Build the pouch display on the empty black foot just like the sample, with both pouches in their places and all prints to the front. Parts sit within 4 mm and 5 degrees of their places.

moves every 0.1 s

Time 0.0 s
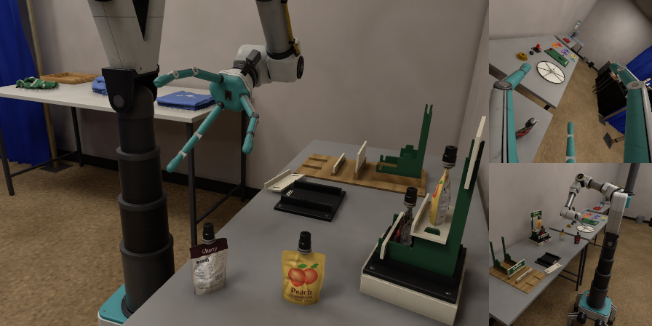C520 R481548402463529412407488536175t500404700i583548700m417548700e494461409

R499499501
B500502500
B500509500
B499518500
B498529500
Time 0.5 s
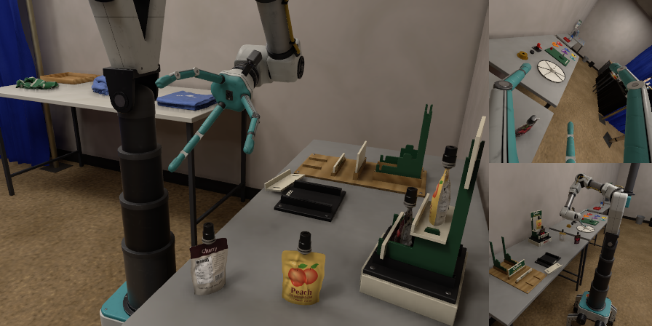C520 R482549405462530412407488536175t500404700i583548700m417548700e495461412

B498538500
R501497507 B498546500
B498552499
B497558499
B497564499
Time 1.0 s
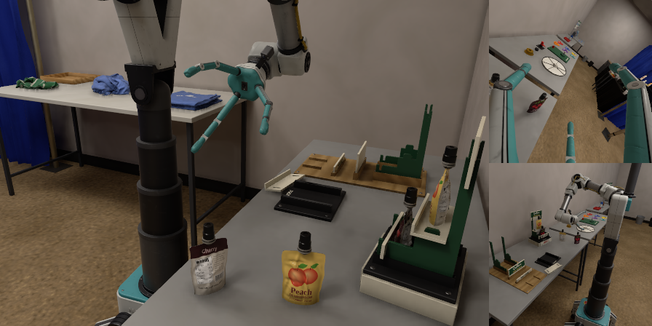C520 R490548432462529412407488536175t500404700i583548700m417548700e502461436

B496568500
B496571500
B496573500
B497574500
B497573500
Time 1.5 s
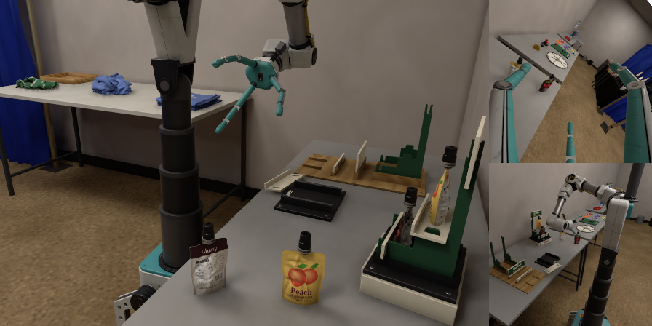C520 R500548468462529412407488536175t500404700i583548700m417548700e512461471

B497571500
B497567499
B497563499
B497558500
B497552500
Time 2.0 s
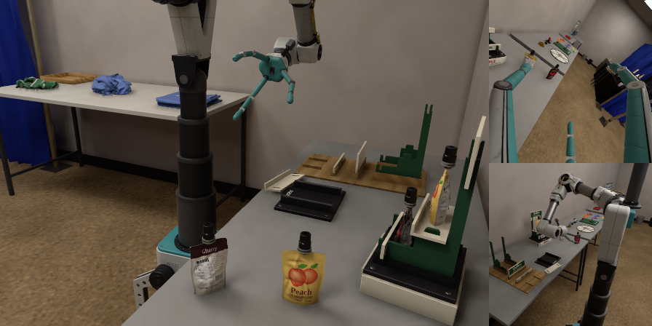C520 R510548499462529412407488536175t500404700i583548700m417548700e521460502

B498544500
B498536500
B499527500
B499518500
hold
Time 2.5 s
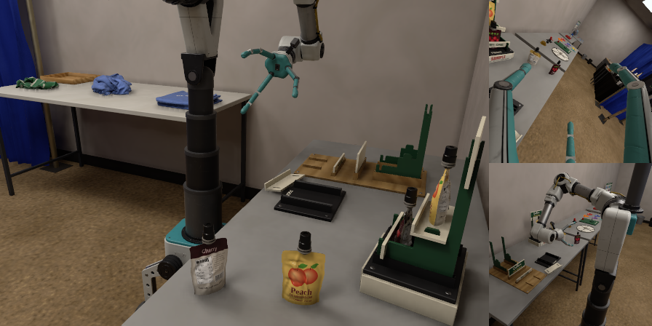C520 R514548515462529412407488536175t500404700i583548700m417548700e526460519

hold
hold
R500502497504501501500t500504500i496498500m504498500 B500501500
R504503500508503503500t500510500i492495500m508495500
R511507503515504505500t500512500i490494500m510494500
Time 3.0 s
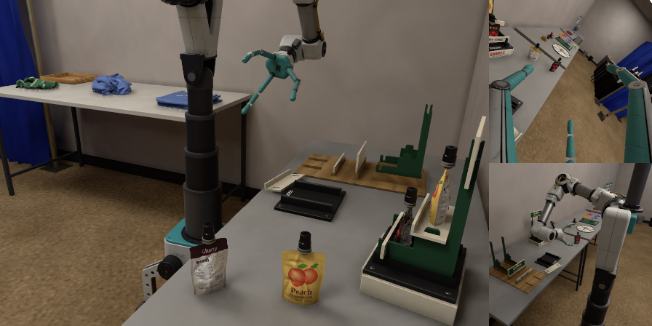C520 R514549513460534415408484537163t500412700i576544700m424544700e525460518

R517510505521503507500t500511500i490495500m510495500
R525515506528500508500t500511500i490495500m510495500
R531517507533497507500t500511500i491495500m509495500
R538518510535492506500t500511500i491494500m509494500
R543516513534487503500t500511500i491494500m509494500
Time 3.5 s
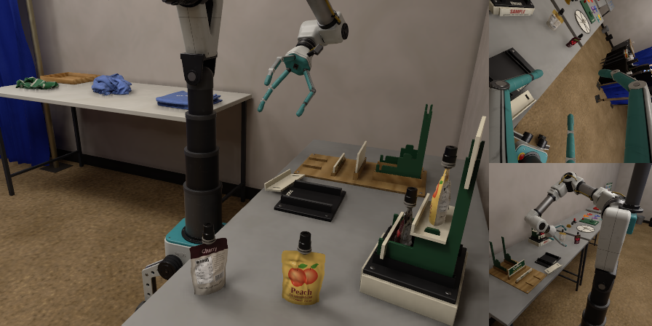C520 R527558517457563435410461522126t500431700i560535700m440535700e517458509

R548514515533482501500t500511500i491494500m509494500
R552511517531479499500t500511500i490495500m510495500
R555507518529476497500t500511500i490495500m510495500
R557504519526474495500t500511500i490494500m510494500
R558500519524471493500t500512500i490494500m510494500e490502491
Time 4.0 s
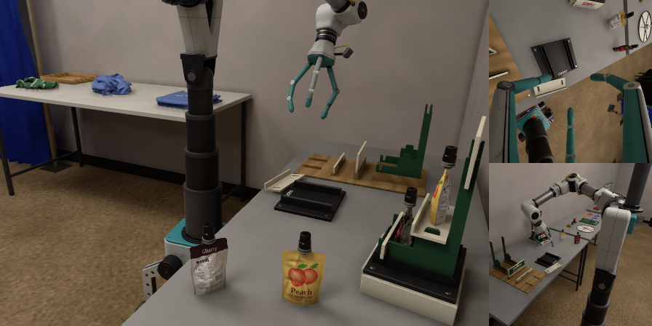C520 R552564525477588457410464474089t500450700i545526700m455526700e511459503

R559497519521470492500t500512500i490494500m510494500e491501492
R560492519519468490500t500512500i490494500m510494500e492501493
R560489520516468489500t500512500i489494500m511494500
R560485519513467487500t500512500i489494500m511494500
R558483518511468486500t500513500i489494500m511494500
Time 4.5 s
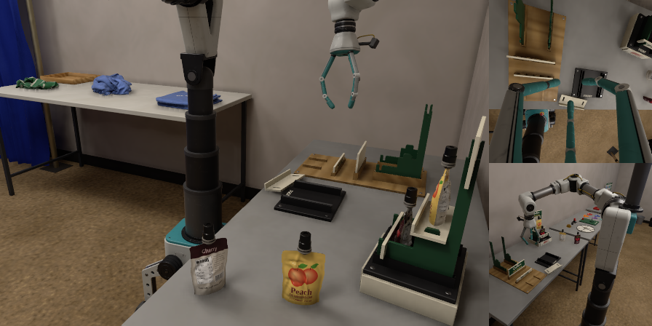C520 R580562534507597477430488429049t500471700i528516700m472516700e508460501

R553481515508470486500t500512500i489494500m511494500
R545481513505474487500t500506500i495497500m505497500
R534484510503480489500t500503500i495497500m505497500
R523487508502486492500t500505499i495497499m505497499
R513492505501492495500t500509497i489494496m511494496
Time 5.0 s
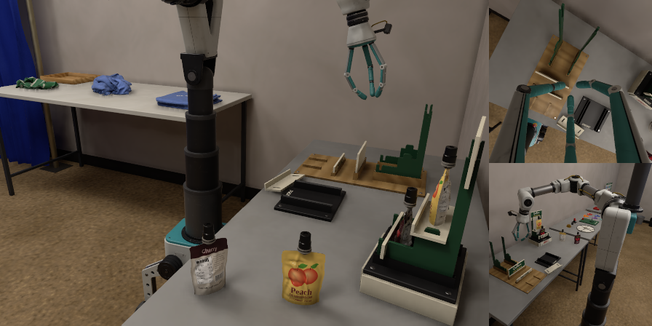C520 R598555539527596490456503410024t500483699i516510699m484510699e507461500

R505496503t500499500i499499500m501499500
hold
hold
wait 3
R499498502
R498498503
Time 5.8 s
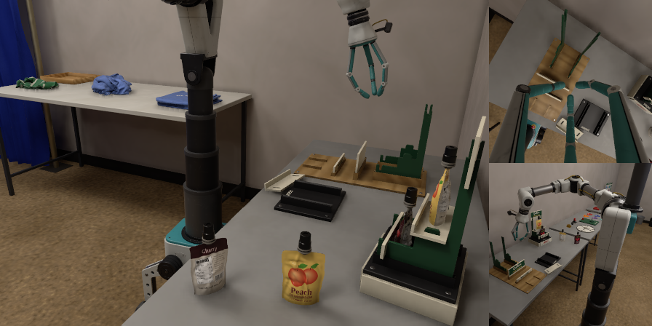C520 R599555539529595490458503409025t500481700i516509700m484509700e506461499

hold
hold
hold
R506496498
R513497494
R525506488499500499500
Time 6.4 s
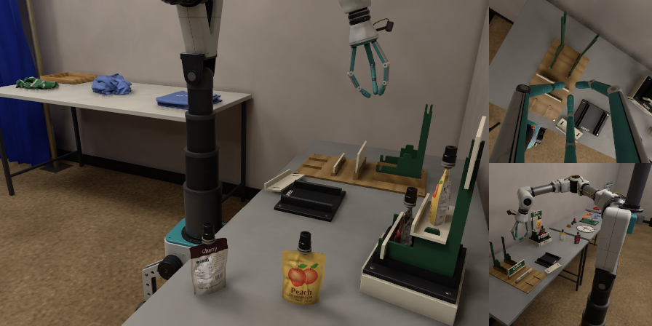C520 R601554538529595490458503409025t500481700i516509700m484509700e507461500

R534519484498500499500
R542534481e524523517
R544546480497501498500
R542555480497501497500
R537559482497501497500
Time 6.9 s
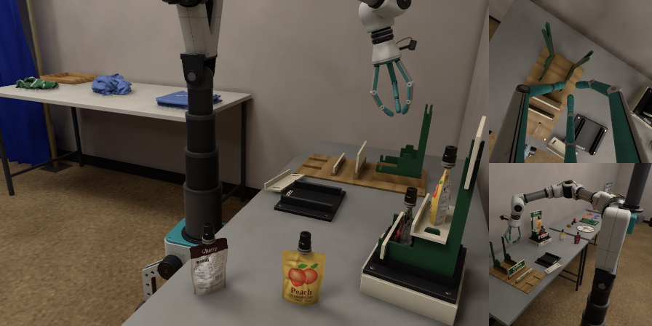C520 R618569530530595487457501410025t500481700i516509700m484509700e517471507

R527558487497500497500
R518553492
R510542496
R504530498499500498500
R501516500
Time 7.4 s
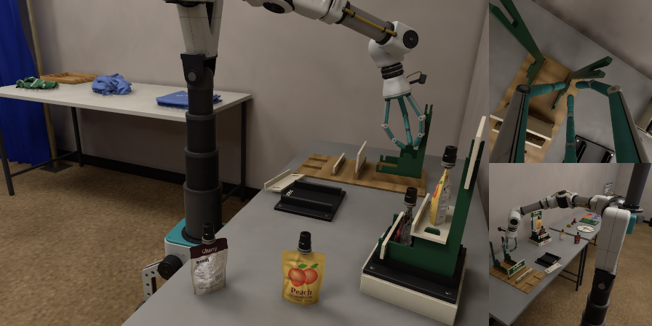C520 R626590525532594485457500410025t500481700i516509700m484509700e524486514

R499507501
hold
hold
hold
R498507502
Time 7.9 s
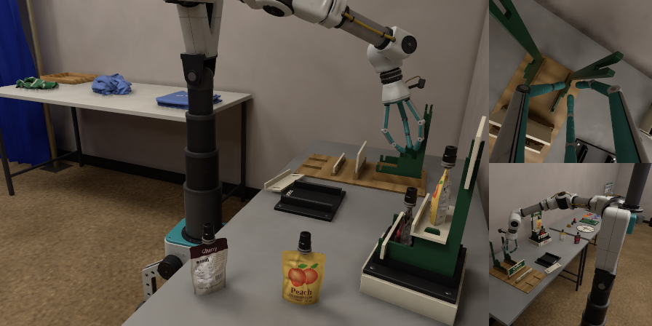C520 R627592525533593485457500410025t500481700i516509700m484509700e524487515

R497516503
R497526503
R498528502
R499524502
R499517502
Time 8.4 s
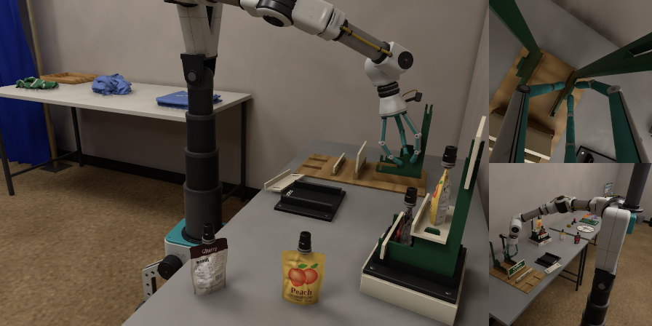C520 R626603525533593485457500410025t500481700i516509700m484509700e525493517

R499509501
hold
R499499501
Rt500503500i497499500m503499500
Rt500505500i496498500m504498500
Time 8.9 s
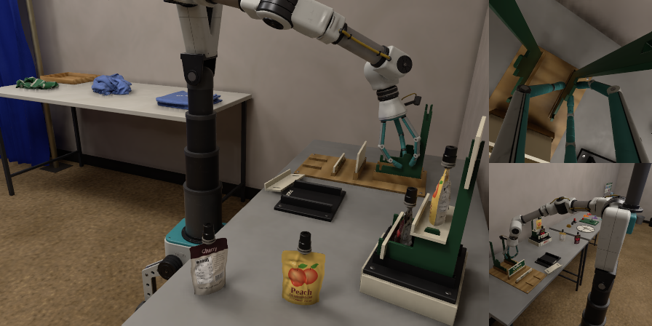C520 R626605525533593485457500410022t500482700i515509700m485509700e525495518

Rt500505500i496497500m504497500
Rt500505500i496497500m504497500
Rt500505500i496497500m504497500
Rt500505500i495498500m505498500
Rt500501500i495498500m505498500
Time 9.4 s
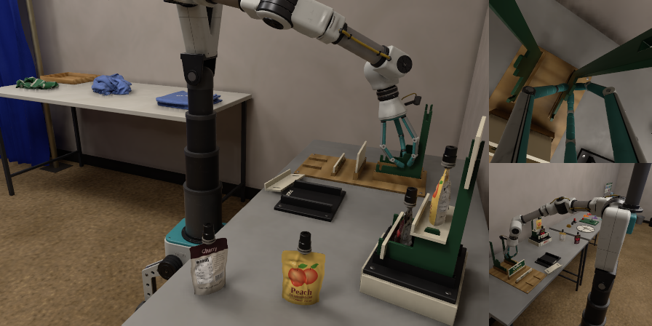C520 R626605525533593485457500410008t500489700i509506700m491506700e525495518

Ri500500499m505497500
Rm505496499
Rt500504498i496497498m504497498
Rt500511496i487492496m510493495
Rt500516494i481488492m517489491
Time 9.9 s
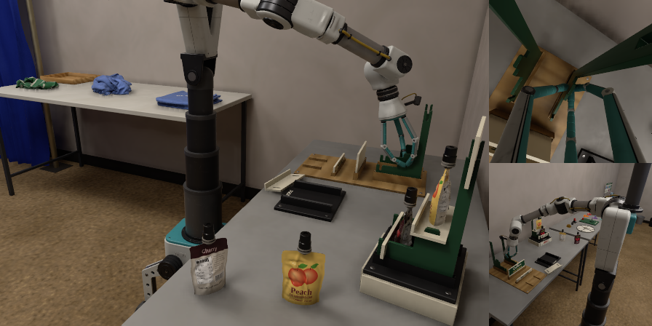C520 R626605525533593485457500410003t500489699i505504699m495504699e525495518

R499497502t500518493i481488491m520487489
R499491502
R499484501m519487490
R499475501i481488491m518487491
R499470501
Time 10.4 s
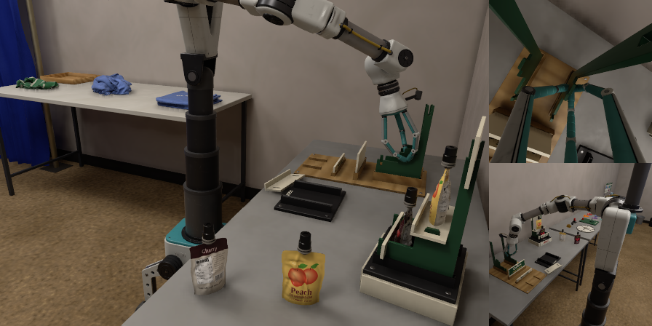C520 R626600525533593485457500410001t500490699i504504698m496504699e525492516

R499471502
R499475502
hold
R499492501
hold
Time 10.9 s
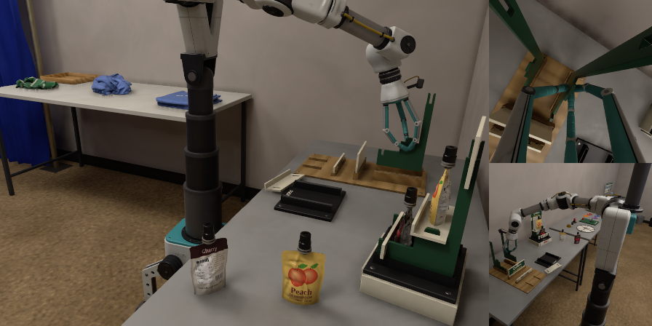C520 R626592526533593485457500410001t500490699i504504698m496504699e524487514

hold
R495492499
R490486496
R479481489
R467481483e476480472
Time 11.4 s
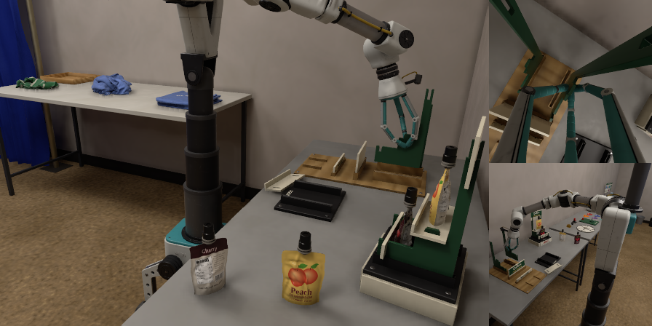C520 R622588523533593485457500410001t500490699i504504698m496504699e521485511

R454483475
R445486470
R439490467t500516494m519488490
R437493466
R436496466
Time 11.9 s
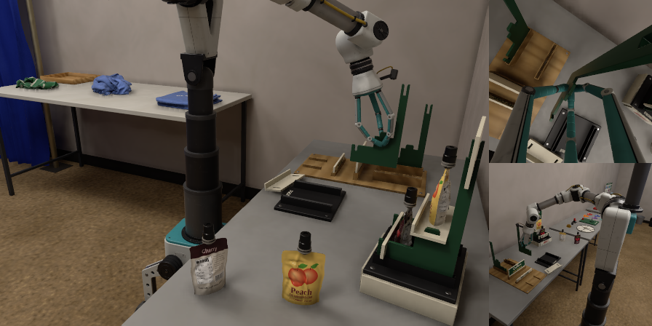C520 R598584509533593485457500410001t500490699i504504698m496504699e501476494

R437498466
R436501466
R437503466500500500500e438500476
R437505466e435503479
R438508466e436505484
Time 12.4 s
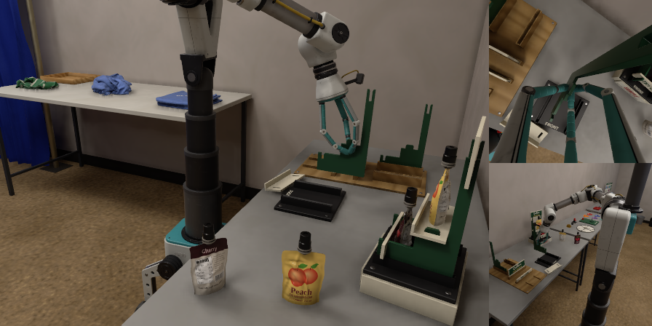C520 R571585494534593485457501410001t500490699i504504698m496504699e474475482

R441511468e436511487
R445515471
R456517477
R467519483
R481520490
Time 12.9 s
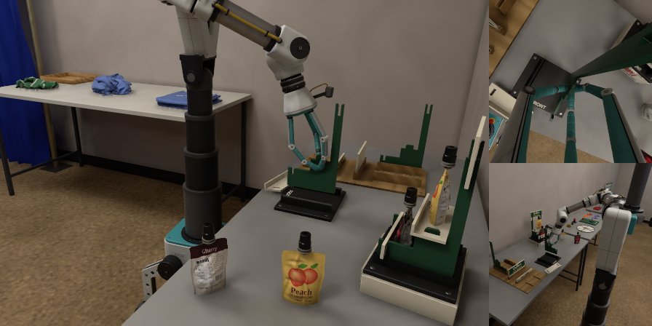C520 R550593483534593485457501410001t500490699i504504698m496504699e452479479

R491518496
R497512500
R499505502
hold
hold
hold
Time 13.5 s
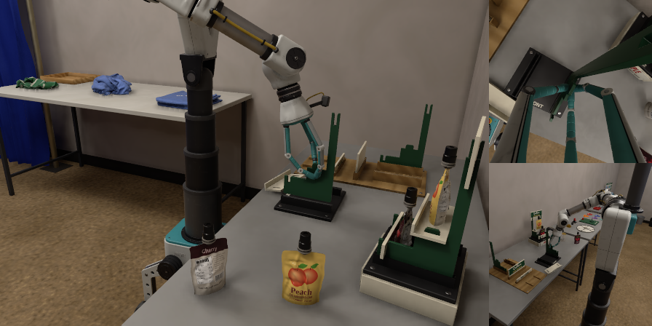C520 R549597482533593485457500410001t500490699i504504698m496504699e451481479

hold
R499500501
R499501501
R499502500500500499500
R499503500
R499503501
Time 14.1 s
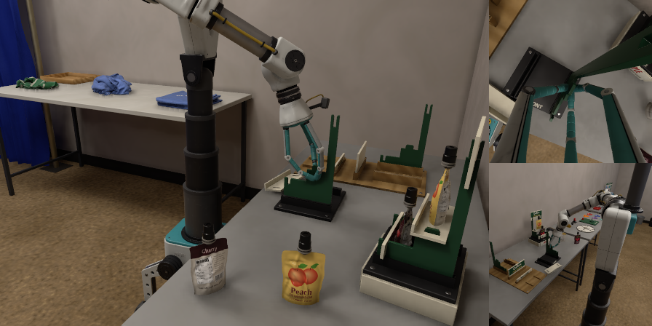C520 R549599482534593485457501410001t500490699i504504698m496504699e451481479

R499504501
R500504502
R499505501
R499504502
R499504502
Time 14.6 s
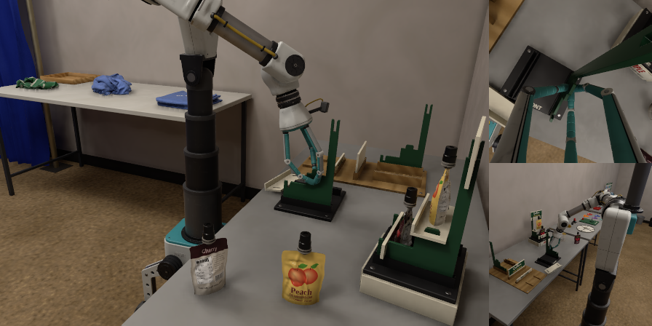C520 R549601482534593485457501410001t500490699i504504698m496504699e452482479

R499504502
R499505502
R499505502
R499504502
R499504502
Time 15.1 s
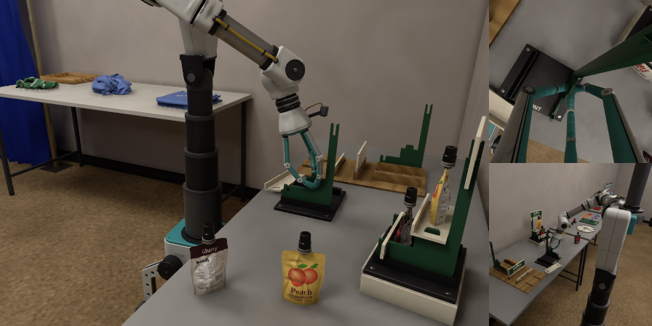C520 R549604482534593485457501410001t500490699i504504698m496504699e454483479

R499504502
hold
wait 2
R499501501t500508497i491494496m510494496
Rt500499500i500500501m500500501
Ri501500500m499500500
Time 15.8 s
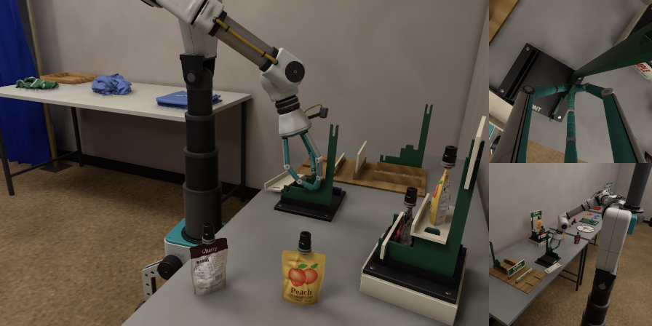C520 R549605482534593485457501410004t500489699i505505699m495505700e454483479

Rt500499500i501501500m499501500
Rt500499500i501501499m498501499
Rt500498500i502501500
Rt500492500i509504500m491504500
Rt500493500
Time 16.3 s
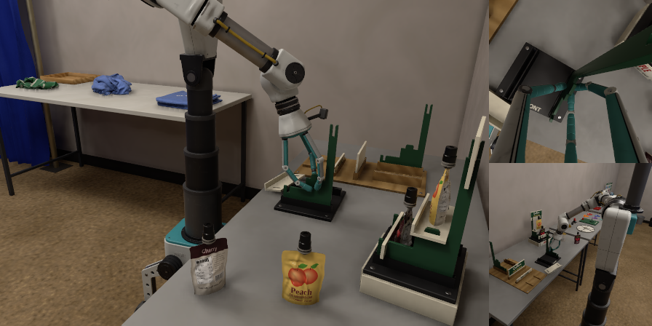C520 R549605482534593485457501410018t500482699i512508699m489508699e454483479

Rt500497500
Rm497501500
hold
hold
R496489503
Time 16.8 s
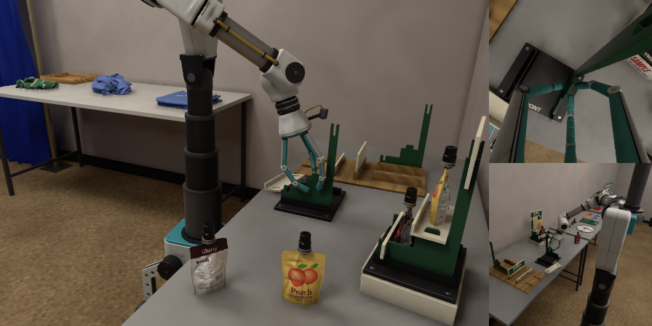C520 R549605482534593485457501410024t500481699i515510699m484510699e454483479

R492480505t500499500i502500500m499500500
R488467507
R485460510
R489458513500499500500
R496461519
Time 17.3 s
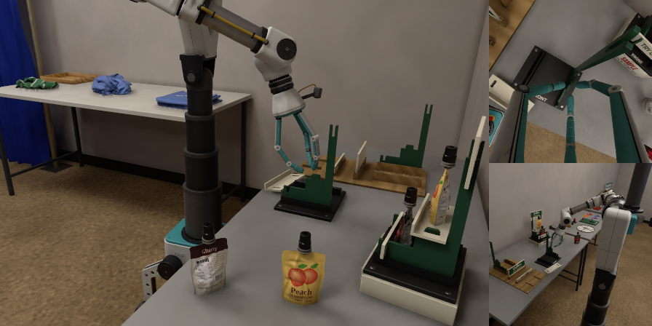C520 R544591485535593485458501409026t500480699i517510699m483510699e444481479

R508467529
R522471539
R536477548e547490500
R548482553e565487504
R555487554500500501500
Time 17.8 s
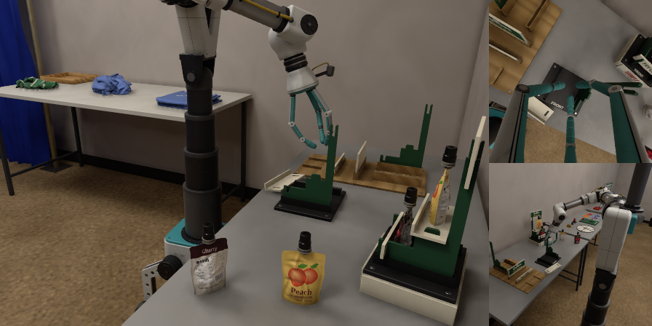C520 R557581502534593485458501409026t500480699i517510699m483510699e456477479

R559491553
R560495550
R562497549
R564500546
R566501545500500500500
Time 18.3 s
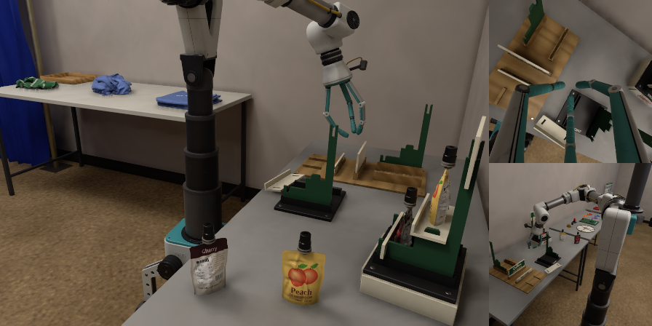C520 R585580523533593485458501409026t500480699i517510699m483510699e490475488

R566503542e565508538
R567505541e561509542
R568506538
R568509537
R567511534
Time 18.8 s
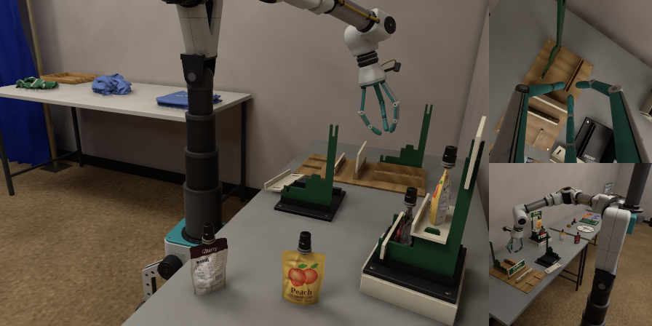C520 R615583539532594485458500409026t500480699i517510699m483510699e517480507

R565513532
R556515526
R546516520
R530517512499500499500
R517516507
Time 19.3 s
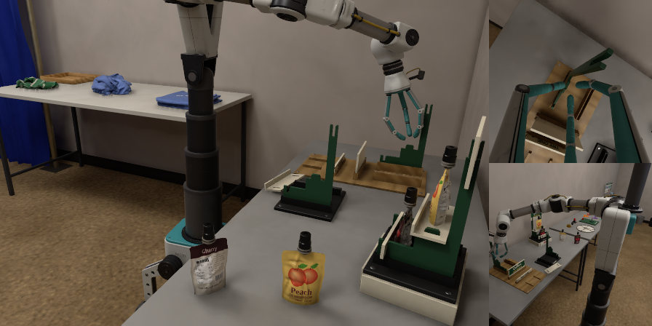C520 R636590548532594485457500409026t500480699i517510699m483510699e533490528

R506510503
R501504501
hold
hold
R499508500
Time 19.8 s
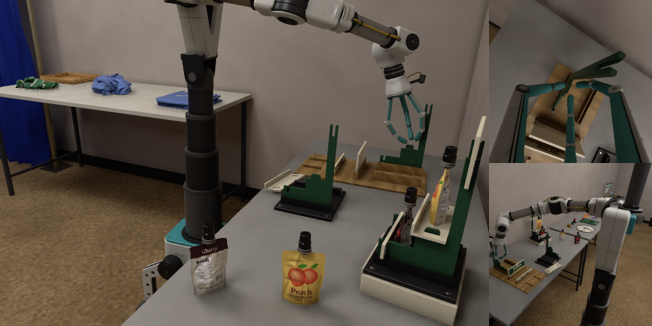C520 R637592548533593485457500409026t500480699i517510699m483510699e534493531

R498517500500501500500
R498527500
R499528501
R499524501
R499517501
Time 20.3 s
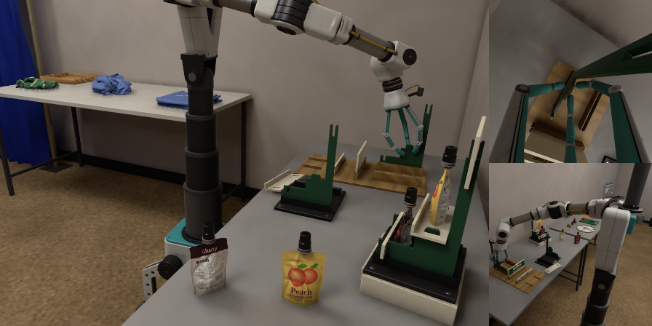C520 R637603548532593485457500410026t500480699i517510699m483510699e534499534

R498509501
hold
hold
Rt500502500i499499500m502499500
Rt500504500i497498500m504498500
Rm504498500
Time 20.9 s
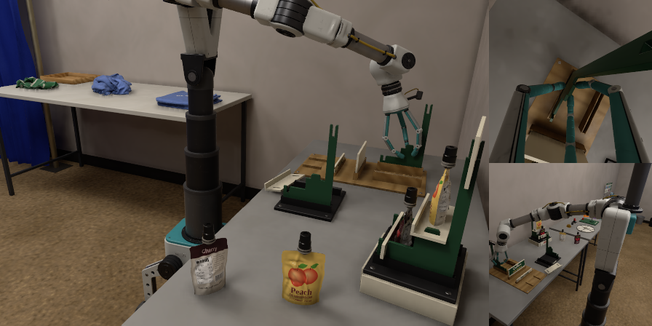C520 R637605548532593485457500410022t500482699i516509699m485509699e534501535

Rt500504500i497499500m504498500
Rt500504500i497499500m504498500
Rt500504500i497498500m504497500
Rt500504500i497498500m504497500
Rt500504500i497498500m504497500
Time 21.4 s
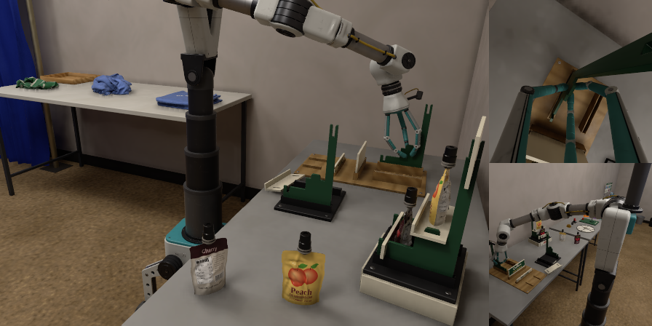C520 R637605548532593485457500410010t500489699i511506699m491505700e534501535

Rt500499500i497498501m504497500
Ri497498501m505497500
Ri496498500m505496499
Ri495497500
Ri495497500
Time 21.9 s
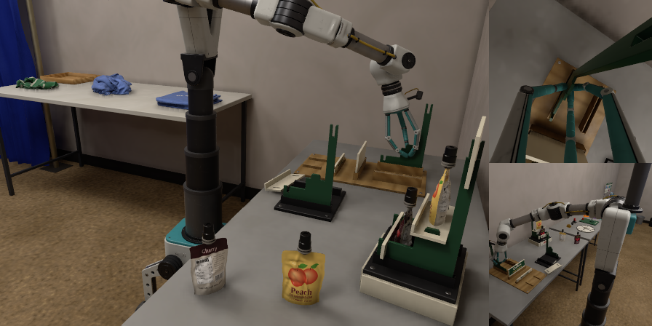C520 R637605548532593485457500410005t500486700i506503700m495503700e534501535

Rt500504498i495497497m506496497
Rt500511496i488493493m514492493
Rt500517494i481489489m521488489
Ri480489490m521488489
R499492502
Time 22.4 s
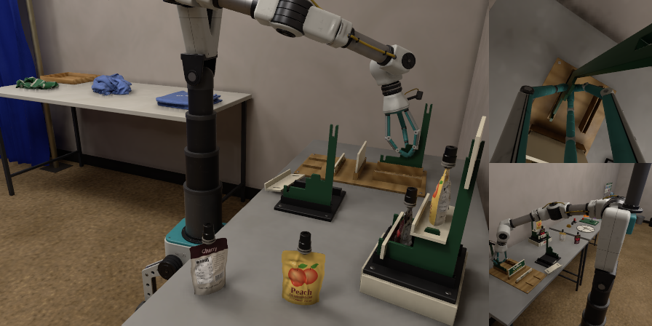C520 R637605548532593485457500410001t500489698i504502699m496502699e534501535

R499484502i481489491
R499474501
R499469501
R499471501
R499476501
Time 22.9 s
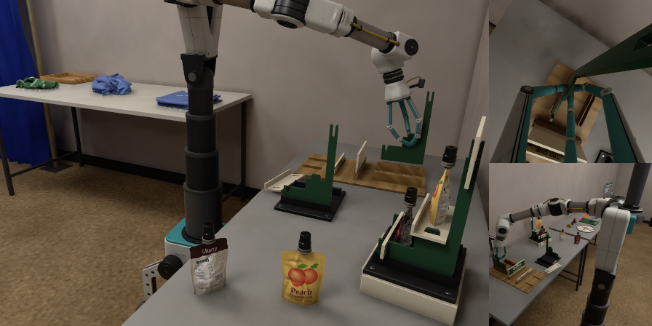C520 R637595548533593485457500410001t500489698i504502699m496502699e534495532

R498486502
R499492501
R499497502
hold
hold
R497490500
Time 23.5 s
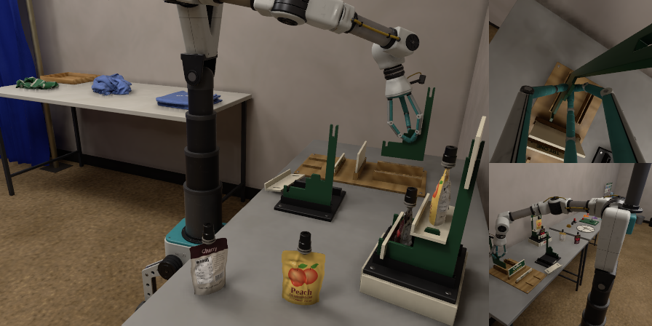C520 R637593548532593485457500410001t500489698i504502699m496502699e534493531

R493481498
R484472493
R473468487
R459469479
R448472472501500500500e463472447
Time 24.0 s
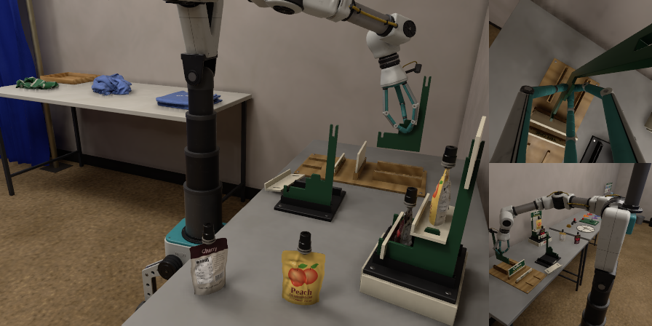C520 R629583544533593484457500410001t500489698i504502699m496502699e528485520

R439479468
R435485467
R434492466
R434496466
R435500466501500501500
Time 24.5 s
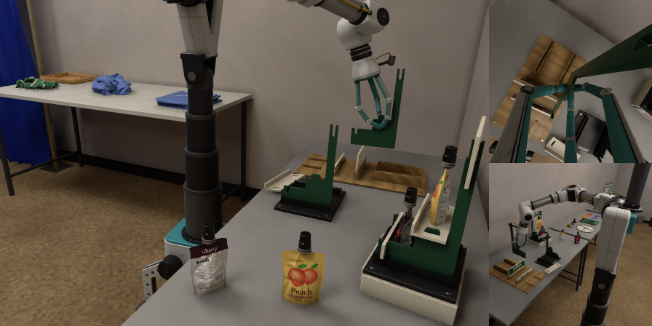C520 R602577529533593485457501410001t500489698i504502699m496502699e506476497

R435504467
R435509467
R436514467e441502473
R440521469501501501500
R445526472
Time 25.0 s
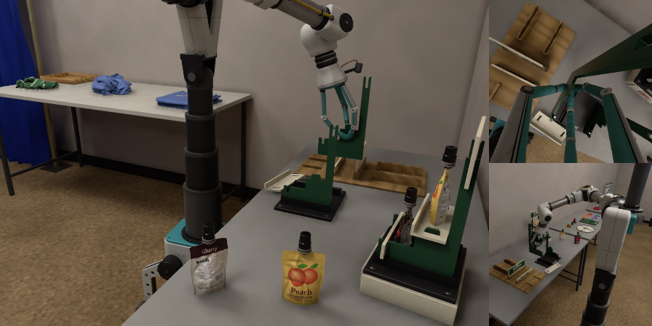C520 R574582514533593486457502410001t500489698i504502699m496502699e480476484

R456532479
R468534485
R483532493
R492525498
R498514500
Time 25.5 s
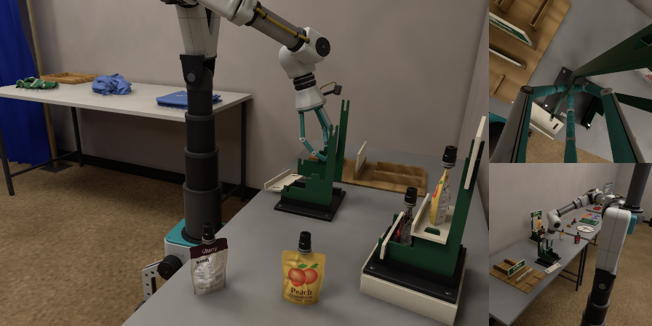C520 R561596508532594487456503410001t500489698i504502699m496502699e471482481

R499506501
hold
hold
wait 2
R500499501
R500501501
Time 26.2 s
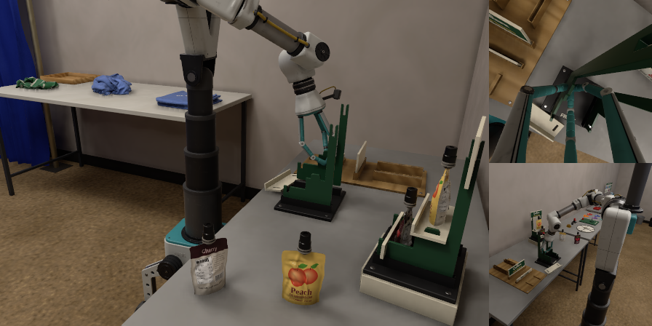C520 R561598508532594487456502410001t500489698i504502699m496502699e471483481

R500502501
R499503501
R499503501
R499504502499500500500
R500504502
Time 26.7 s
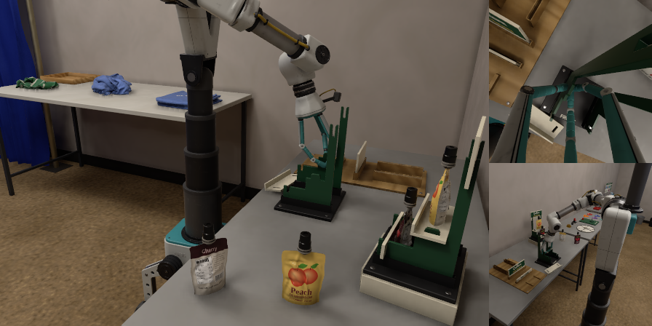C520 R561600507532594487456502410001t500489698i504502699m496502699e472483482

R500505502
R500504501
R499504501
R499504501
R499505502
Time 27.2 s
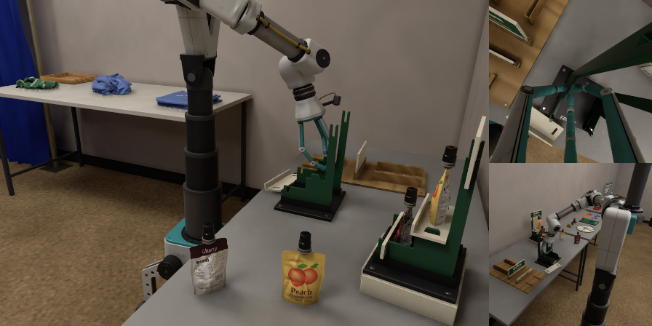C520 R561602507532594486456502410001t500489698i504502699m496502699e473485482

R499505502
R498505502
R499504501
R499504501
hold
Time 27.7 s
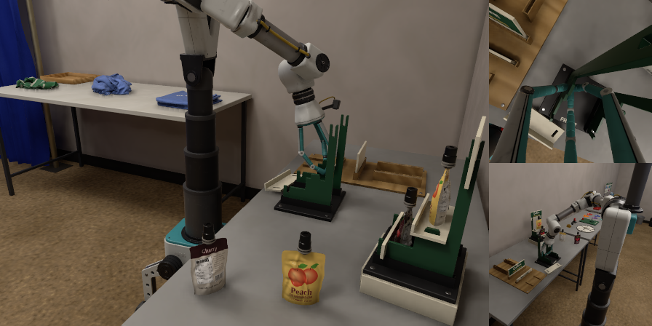C520 R561605507532594486456502410001t500489698i504502699m496502699e474486482

R499501502
hold
hold
R500499501
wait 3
Rt500513496i484491493m518489492
Rt500505498i493496497m508496497
Rt500499500i501500500m499500500
Rt500499500i502500500m499500500
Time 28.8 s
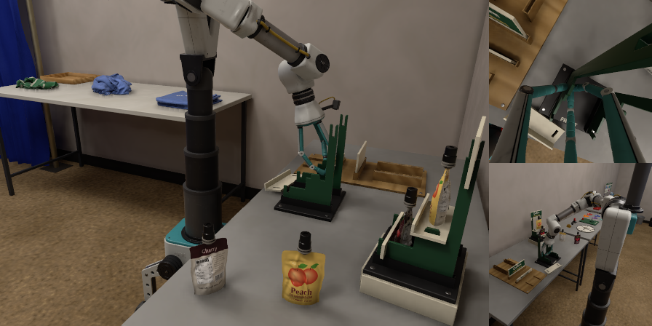C520 R561605508532594486456502410004t500487699i506503699m495503699e474486482

Rt500499500i502501500m498501500
Rt500498500
Rt500496500i504502500m496502500
Rt500493500i508505500m490505500
Rt500495501
Rt500499501i505503501
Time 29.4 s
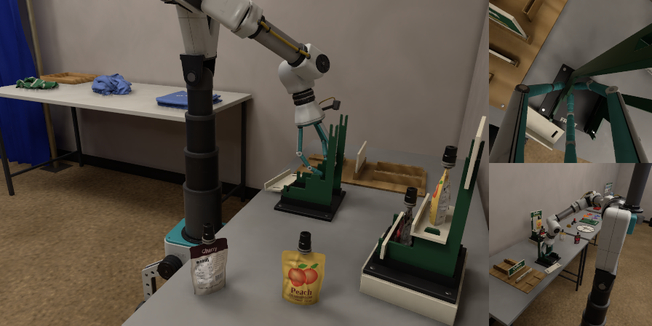C520 R561605508532594486456502410022t500480699i514508699m486508699e474486482

Rt500502500
Rt500502500
hold
hold
hold
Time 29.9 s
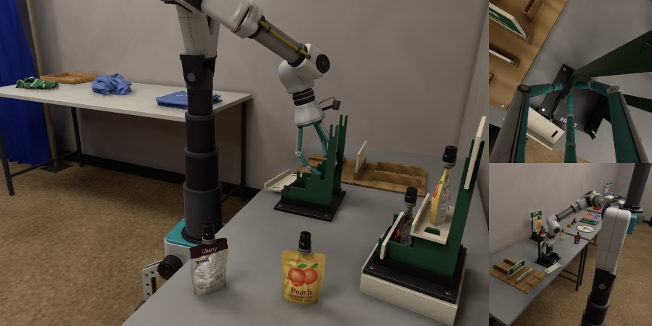C520 R561605508532594486456502410024t500482700i516509700m484509699e474486482

R499490501
R498480501i499499500m501500500
R499468501t500505499i493496498m506497498
R498463502500501500500t500502500i499500500m501499500
R496465508501503500500i501501500
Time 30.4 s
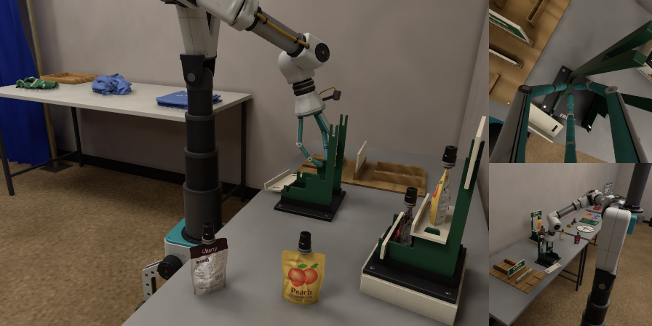C520 R561597507532594486456502410016t500485699i512507699m488507698e470483481

R493470515502508500500
R489478530503515500500t500499500
R487483543503522500500e517497504
R489491555503529500500e537499510
R495496560503534501500
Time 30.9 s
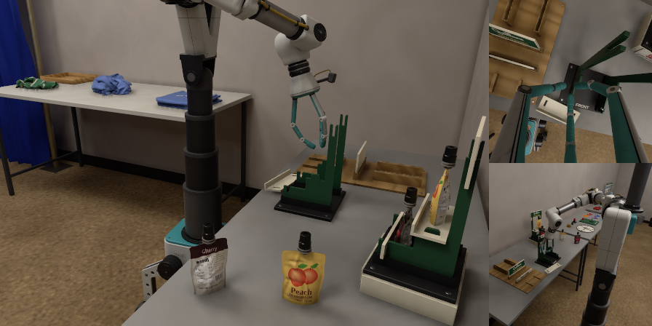C520 R557587520529594483436506423021t500483699i514509699m486508699e474480482

R504501560503538501500
R511505557502539502500
R519508552501539502500
R524510547500539503500e565519543
R531513542501539504500
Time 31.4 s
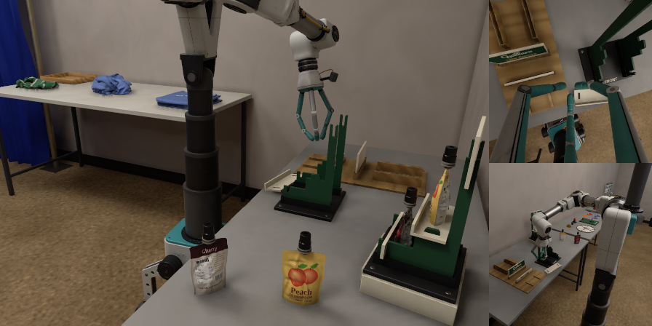C520 R561590543513595473405505470021t500483699i514509699m486508699e504487496

R535515539501538504500
R541519535502538503500
R543523532502537502500
R543528525502533501500
R538531520502527500500
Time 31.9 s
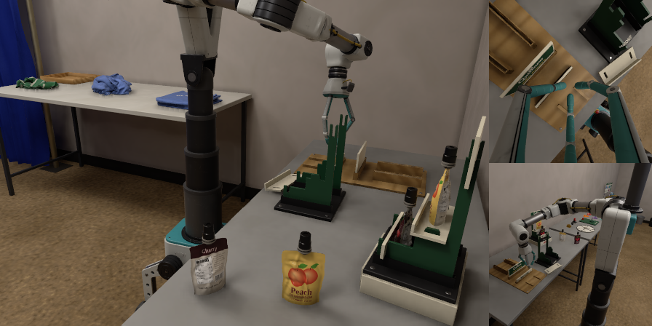C520 R578599557492596474403499525021t500483699i514509699m486508699e524498517

R526529512501519499500
R515524506500512498500
R505515502
hold
hold
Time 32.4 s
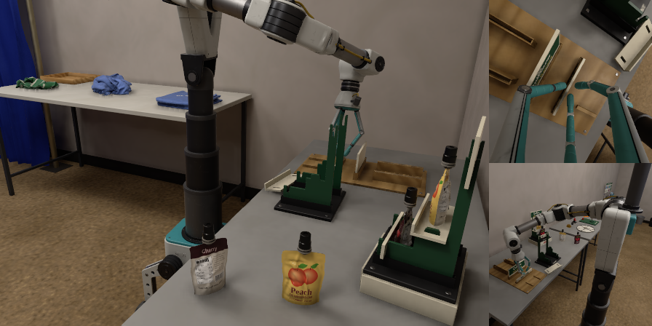C520 R585609560488596476410500543021t500483699i514509699m486508699e528505526

hold
R499507500
R499515500
R498519501501500500500
R499517501
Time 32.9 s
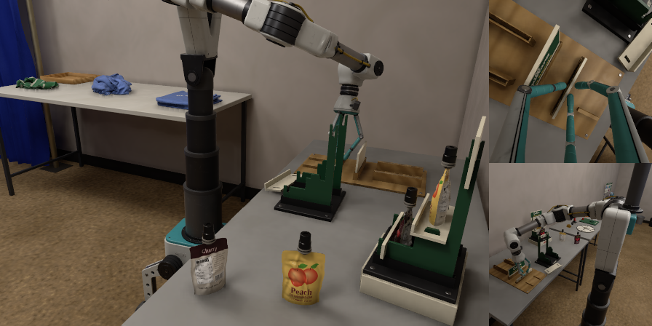C520 R585613560489597476410500543021t500483699i514509699m486508699e528507527

R499510501
hold
hold
Rt500503500i498498500m502499500
R499499501t500505500i496497500m504498500
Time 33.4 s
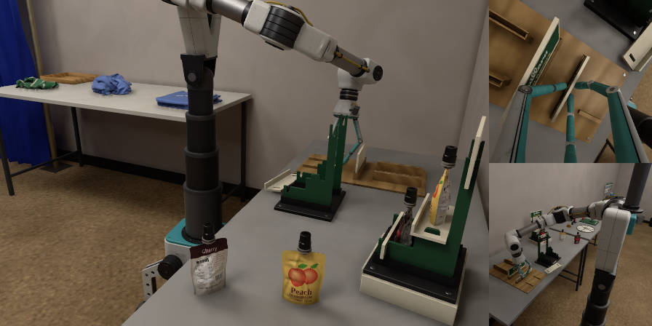C520 R584616560489597477410500543018t500485699i513508699m487508699e527509527

Rt500505500m504498500
Rt500505500i496498500m504498500
Rt500505500i496498500m504498500
Rt500499500i495497500m504497500
Rt500499500i501500500m505497500
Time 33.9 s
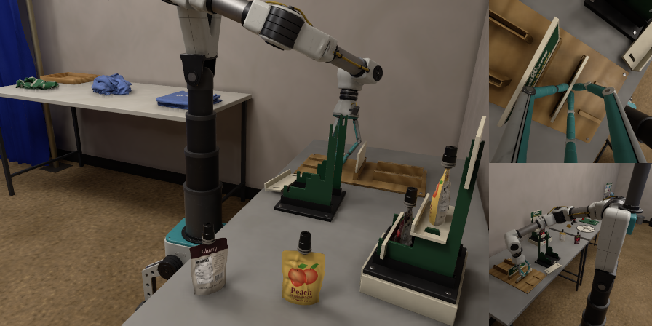C520 R584616560489597477410500543008t500488700i508505700m492505700e527509527

Rm505496500
Rm505496500
Rt500505498i492495498m505496497
Rt500510496i487492495m509493494
Rt500512496i484491494m512491493
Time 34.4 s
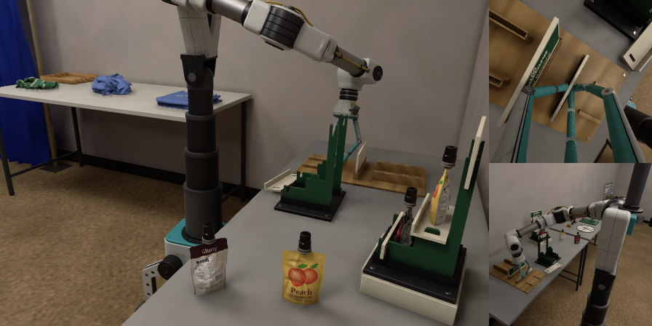C520 R584616560489597477410500543003t500489699i506504699m496504699e527509527

R499497501i488492495
R499489501t500511496m512491494
R499480501
R500474501
R500475501
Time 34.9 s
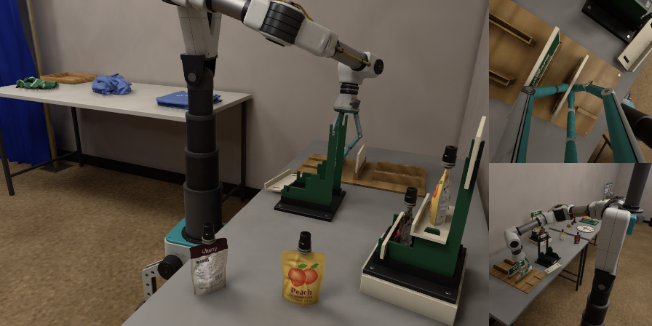C520 R584610560489597477410500543002t500490699i505504699m496504699e527506525

R499483502
hold
R499496502
hold
hold
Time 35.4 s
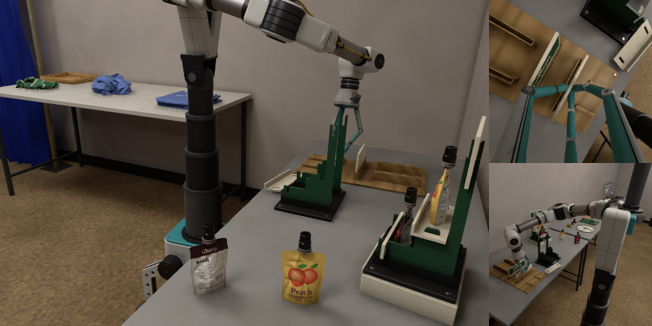C520 R584607560489597477410500543002t500490699i505504699m496504699e527504524

R496492499
R492485497
R482477490
R472475483
R461474473
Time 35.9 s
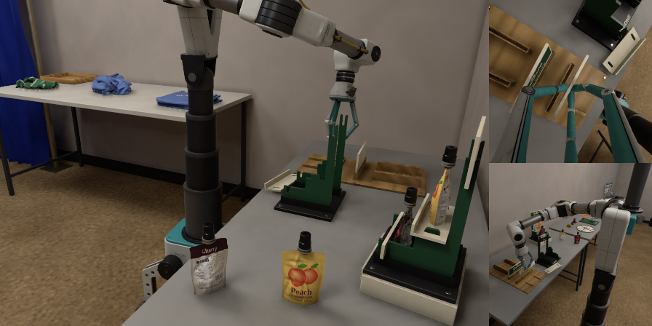C520 R578600556489597477410500543002t500490699i505504699m496504699e524501518

R453477465499500500500m511491495
R449480458e457481451
R449484454e453481453
R451488450500501500500
R454491447
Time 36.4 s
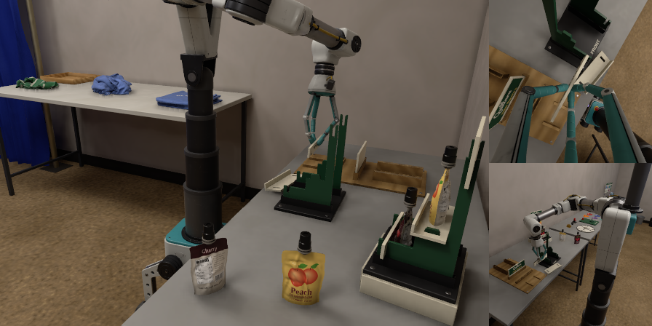C520 R557593536490597477410501543002t500490699i505504699m496504699e505493498

R457495444
R461498443
R467503443
R473507445
R481512454
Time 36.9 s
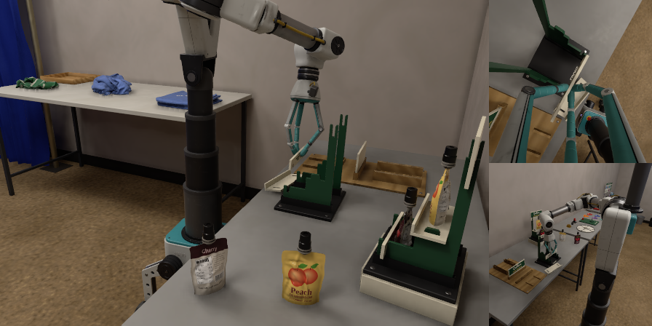C520 R542594512490597477410501543002t500490699i505504699m496504699e481490485

R488516464499500500500
R494518479e489504497
R497517491e498504500
R499511499499500500500
hold
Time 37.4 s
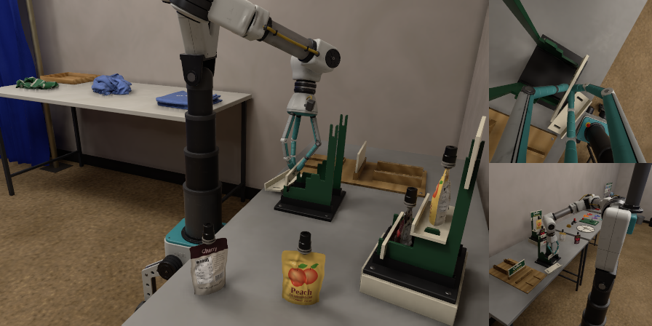C520 R539601504490597476410501543002t500490699i505504699m496504699e476491483

Ri490491495
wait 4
R500498501
hold
hold
R500499501500500499500
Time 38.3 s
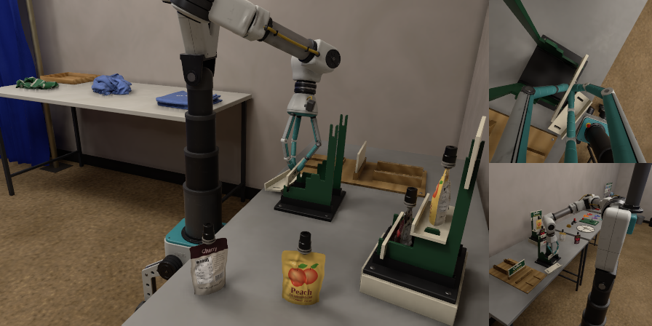C520 R539601504490597476410501543002t500490699i505504699m496504699e477491484

R500500502500500498500
R499501502499501497500
R498501502499501497500
R498501502499501497500
hold
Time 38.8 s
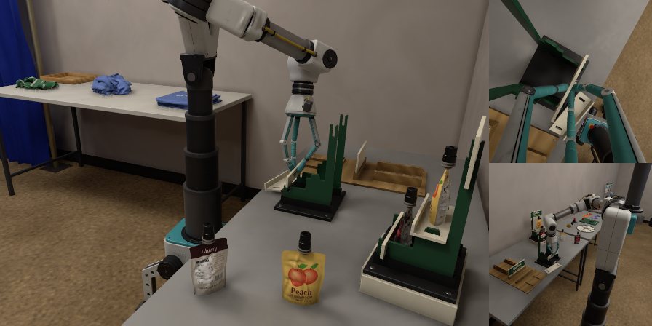C520 R539602504493597475410505544002t500490699i505504699m496504699e475491483

R499501501499500498500
R499503501
R499505502
R499506502
R500506502
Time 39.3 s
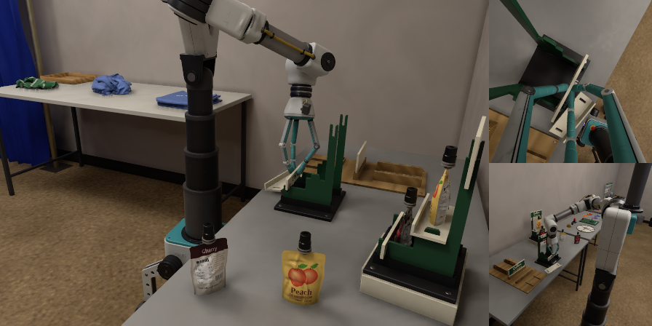C520 R539604504495597474410507544002t500490699i505504699m496504699e475492483

R499505501
R499505501
R499505501t499511496i490492495m510490495
R499506501
R500506501
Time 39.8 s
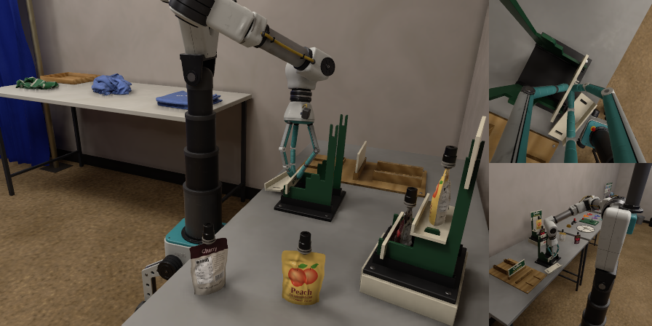C520 R539607504495597474410507544002t500490699i505504699m496504699e476493484

R499506501
R500505502
R500505501
R500505501
R500504501
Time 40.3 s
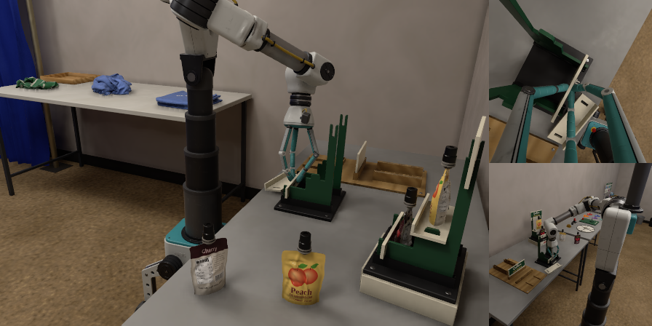C520 R539610504495597474410507544002t500490699i505504699m496504699e476495484

Rt499511496m509491495
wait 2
Rt499508497i493493496m507493496
Rt500503499i497498499m502498499
Rt500499500i501500500m499500500
Rt500499500i501500500m499500500
Rt500498500i502500500m498500500
Rt500498500i502501500m498500500
R499499501t500494500i507503500m493503500
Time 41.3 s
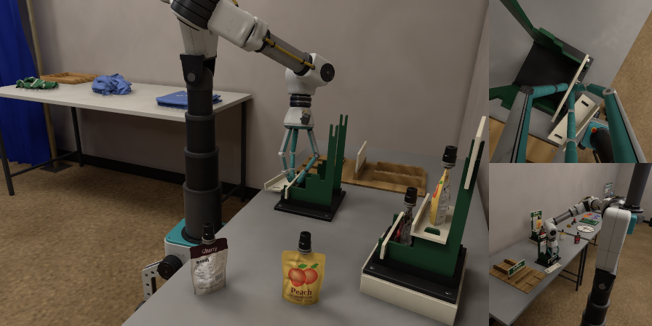C520 R540610504495597474410507544008t500487699i507506699m494506699e477495484

Rt500496500i508503500m490504500
Ri505502500m492503500
Rm497501500
Rm500499500
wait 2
R499491502
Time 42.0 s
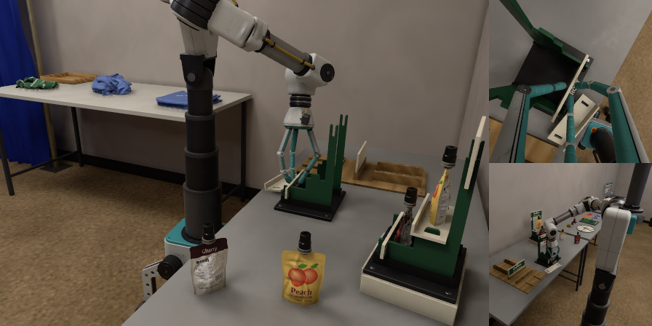C520 R539610504495597474410507544021t500483699i514508699m485509699e477495484

R499482502t500501500m501499500
R499473505500501500500t500503500i496498499m504497499
R497471510500502501500t500501500i499499500m501500500
R492478524499504502500t500502499i496498499m504498499e505492500
R487488539499506503500t500499501i502501501m498501501
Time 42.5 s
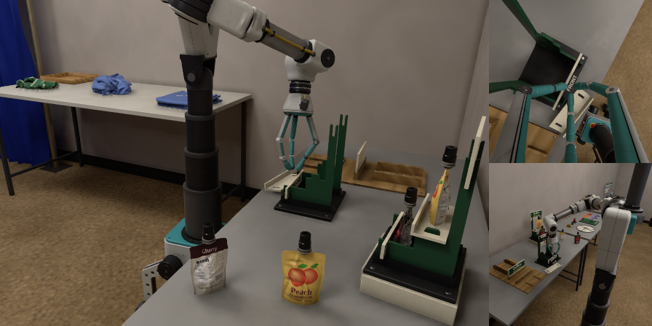C520 R538601509493596474412506547014t500486698i511507698m489507699e475492483

R482501553499508504500t500499501i502501501
R481511558499510505500
R482520553499510505500
R486525543499508504500
R490525527500506503500
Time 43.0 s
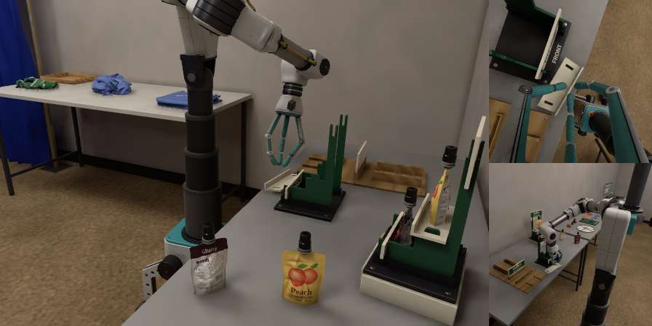C520 R531608530484595475418501557019t500484700i514508699m486508700e488498489

R494522514
R497514505
hold
hold
hold
R501505500499499499500
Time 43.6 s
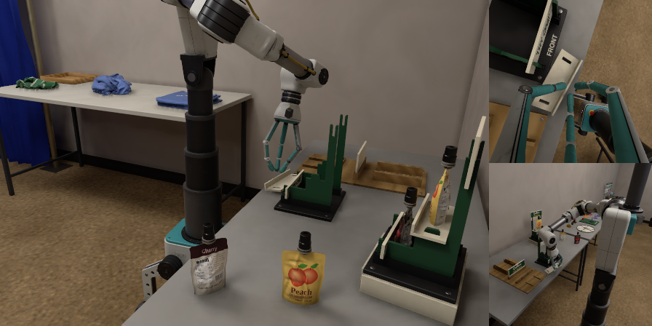C520 R530613532482595475419500559019t500484700i514508699m486508700e490502491

R502512500498499499500
R501516500498499499500
R500515501
R500509502
hold
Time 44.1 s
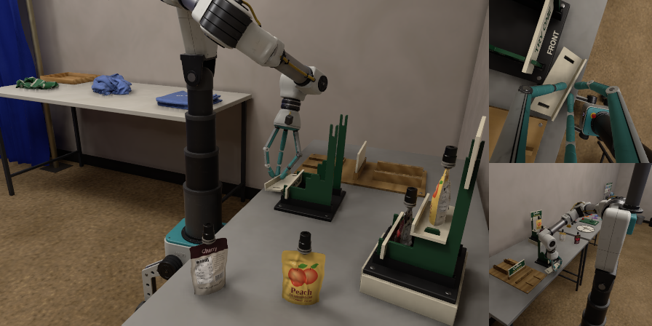C520 R530618532483595474419502558019t500484700i514508699m486508700e492505493

R500500501
Rt500503500i498499500m503499500
Rt500505500i496497500m505497500
Rt500505500i496497500m505497500
Rt500505500i496497500m505497500
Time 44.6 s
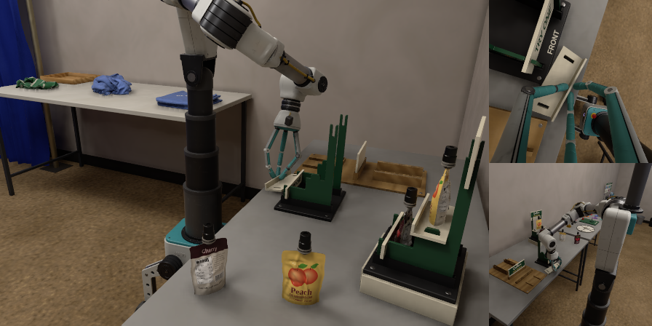C520 R530619532483595474419502558010t500489700i511506700m490506700e492505493

Rt500505500i495497500m505497500
Rt500502499i498499499m502499499
Rt500510495i488493494m512492494
Rt500519491i478486488m522486488
R499497501t500525489i474482485m527482484
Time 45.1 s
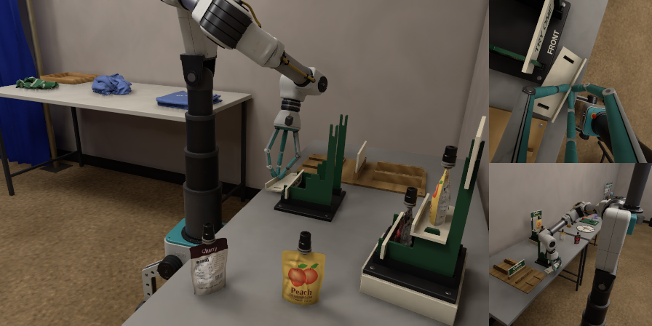C520 R530619532484595474419502558001t500492698i505505698m496504698e492505493

R499488501i476482487m526482485e499491497
R500478501i477482487m525481485
R500472501i478482487
R499472502m524481486
R499480502
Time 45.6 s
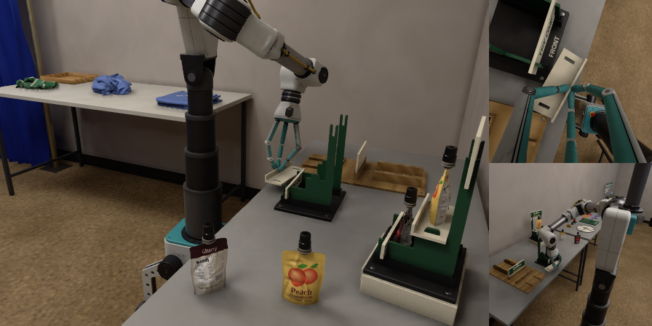C520 R530611532484595474419502558000t500492698i504504697m496504698e491501491

hold
hold
Rt500523490i479481488m523480486
hold
R500497501
R500490499
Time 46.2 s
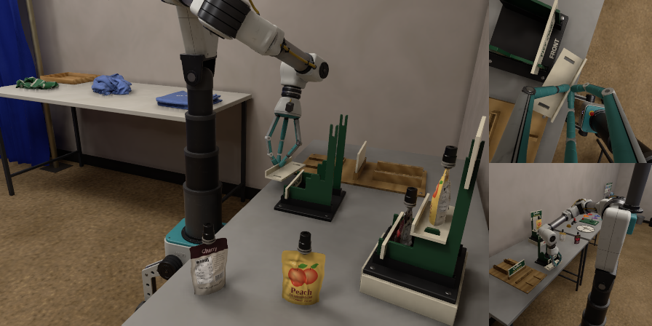C520 R530609532483595474419502558000t500492698i504504697m496503698e491500491

R502481497500499500500
R506469489500497500500i480481488m522479486
R511461480500495500500
R519457467499493500500
R524458456499491500500
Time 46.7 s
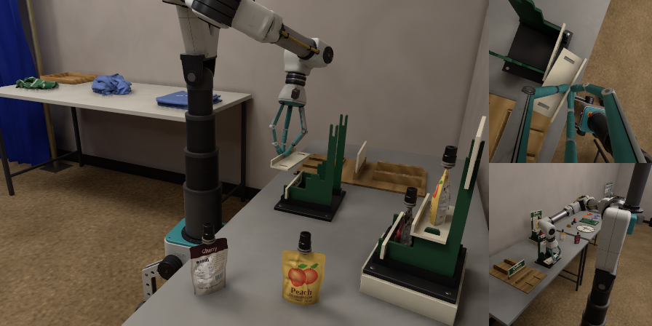C520 R534596525485595473416502554000t500491698i504503697m496503698e487493487

R529464448499490500500
R530472446500491500500e484482492
R528484450500493500500i481481489m521479487e492487496
R523496458499495500500
R515507474499496500500
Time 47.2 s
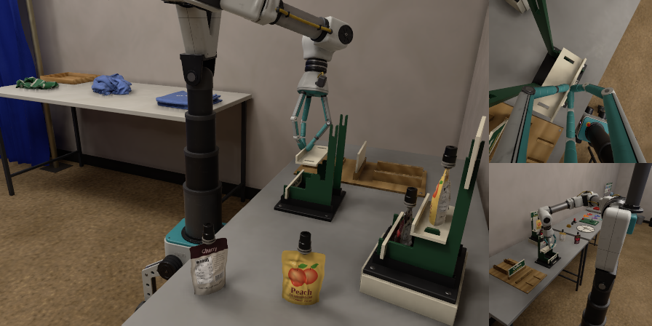C520 R546587503488595471410502544000t500491698i504503697m496502698e481486485

R507513487
R502511497
Rt500525489i482481489m520479487
hold
hold
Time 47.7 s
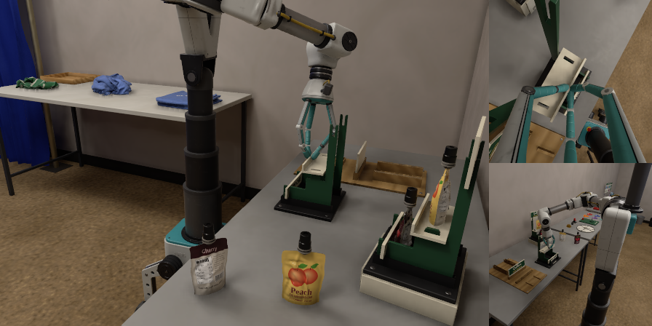C520 R548590499488595470409502542000t500490698i504502697m496502698e482487485

hold
R500500501i483481489
R500502501500500501500
R500504501
R500505502t500526489i484481490m519479487
R499505502
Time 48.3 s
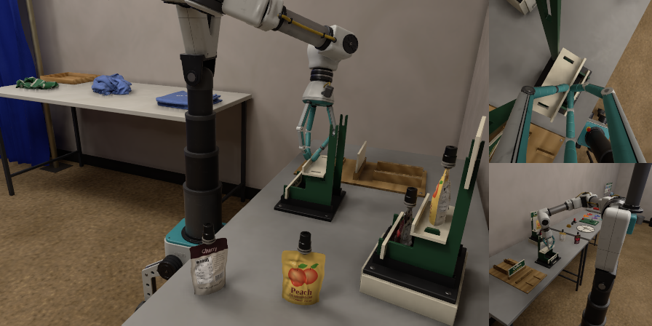C520 R548592499487595471409501542000t500490699i504502697m496502698e483488485

R499505502
R499505501
R500505501
R500505501i485481490m518478488
R500504502
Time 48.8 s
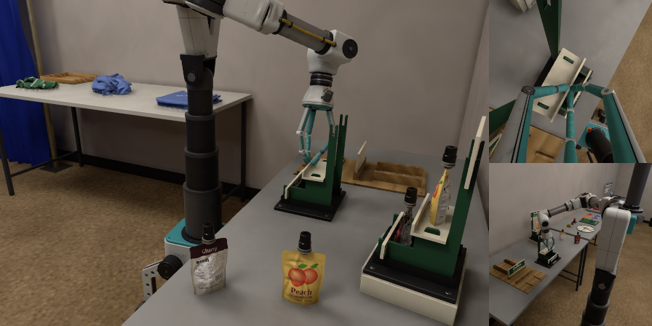C520 R548595499487595470409501542000t500490699i505502698m496502698e484489486

hold
R499500502
R499500501
Ri486481491m517478488
hold
R499499501
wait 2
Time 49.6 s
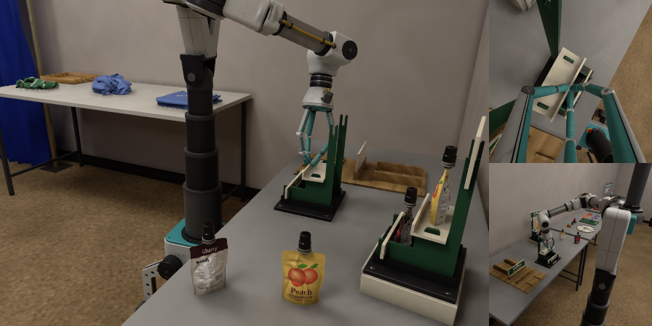C520 R548596499488595470409501542000t500490699i505502698m496501698e484490486

Ri487481491m516478488
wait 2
Rt500517494i492489495m511488494
Rt500503499i499498499m502498499
Rt500499500i501500500m499500500
Rt500499500i501500500m499500500
Rt500499500i502501500m498501500
Rt500499500m498501500
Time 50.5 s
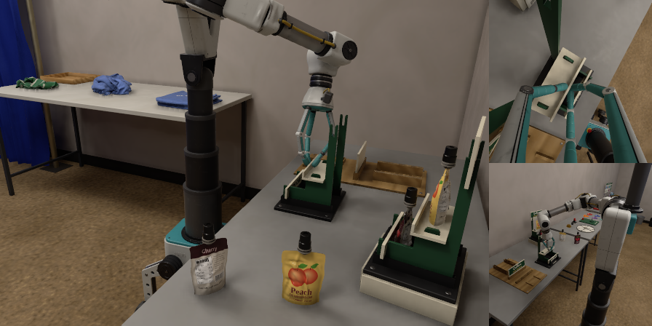C520 R548596499487595470409501542007t500486699i507503698m494503698e484490486

Ri502501500
Rt500499499i501500500
hold
Ri502501500m497502500
Rt500501501i503502501m496503501
Ri503503501m496503501
Rt500500501i502502501
Rm498501500
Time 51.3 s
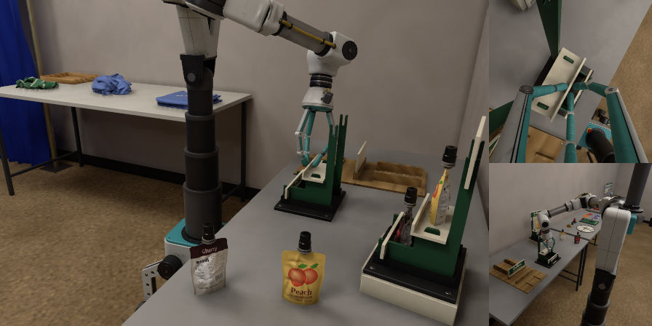C520 R548596499488595470409501542014t500486699i512506699m489507699e484490486

R500495502t500496500i504502500m496502500
R500487502i504502500
R500475502
R499461503
R501450506
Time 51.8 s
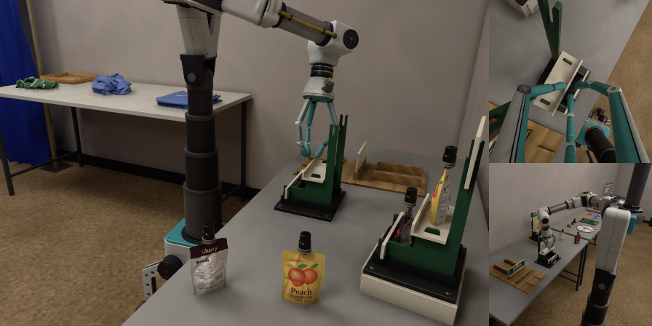C520 R548587499488595470409501542022t500482699i515508699m485509699e483487485

R503442514
R508444523
R514452534499500500500
R520464542502500499500e525487510
R526478546510500496500
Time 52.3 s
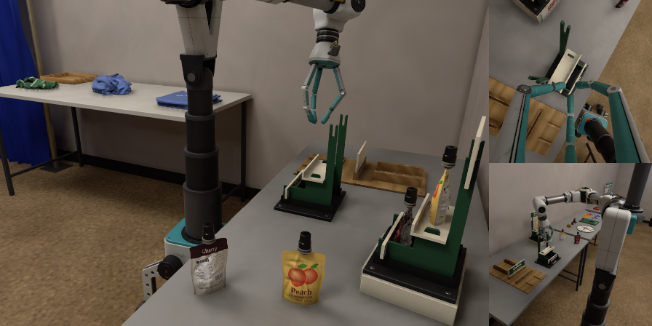C520 R554567511489595471409502542022t500482699i516508699m485509699e487480486

R531490547519500492500
R535502546526500489500
R538511545529500488500
R540518541531500486500
R542523538530500486500
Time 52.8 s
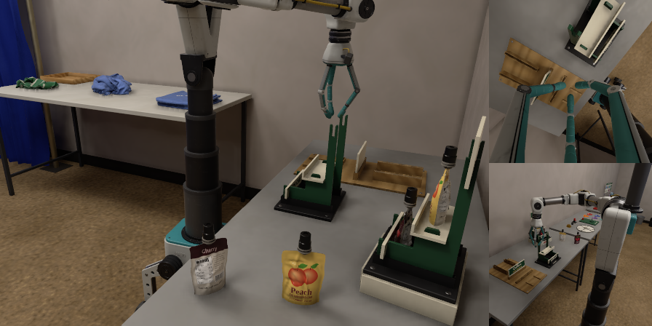C520 R571570533505599509409500542023t500482699i516508699m485509699e489485487

R544528535525500488500
R547532535517501492500
R550537535
R549539534504500498500
R542539528501500499500
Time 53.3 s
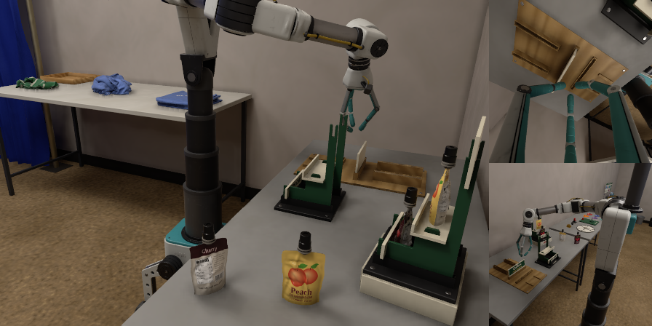C520 R593585548513595529409499542023t500482699i516508699m485509699e499498495

R531536520
R519530512
R509522506e509510511
R503512502
hold
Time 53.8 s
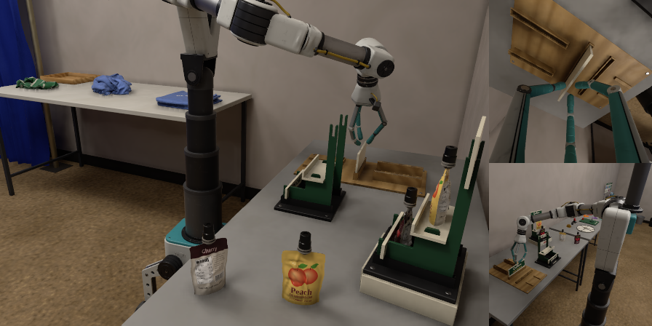C520 R600595552513595529409500542023t500482699i516508699m485509699e508505503

hold
hold
R498509501
R498518501
R498523501
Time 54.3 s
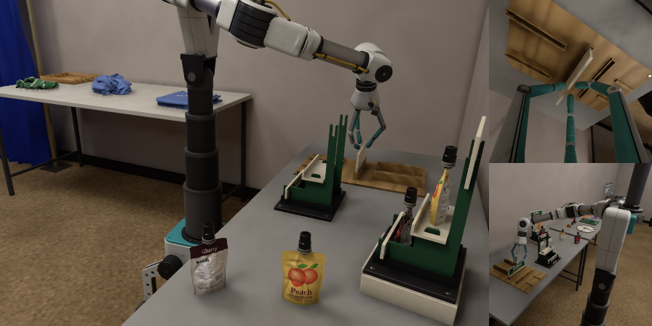C520 R600600552513595529409500542023t500482699i516508699m485509699e508506504

R499519501500500499500
R499511502
R499504502
hold
Rt500503500i498500500m502499500
Rt500505500i496498500m504498500
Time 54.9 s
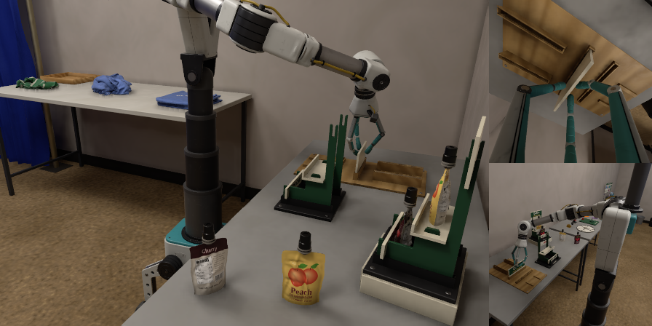C520 R600604552514595529409500542022t500483699i515509699m485509699e508509505

Rt500505500
Rt500505500i497498500m504498500
Rt500505500i497498500m504498500
Rt500505500i497498500m504498500
Rt500499500i496498500m499500500
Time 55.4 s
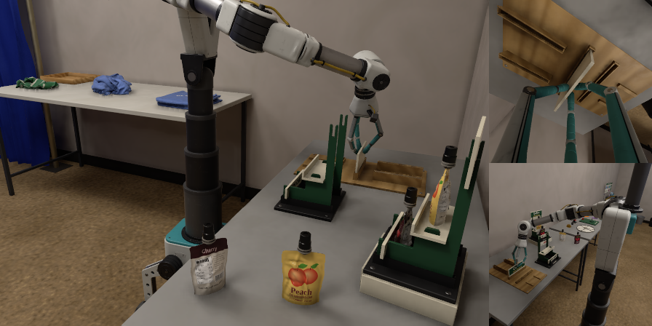C520 R600604552514595529409501543009t500490700i510506699m491506700e508509505

Ri496497500
Ri496497500
Ri496497500
Ri495497500
Rt500502499i498498499m501499499
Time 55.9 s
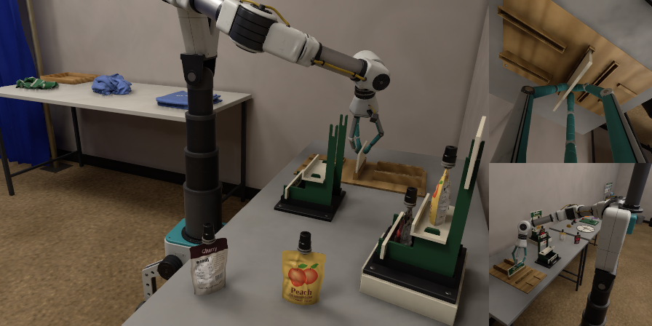C520 R600604552514595529409500543008t500487700i505504700m489506699e508509505

Rt500508497i492494496m508495497
Rt500514495i486491492m515491494
R499498501t500516494i483488491m517490493
R499492501m514491493
R499485501m514491494
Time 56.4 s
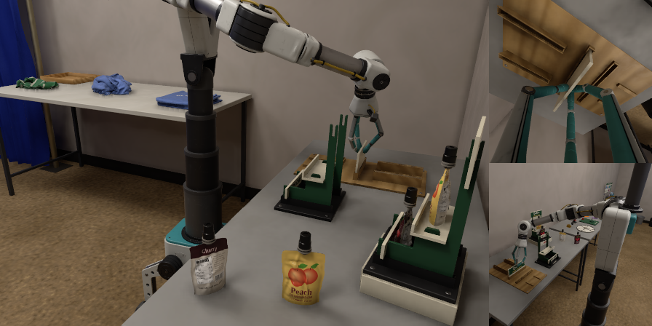C520 R600603552514595529409500542002t500490699i503504699m494504698e508509505

R499477501
R499473502
R499474501
R499478501
R499486501
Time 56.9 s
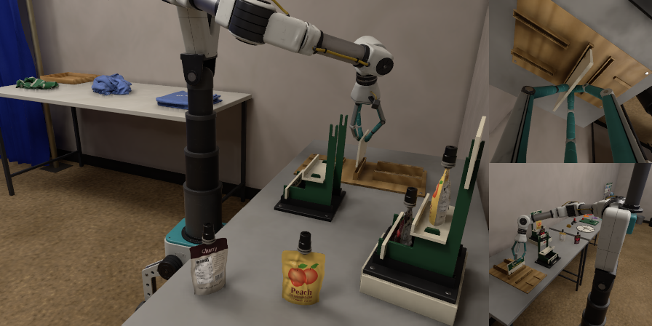C520 R600593552514595529410501543002t500490699i503504699m494504698e507504502

hold
hold
hold
R500489501
R499478500
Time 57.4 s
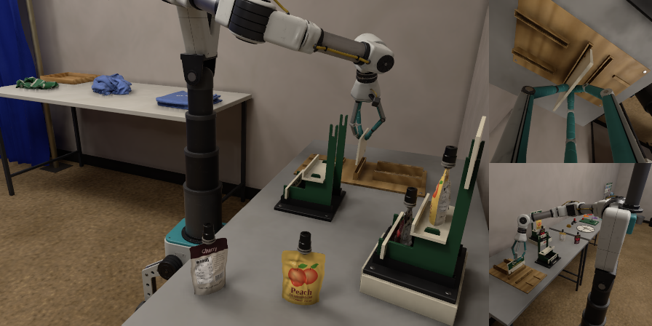C520 R600591552514595529409500543002t500490699i503504699m495504698e507503502

R498461498
R495449494
R491438488
R487432481
R481431472
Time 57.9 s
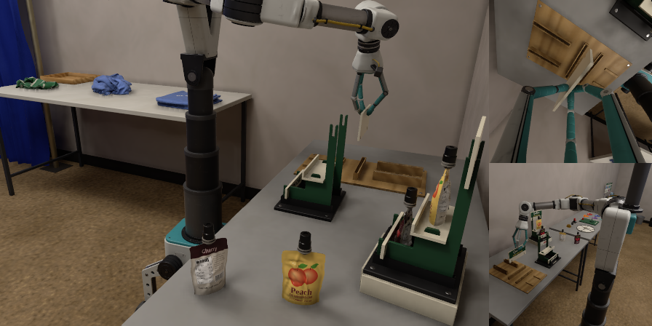C520 R597568547515595529410501543002t500490699i503504699m495504698e503494496

R477434465
R473440457e465472477
R470446452
R467453447
R465460444500499500500
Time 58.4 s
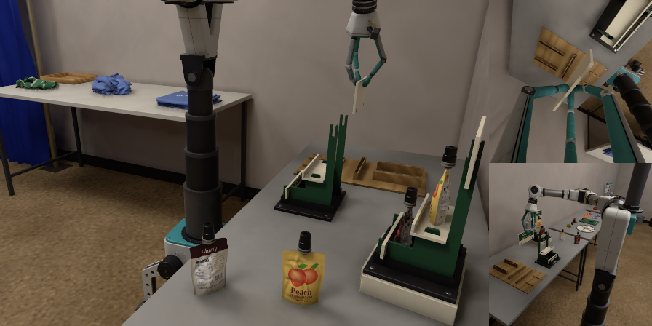C520 R584544527515595529410501543002t500490699i503504699m494504698e488482487

R463468440
R462474438
R461483438500500500500
R463491441
R469501450
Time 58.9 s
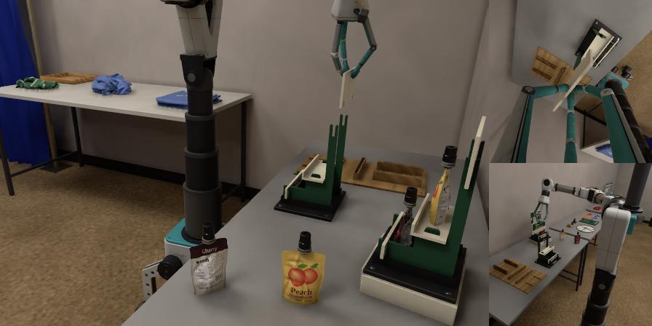C520 R568536500516594530409502542002t500490699i503504699m494504698e470480481

R476510462
R485516478
R492517490
R497512498
hold
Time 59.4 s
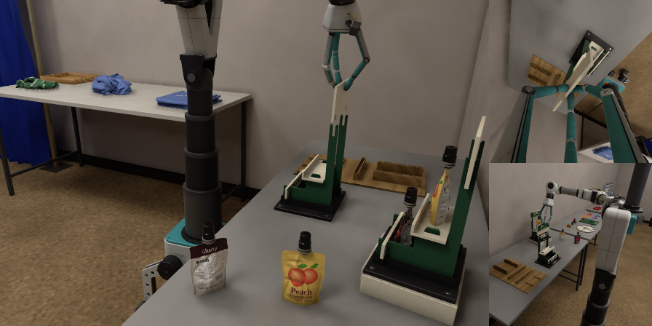C520 R563543491515594530409501542002t500490699i503504699m494504698e463482480

hold
Ri485487492m514491493
hold
R499499502
R498500502499499499500
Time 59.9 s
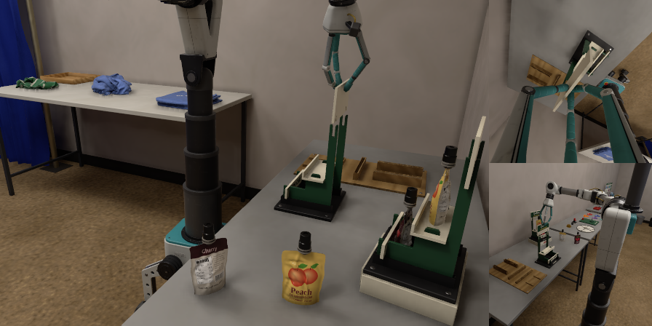C520 R563543491515594529409501542002t500490699i503504699m495504697e463482480

R497502502499499498500
R497504501
R498505501
R499505502
R499505502
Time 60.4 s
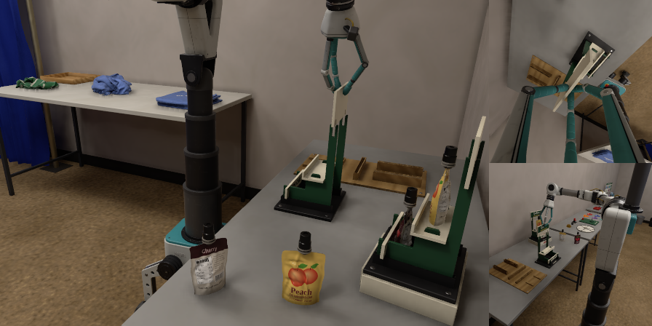C520 R563545491516594529409503541002t500490699i503504699m495504697e462482480

R499505502
R499505501
R499504502
R499504502
R499504502
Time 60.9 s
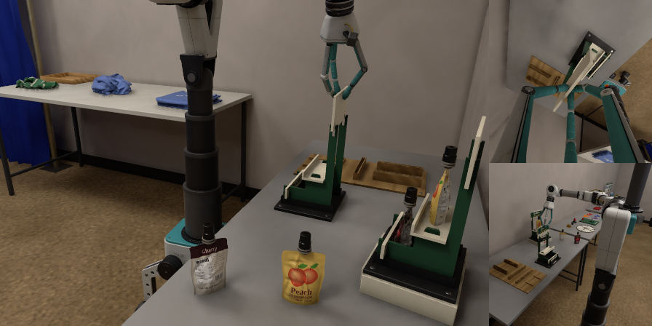C520 R562548491516594529409503541002t500490699i503504699m495504697e462483480

R499505501
R499505501
R500505502
R499505502
R499505502
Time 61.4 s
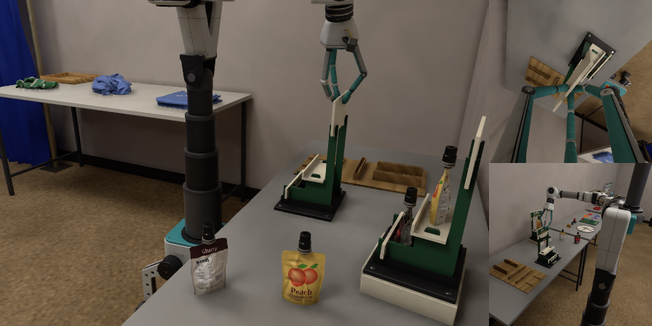C520 R563551491516594529409503541002t500490699i503504699m495504697e462484480

R499505502
R499504502e499499500
R500504502
R500504502
R499505502
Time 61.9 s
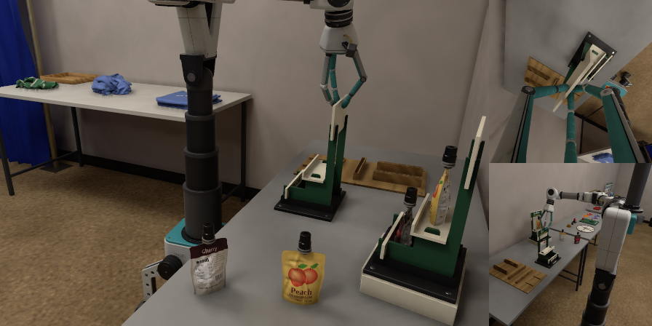C520 R563554491516594529409503541002t500490699i503504699m495504697e462484480

R499505501
R499505501
R499504501
hold
R500500502
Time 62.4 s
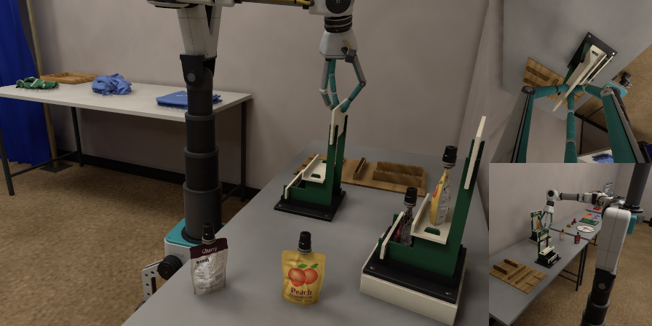C520 R563556491516594529409503541002t500490699i503504699m495504697e461485480

hold
hold
hold
R498499500
R497499499t500511496i489490494m511493495
Rt500504499i496497499m504498499
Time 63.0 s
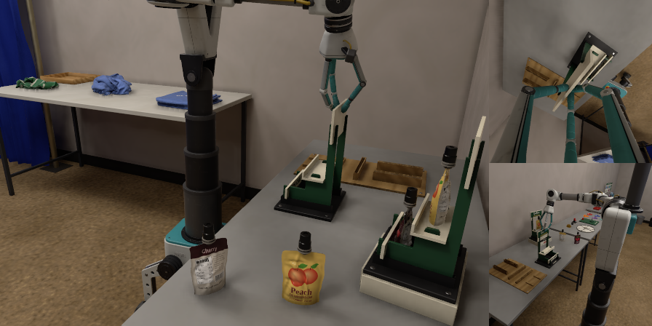C520 R562556491516594529409503541002t500490699i503504699m495504697e461485480

R498499500t500499500i501500500m499500500
Rt500499500i501501500m499501500
Rt500499500i502501500m499501500
Rt500498500i502501500m498501500
Rt500495500i507503500m495502500
Rt500494500i509503500m494502501
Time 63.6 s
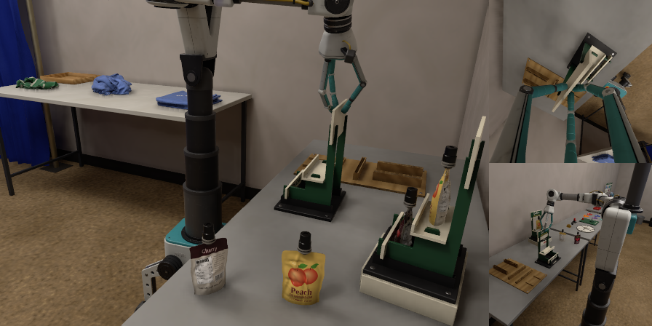C520 R562556490516594529409503541011t500485699i507506699m491506698e461485480

Rt500497500m495502501
hold
Rt500501500
Ri501500500
Rm499501500
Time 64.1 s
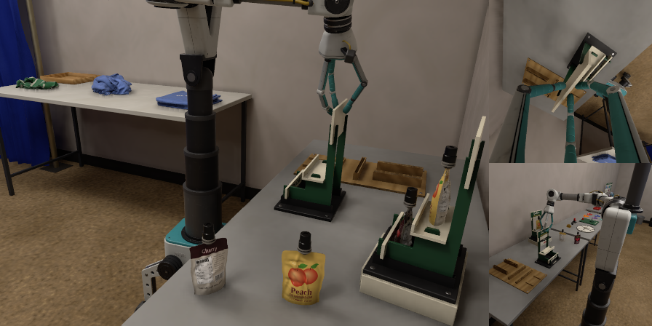C520 R562556491516594529409503541021t500483699i515509699m486508699e461485480

hold
hold
hold
R499490502
R499481501t500496500i503502500m497502500
R499472501t500493500i506504500m494503500
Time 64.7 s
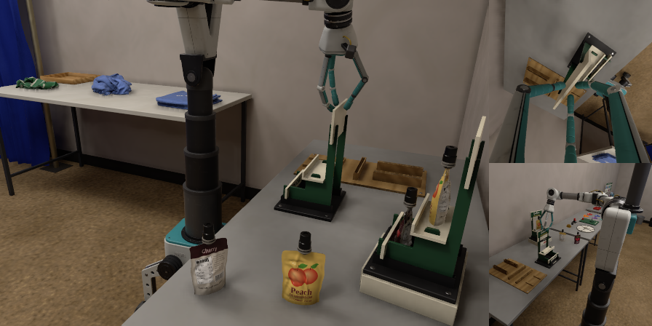C520 R562553490517594529409503541026t500480699i517510699m484510699e461484480

R497471499500502500500
R490476492500504501500
R482482482501508502500
R471489469501513502500
R463495459502518502500
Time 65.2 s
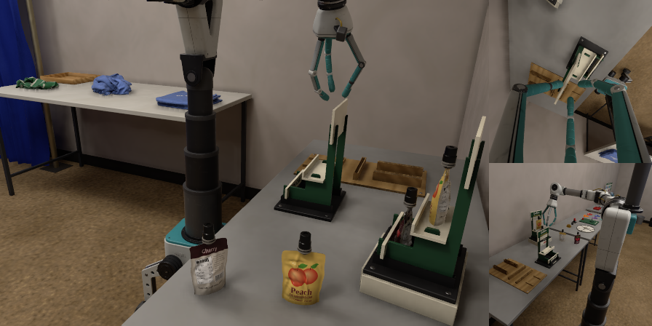C520 R556545483518594528414501551035t500476699i521512699m479512699e456482479

R455500451502524502500
R451503447502529502500
R449506446501533501500
R450508448499535499500
R453510452495536498500
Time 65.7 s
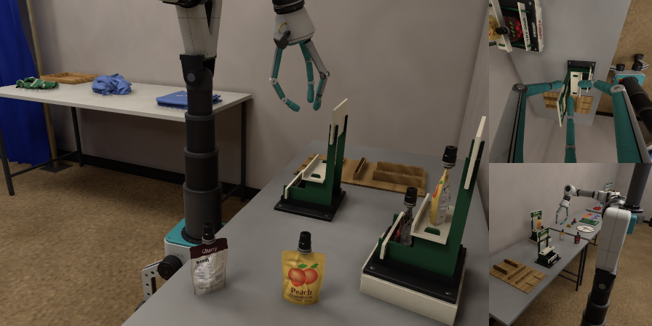C520 R536547459528594519445499584036t500476699i521512699m479512699e435481480

R456511456491536498500
R460511460488535499500
R462512463486535500500
R464513463486534502500
R464514462487535503500e481499506
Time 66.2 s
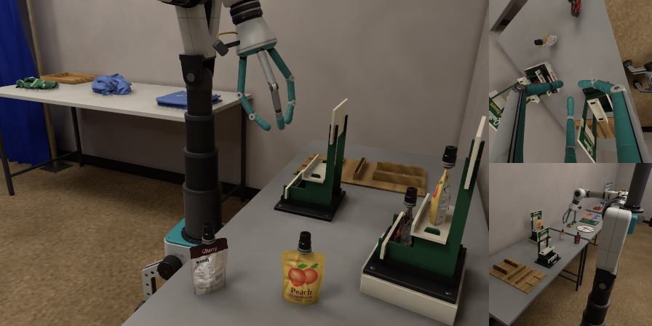C520 R518553439530594486494517598036t500476699i521512699m479512699e415478485

R463517458491536503500
R461520455494537503500
R458524452498537501500
R457528451500535500500
R457532451501533497500
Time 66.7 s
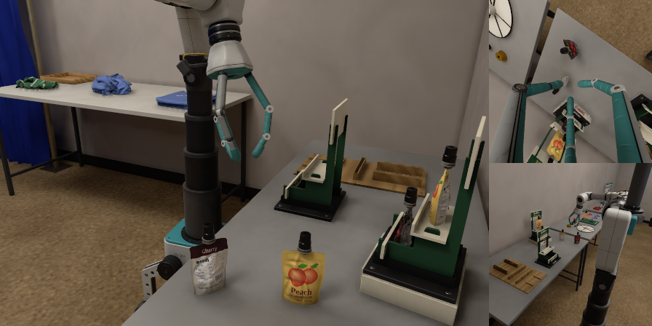C520 R500564418514594469545522587036t500476699i521512699m479512699e413478486

R459536454501529496500
R466539462500524496500
R474539472500519497500
R484534483500513498500
R492525492500508498500
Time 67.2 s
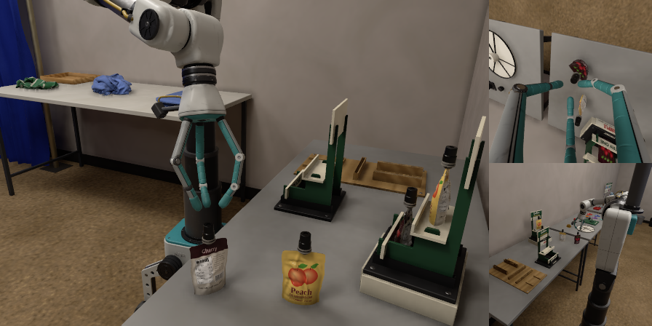C520 R487580403509594466571518569036t500476699i521512699m479512699e417480484

R498514499
hold
R500500503499500500500
hold
hold
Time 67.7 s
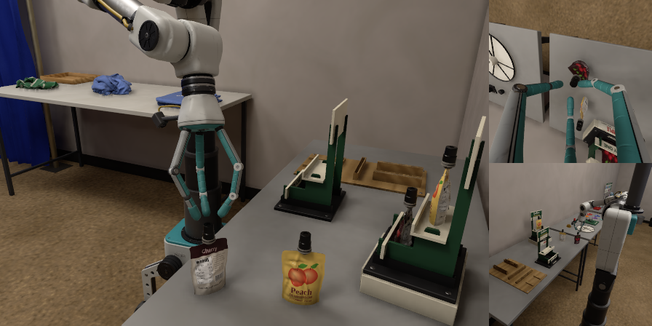C520 R487583403509593466572518567036t500476699i521512699m479512699e418480484

R499508502
R499518502
R500523503
R500520502
R499512502
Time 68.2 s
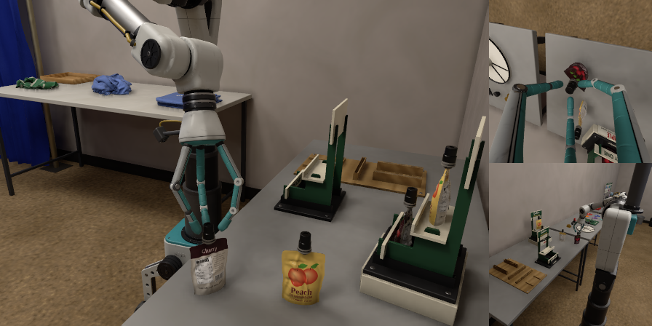C520 R487591403508594466572518567036t500476699i521512699m479512699e421482483

R499504502
hold
Rt500502500i498499500m501499500
Rt500504500i496497500m503498500
Rt500504500
Rt500504500i496498500m503498500
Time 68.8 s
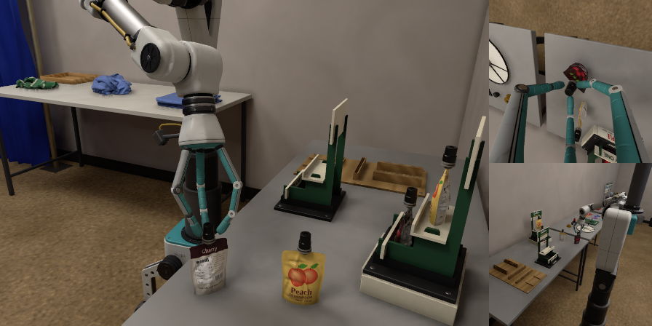C520 R487592403509593466572518567028t500479699i518510699m482510699e421482483

Rt500504500i496498500m503498500
Rt500504500i496498500m503498500
Rt500504500i496498500m503499500
Rt500504500i496498500m503499500
Rt500499500i500499500m503498500
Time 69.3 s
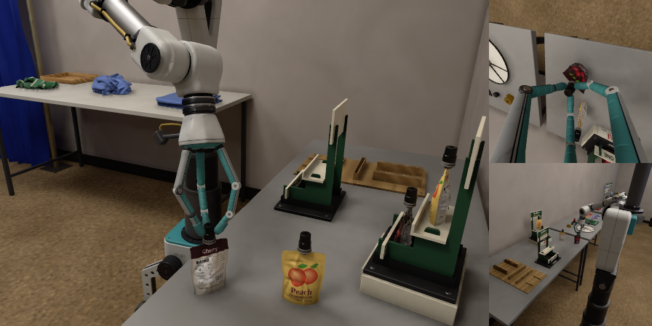C520 R487592403509593466572518567018t500485700i513508700m486508699e421482483

Rt500501500i498498499m501499500
Rt500506498i492495497m506497498
Rt500511496i487493495m510495496
R500497502t500508498i490495497m509496497
R500488502t500507498i491494497m508495497
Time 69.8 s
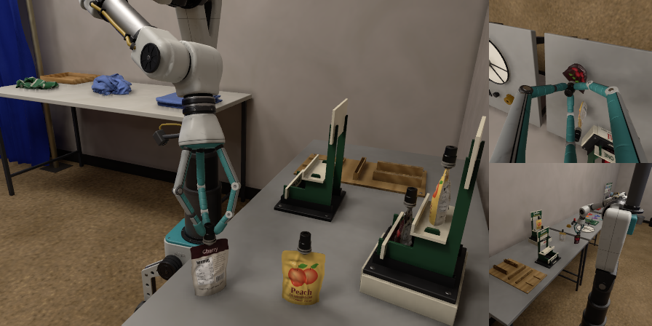C520 R487592403509594466572518567016t500486699i512508699m487508699e421482483

R500478502t500506498
R499470503
R499470503
R499479502t500508498i489493496m509494497
R500489502t500509497i488493495m511493496
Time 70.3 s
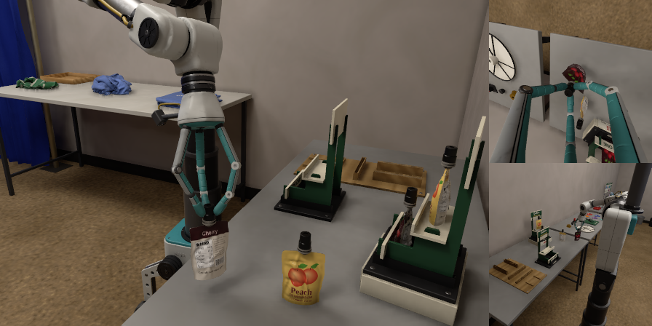C520 R487582403509593465572518567016t500486699i512507699m487508699e418480484

Rt500510497i487492495m512492495
hold
hold
Rm512493495
hold
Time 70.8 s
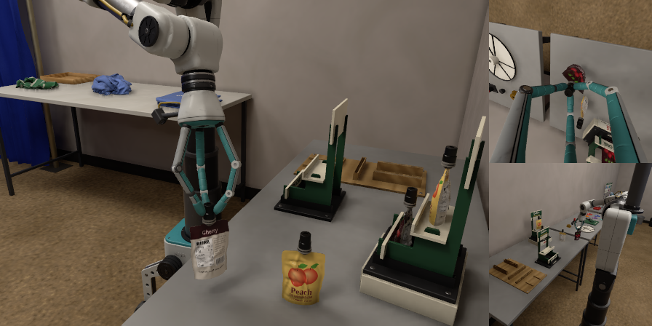C520 R487582403509593466572518567015t500486699i512507699m487507699e418480484

R499498503
hold
hold
hold
hold
R501491506500499500500
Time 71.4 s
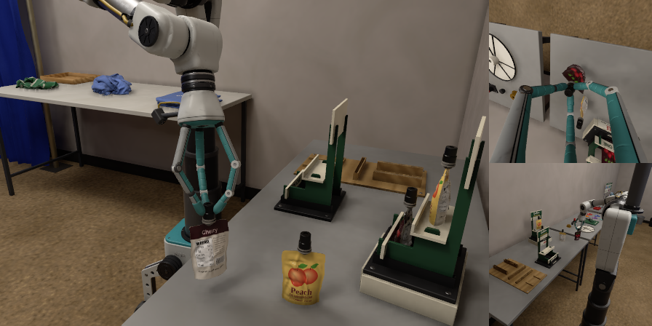C520 R487582403509593466572518567015t500486699i512507699m487507699e418480484

R502483512
R505477524500497500500
R508475537500495500500
R513476550501493501500
R518478560501492501500
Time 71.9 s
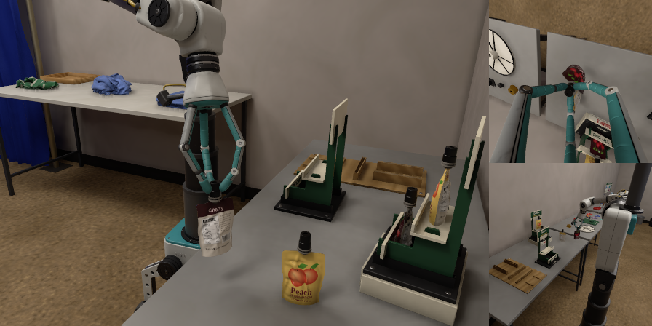C520 R490574414510593466568518571015t500486699i512507699m487507699e412476487

R522481566501490501500
R525484569501489501500
R527487569502488501500
R529489568502487501500e501503499
R532491567502487501500
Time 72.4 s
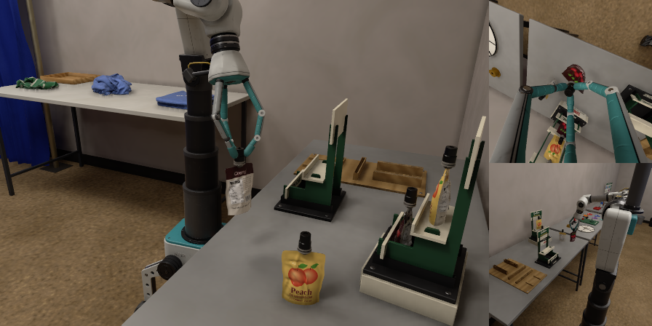C520 R501568442514594469556518581015t500486699i512507699m487507699e408474488

R534492566502486501500
R535493566502486501500
R537495564502486501500
R538497564502487501500
R540498562501487501500
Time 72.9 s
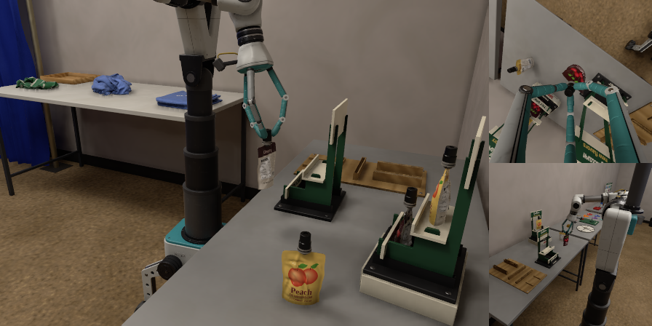C520 R518566470519595475538517591015t500486699i512507699m487507699e417478484

R542500561501488501500
R543502559502489501500
R542505555502490500500
R540508549501492500500e548515494
R533511540501494500500
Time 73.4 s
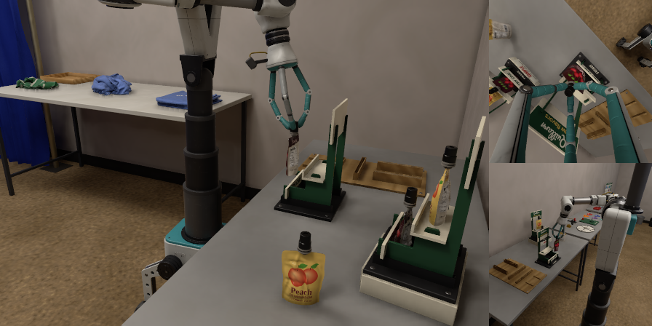C520 R536568494521596480522515596015t500486699i512507699m487507699e438486480

R525512529500496500500
R515514517500497500500
R506515509
R501511504
hold
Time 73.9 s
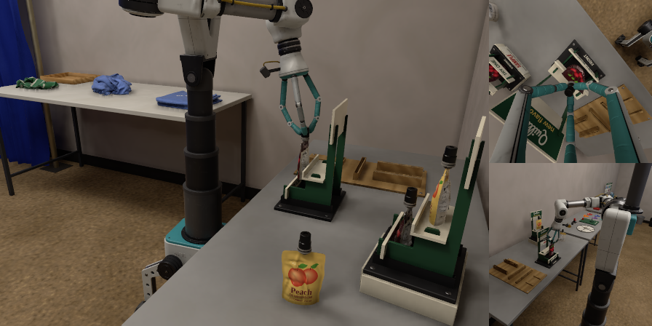C520 R544574501522596481518515597015t500486699i512507699m487507699e448489479

hold
hold
R500508501
R501517500501500501500
R501527500
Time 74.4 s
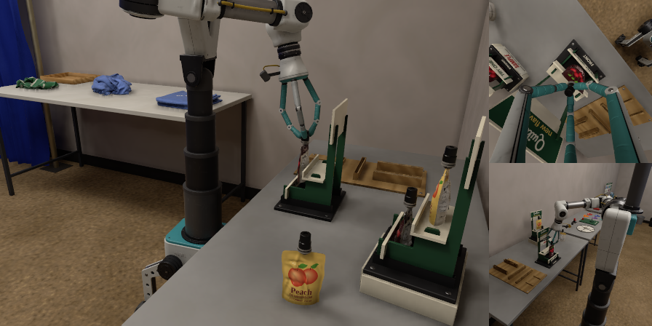C520 R544577502522596481518515597015t500486699i512507699m487507699e449490479

R500528500
R499526502
R499520502
R499515502
R499510501
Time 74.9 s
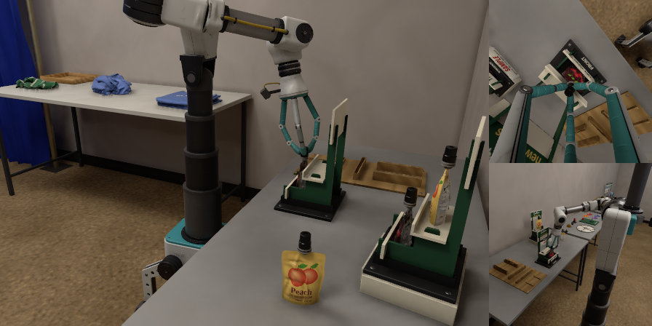C520 R544588501521596482518514597015t500486699i512507699m487507699e451494480

R499505501
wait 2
R500500502t500505499i493496498m506496498
Rt500501500i500500501m500500501
Rt500499500i501500500m499501500
Rt500499500i501501500m499501500
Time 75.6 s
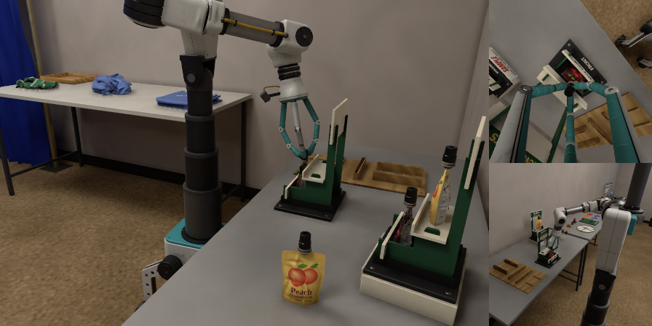C520 R544589501521596482518514597018t500485699i513508700m486508699e451494480

Rt500498499i502501499m499501499
Rt500498500i502502500m498501500
Rt500493500i506504500m495503500
Ri506503500
Rm497502501
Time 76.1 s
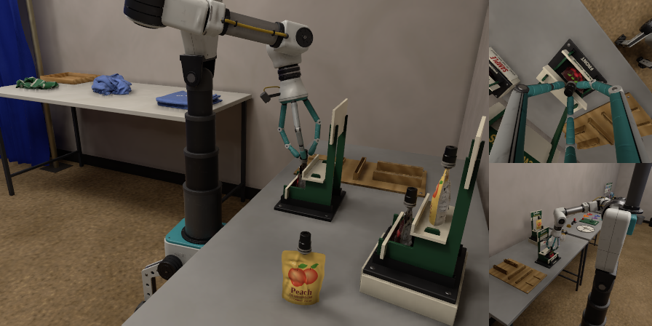C520 R544590501521596482518514597031t500478699i519511700m481511699e451494480

hold
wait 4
R499499500
hold
hold
hold
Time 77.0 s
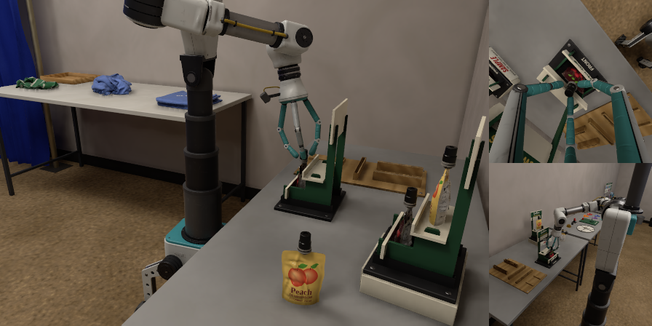C520 R544590501521596482518514597034t500477699i520512699m480511700e451494480

R499491502
R499483502
R500472501
R500468501
R500469502
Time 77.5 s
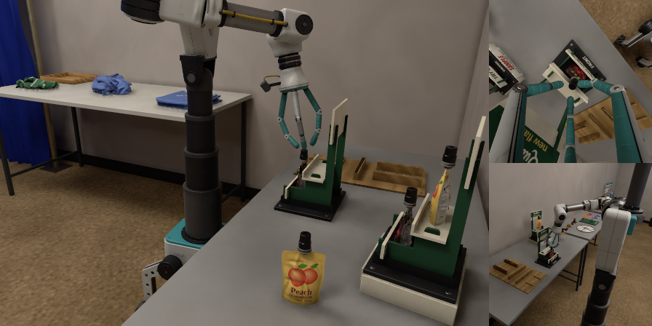C520 R544581501521596482518514597034t500477699i520512699m480511700e450492480

R500475502
R499485502
hold
hold
hold
hold
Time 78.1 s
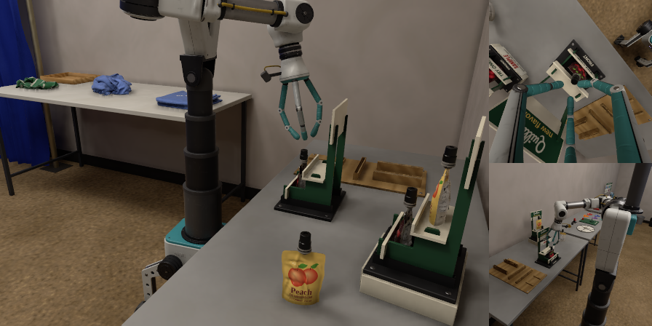C520 R544576501521596482518514597034t500477699i520512699m480511700e449491479

B500495500
B500486500
B501475500
B501465500
B501456500
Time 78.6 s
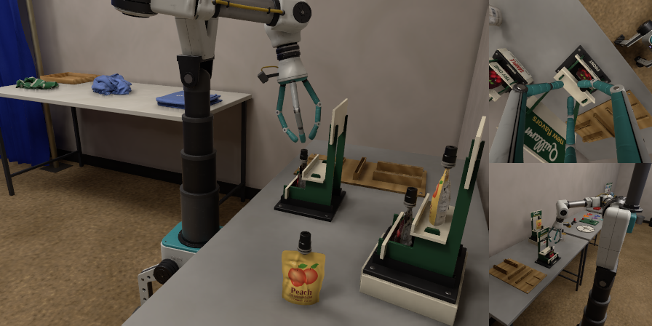C520 R541576492521596481518515597034t500477699i520512699m480512700e445490471

R498500497 B501449500
B501444500
B501441500
B501439500
B501438500
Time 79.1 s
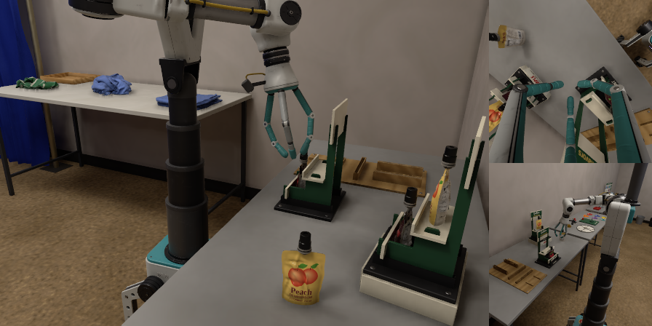C520 R531577462521596482518514597034t500477699i520512699m480511700e436490444

B501439500
B501442500
B501447500
B501454500
B501462500
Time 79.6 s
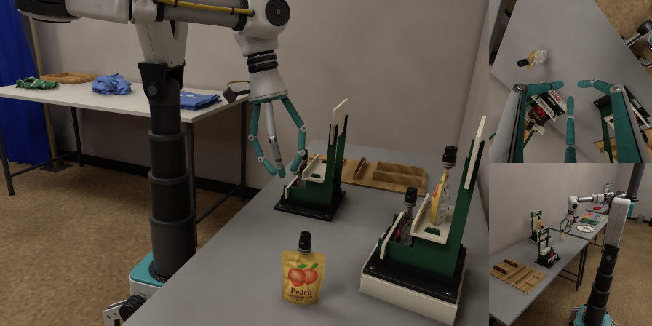C520 R522577435521596482518514597034t500477699i520512699m480511700e428491416

B500471500
B500480500
B500490500
hold
hold
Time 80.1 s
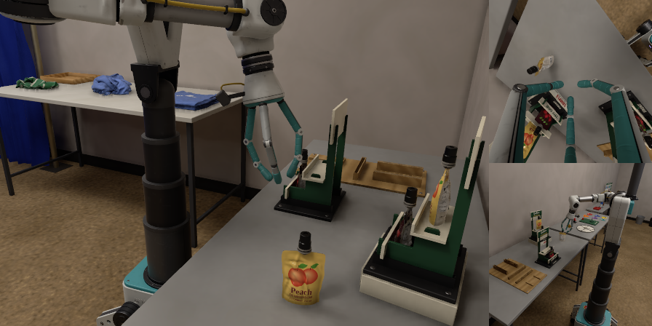C520 R520576429521596482518514597034t500477699i520512699m480512700e426491408

hold
hold
hold
R499495496500495500500t500499501i501500500m499501500 B500500500
R500490494499490500500
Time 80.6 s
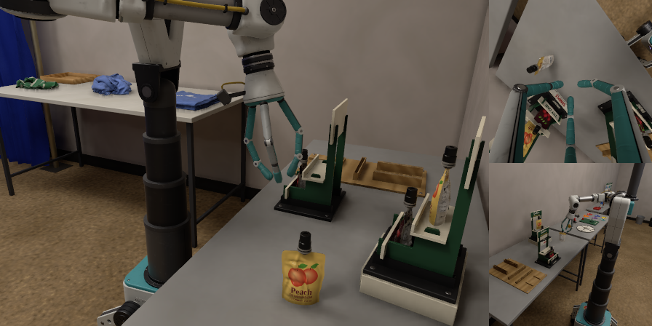C520 R520576429521596482515515598035t500476700i521512699m480512700e425491408

R502486488498482500500t500499500
R503487483497476501500
R504491477497469500500
R505494475498465499500
R504496474501462498500
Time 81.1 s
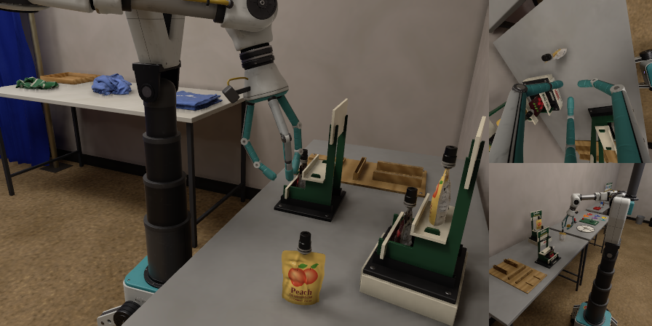C520 R523572421527596489475518595036t500475699i521512699m479512700e419488408

R504497475503461498500
R505499475505461498500
R506500476506462499500
R506501477507462500500
R507501478506461501500
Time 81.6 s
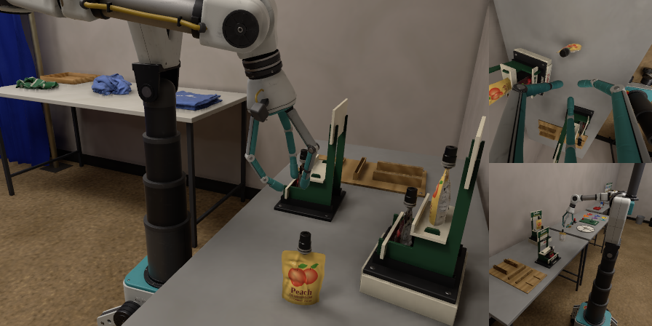C520 R525572411527595514428511568036t500475699i521512699m479512700e416488408

R506502478505461501500
R507504479503461501500
R507505479502461500500e539511502
R507506479500461498500
R506508478499461497500
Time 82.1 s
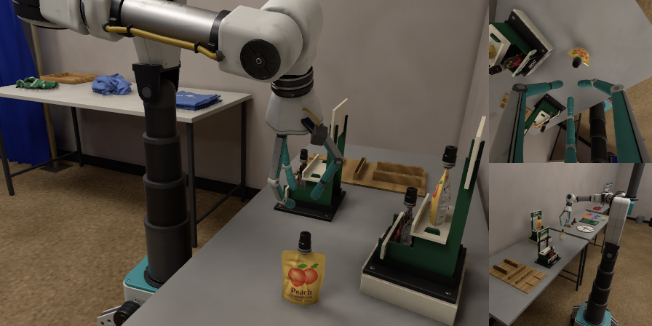C520 R527575402514594530402509518036t500475699i521512699m479512700e431493408

R506510478499462495500
R505514481499465494500
R504516484499470494500
R502517490499478495500
R501515495499485497500
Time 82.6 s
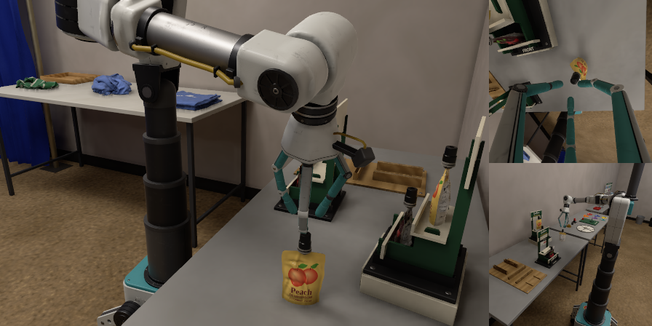C520 R529582395506594534405516473036t500475699i521512699m479512700e444498411

R500510499499492498500
hold
hold
hold
R500504503
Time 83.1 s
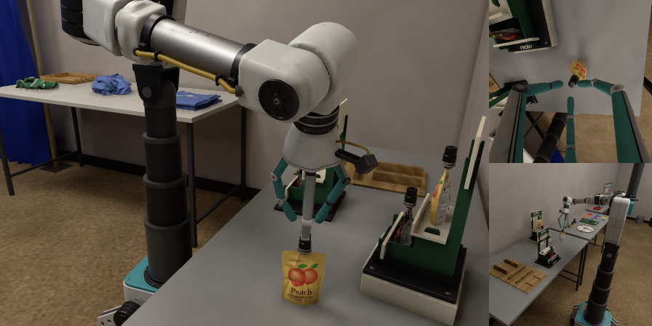C520 R529584394505594534407517468036t500475699i521512699m479512700e446499411

R501510503
R501516504
R500517503
R499515502
R499511501
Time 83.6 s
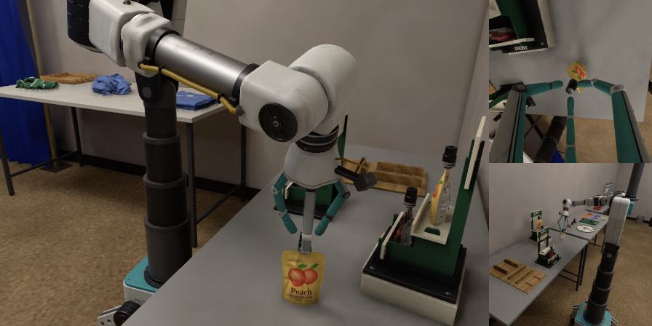C520 R529591395505594534407517469036t500475699i521512699m479512700e448502412

hold
R499502502
hold
Rt500502500i498499500m503498500
R499498502t500504500i496498500m505497500
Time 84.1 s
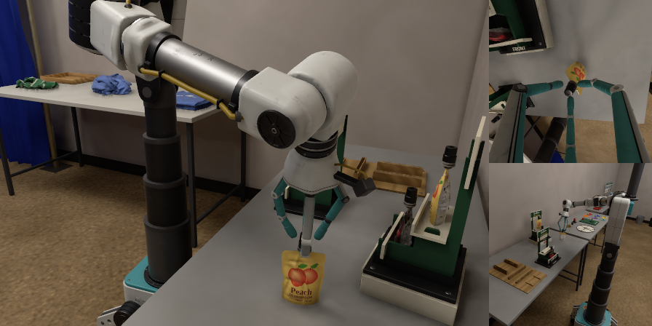C520 R529592395506594534407517469033t500477699i520511699m481511700e448503413

Rt500504500i496498500
Rt500504500i496498500m505497500
Rt500504500i496498500m505497500
Rt500504500i496498500m505497500
Rt500504500i496498500m505497500
Rt500504500i499500500m501499499
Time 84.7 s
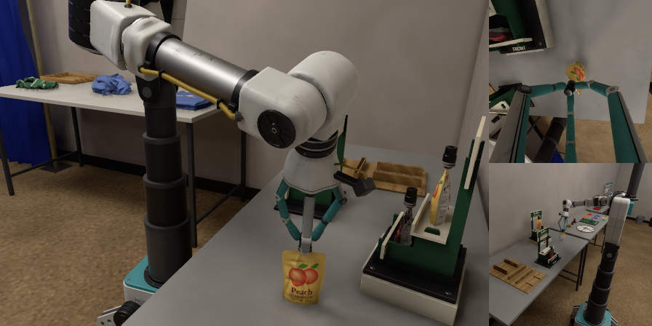C520 R529592395506594534407517469019t500484700i514508700m488507700e448503413

Rt500502499i496498499m505497498
Rt500506498i491495497m510494496
Rt500510496i486491494m515491494
Ri486492494m515491494
R499496502
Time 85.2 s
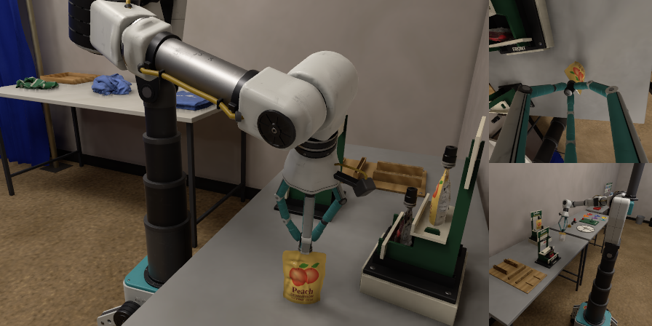C520 R529592395505594534407517469016t500485699i513507699m489507699e448503413

R499488502i487493495
R499478502
R499471502
R499471501
R499479501
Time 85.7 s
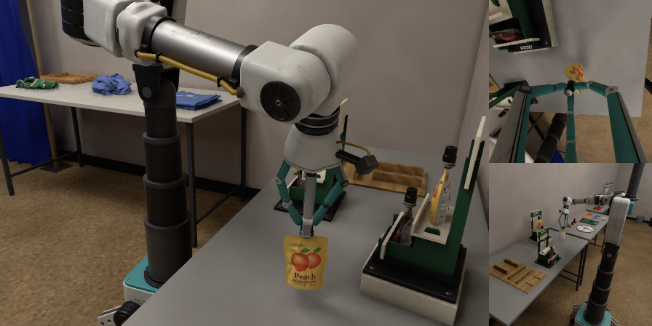C520 R529583395506594534407517469016t500485699i513507699m489507699e446499412

hold
hold
hold
R498489505500502500500
R497480510500505500500
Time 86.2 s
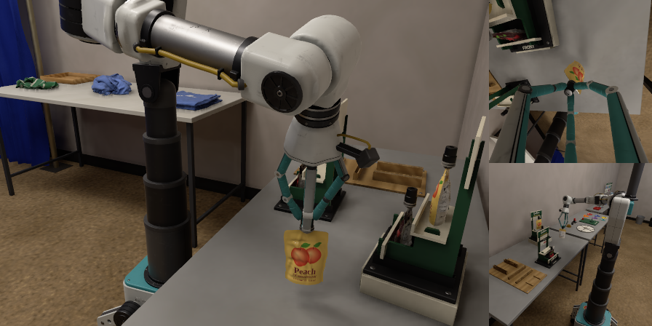C520 R529581395506594534406517470016t500485699i513507699m489507699e446498411

R493470521500509500500
R490466534500514500500
R488464549501520500500m513490494
R488464561501526500500
R489466569501531501500
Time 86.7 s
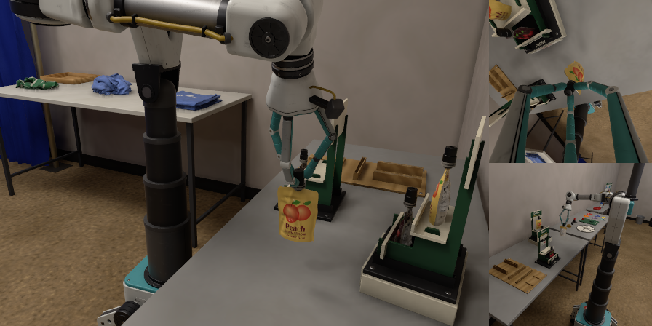C520 R526567412515594531402517496016t500485699i512507699m489506699e430492408

R492469573501534501500
R496472574502536501500
R500475573502537501500
R504478571502538501500e497492499
R507480570502538501500
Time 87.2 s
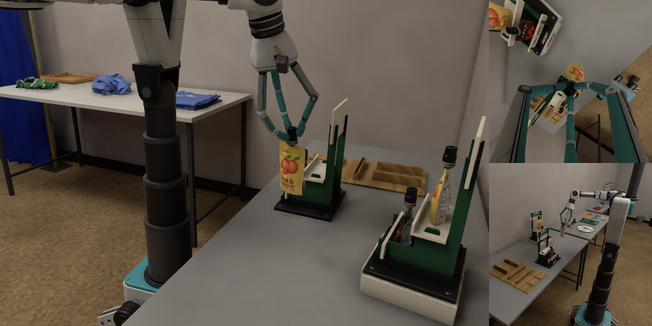C520 R527556442528594520413516547016t500485699i512507699m489506699e420487408

R511482570502538501500
R515483570502538501500
R521486571502538502500
R526487571501538502500
R531491571501537502500
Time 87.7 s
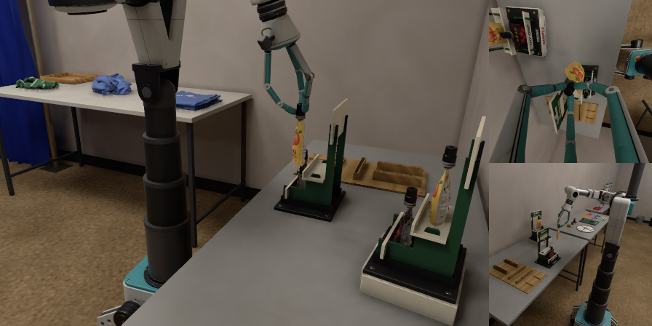C520 R536550471533594504451513586016t500485699i512507699m489506699e442489409

R536495569501535502500e595505532
R539501563501531501500e589505540
R539507556500527501500e577504541
R533515543500521500500e557508537
R525521530500515500500e537513528
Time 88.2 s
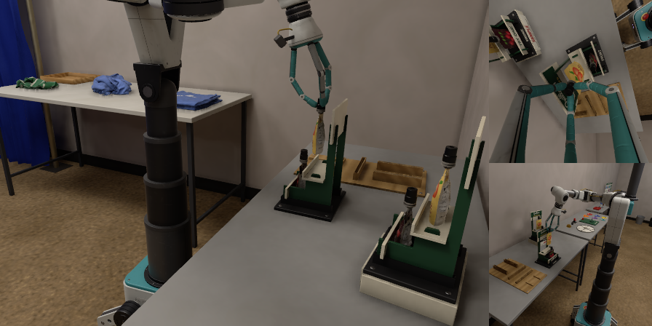C520 R552553494530595491490512599016t500485699i512507699m489506699e480491425

R515523516500509500500e518514516
R506521507500505500500
R501514502
R499506501500501499500
hold
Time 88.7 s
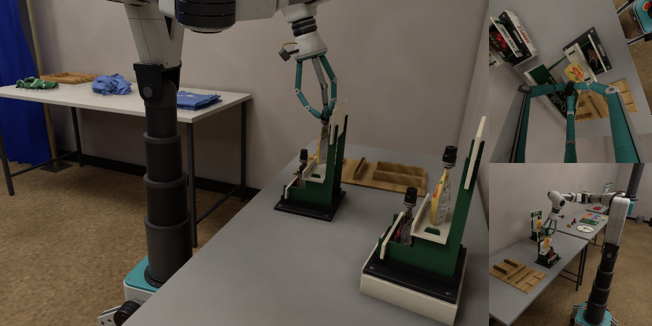C520 R555560496529595490496512599015t500485699i512507699m489506699e485495430

hold
hold
R501505503500500501500
R502511503500500502500
R501515503
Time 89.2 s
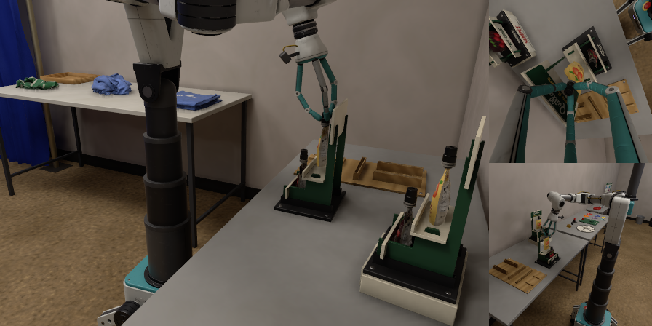C520 R556563496528595490496512599015t500485699i512507699m489506699e486496430

R500513502i488492495m513490494
R499509502
R499506501499500500500
hold
hold
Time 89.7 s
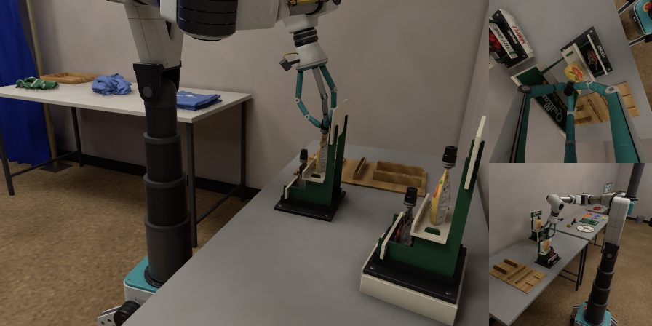C520 R556567496527596489496512599015t500484699i512507699m489506699e486498431

hold
R499500501t500509497i490494496m510491495
Rt500504499i496497498m504496498
Rt500499500i501500500m500501500
Rt500499500i501501500m499501500
Rt500498500i501501500m499501500
Rt500498500i502501500m498501500
Rt500496500i504502500m496502500
Rt500495500i505503500m493504500
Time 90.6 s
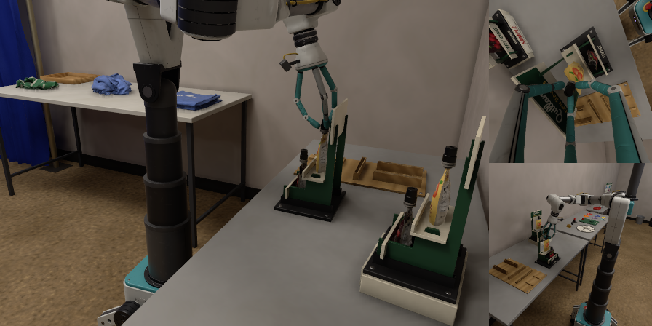C520 R555567496527596489496513599026t500479699i517509699m484509699e486498431

Rt500497500
hold
Ri501501501
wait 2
R500490502t500499501
R500481502
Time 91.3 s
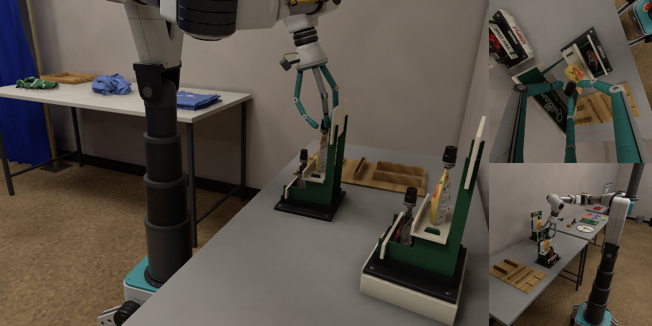C520 R556566496527596489496513599034t500476700i520512700m480512699e486498431

R499470502
R495465503t500498500i502501500m498501500
R486462507t500492500i507504500m493504500
R477462512t500488500i511506500m489506500
R468466516e499484496
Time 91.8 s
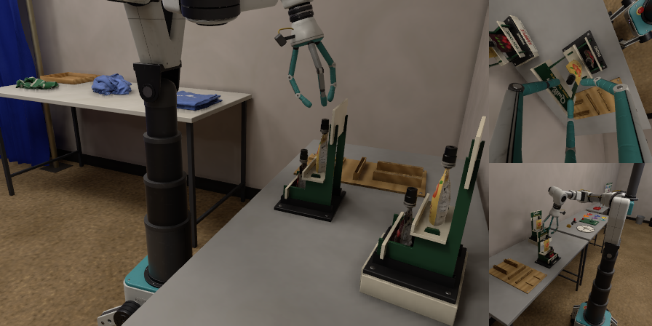C520 R551551499528595489496512599055t500466700i529517700m471517700e487492430

R464471518e500486498
R468478516500500501500e500488498
R475485513
R486492507
R493496504
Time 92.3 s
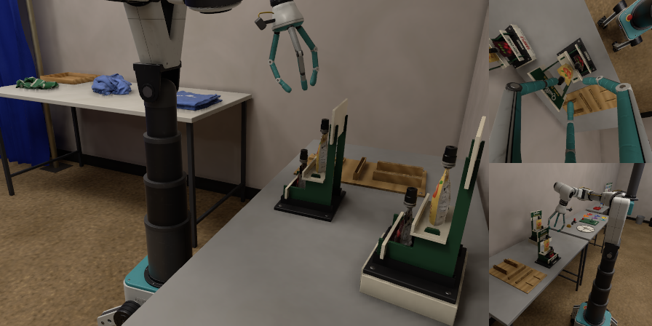C520 R540544504527596489496512599060t500464700i531518700m469518700e488487430

R498498502
hold
hold
hold
hold
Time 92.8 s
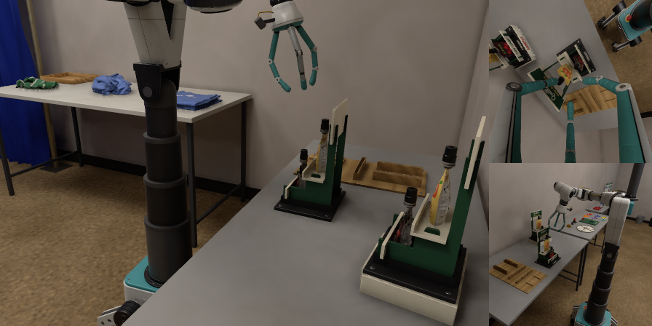C520 R540543504527596489496512599060t500464700i531518700m469518700e488487431

hold
hold
hold
hold
hold
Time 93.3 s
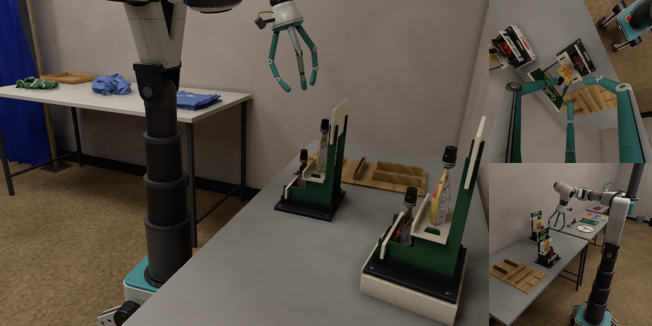C520 R540543504527596489496512599060t500464700i531518700m469518700e488487431

done
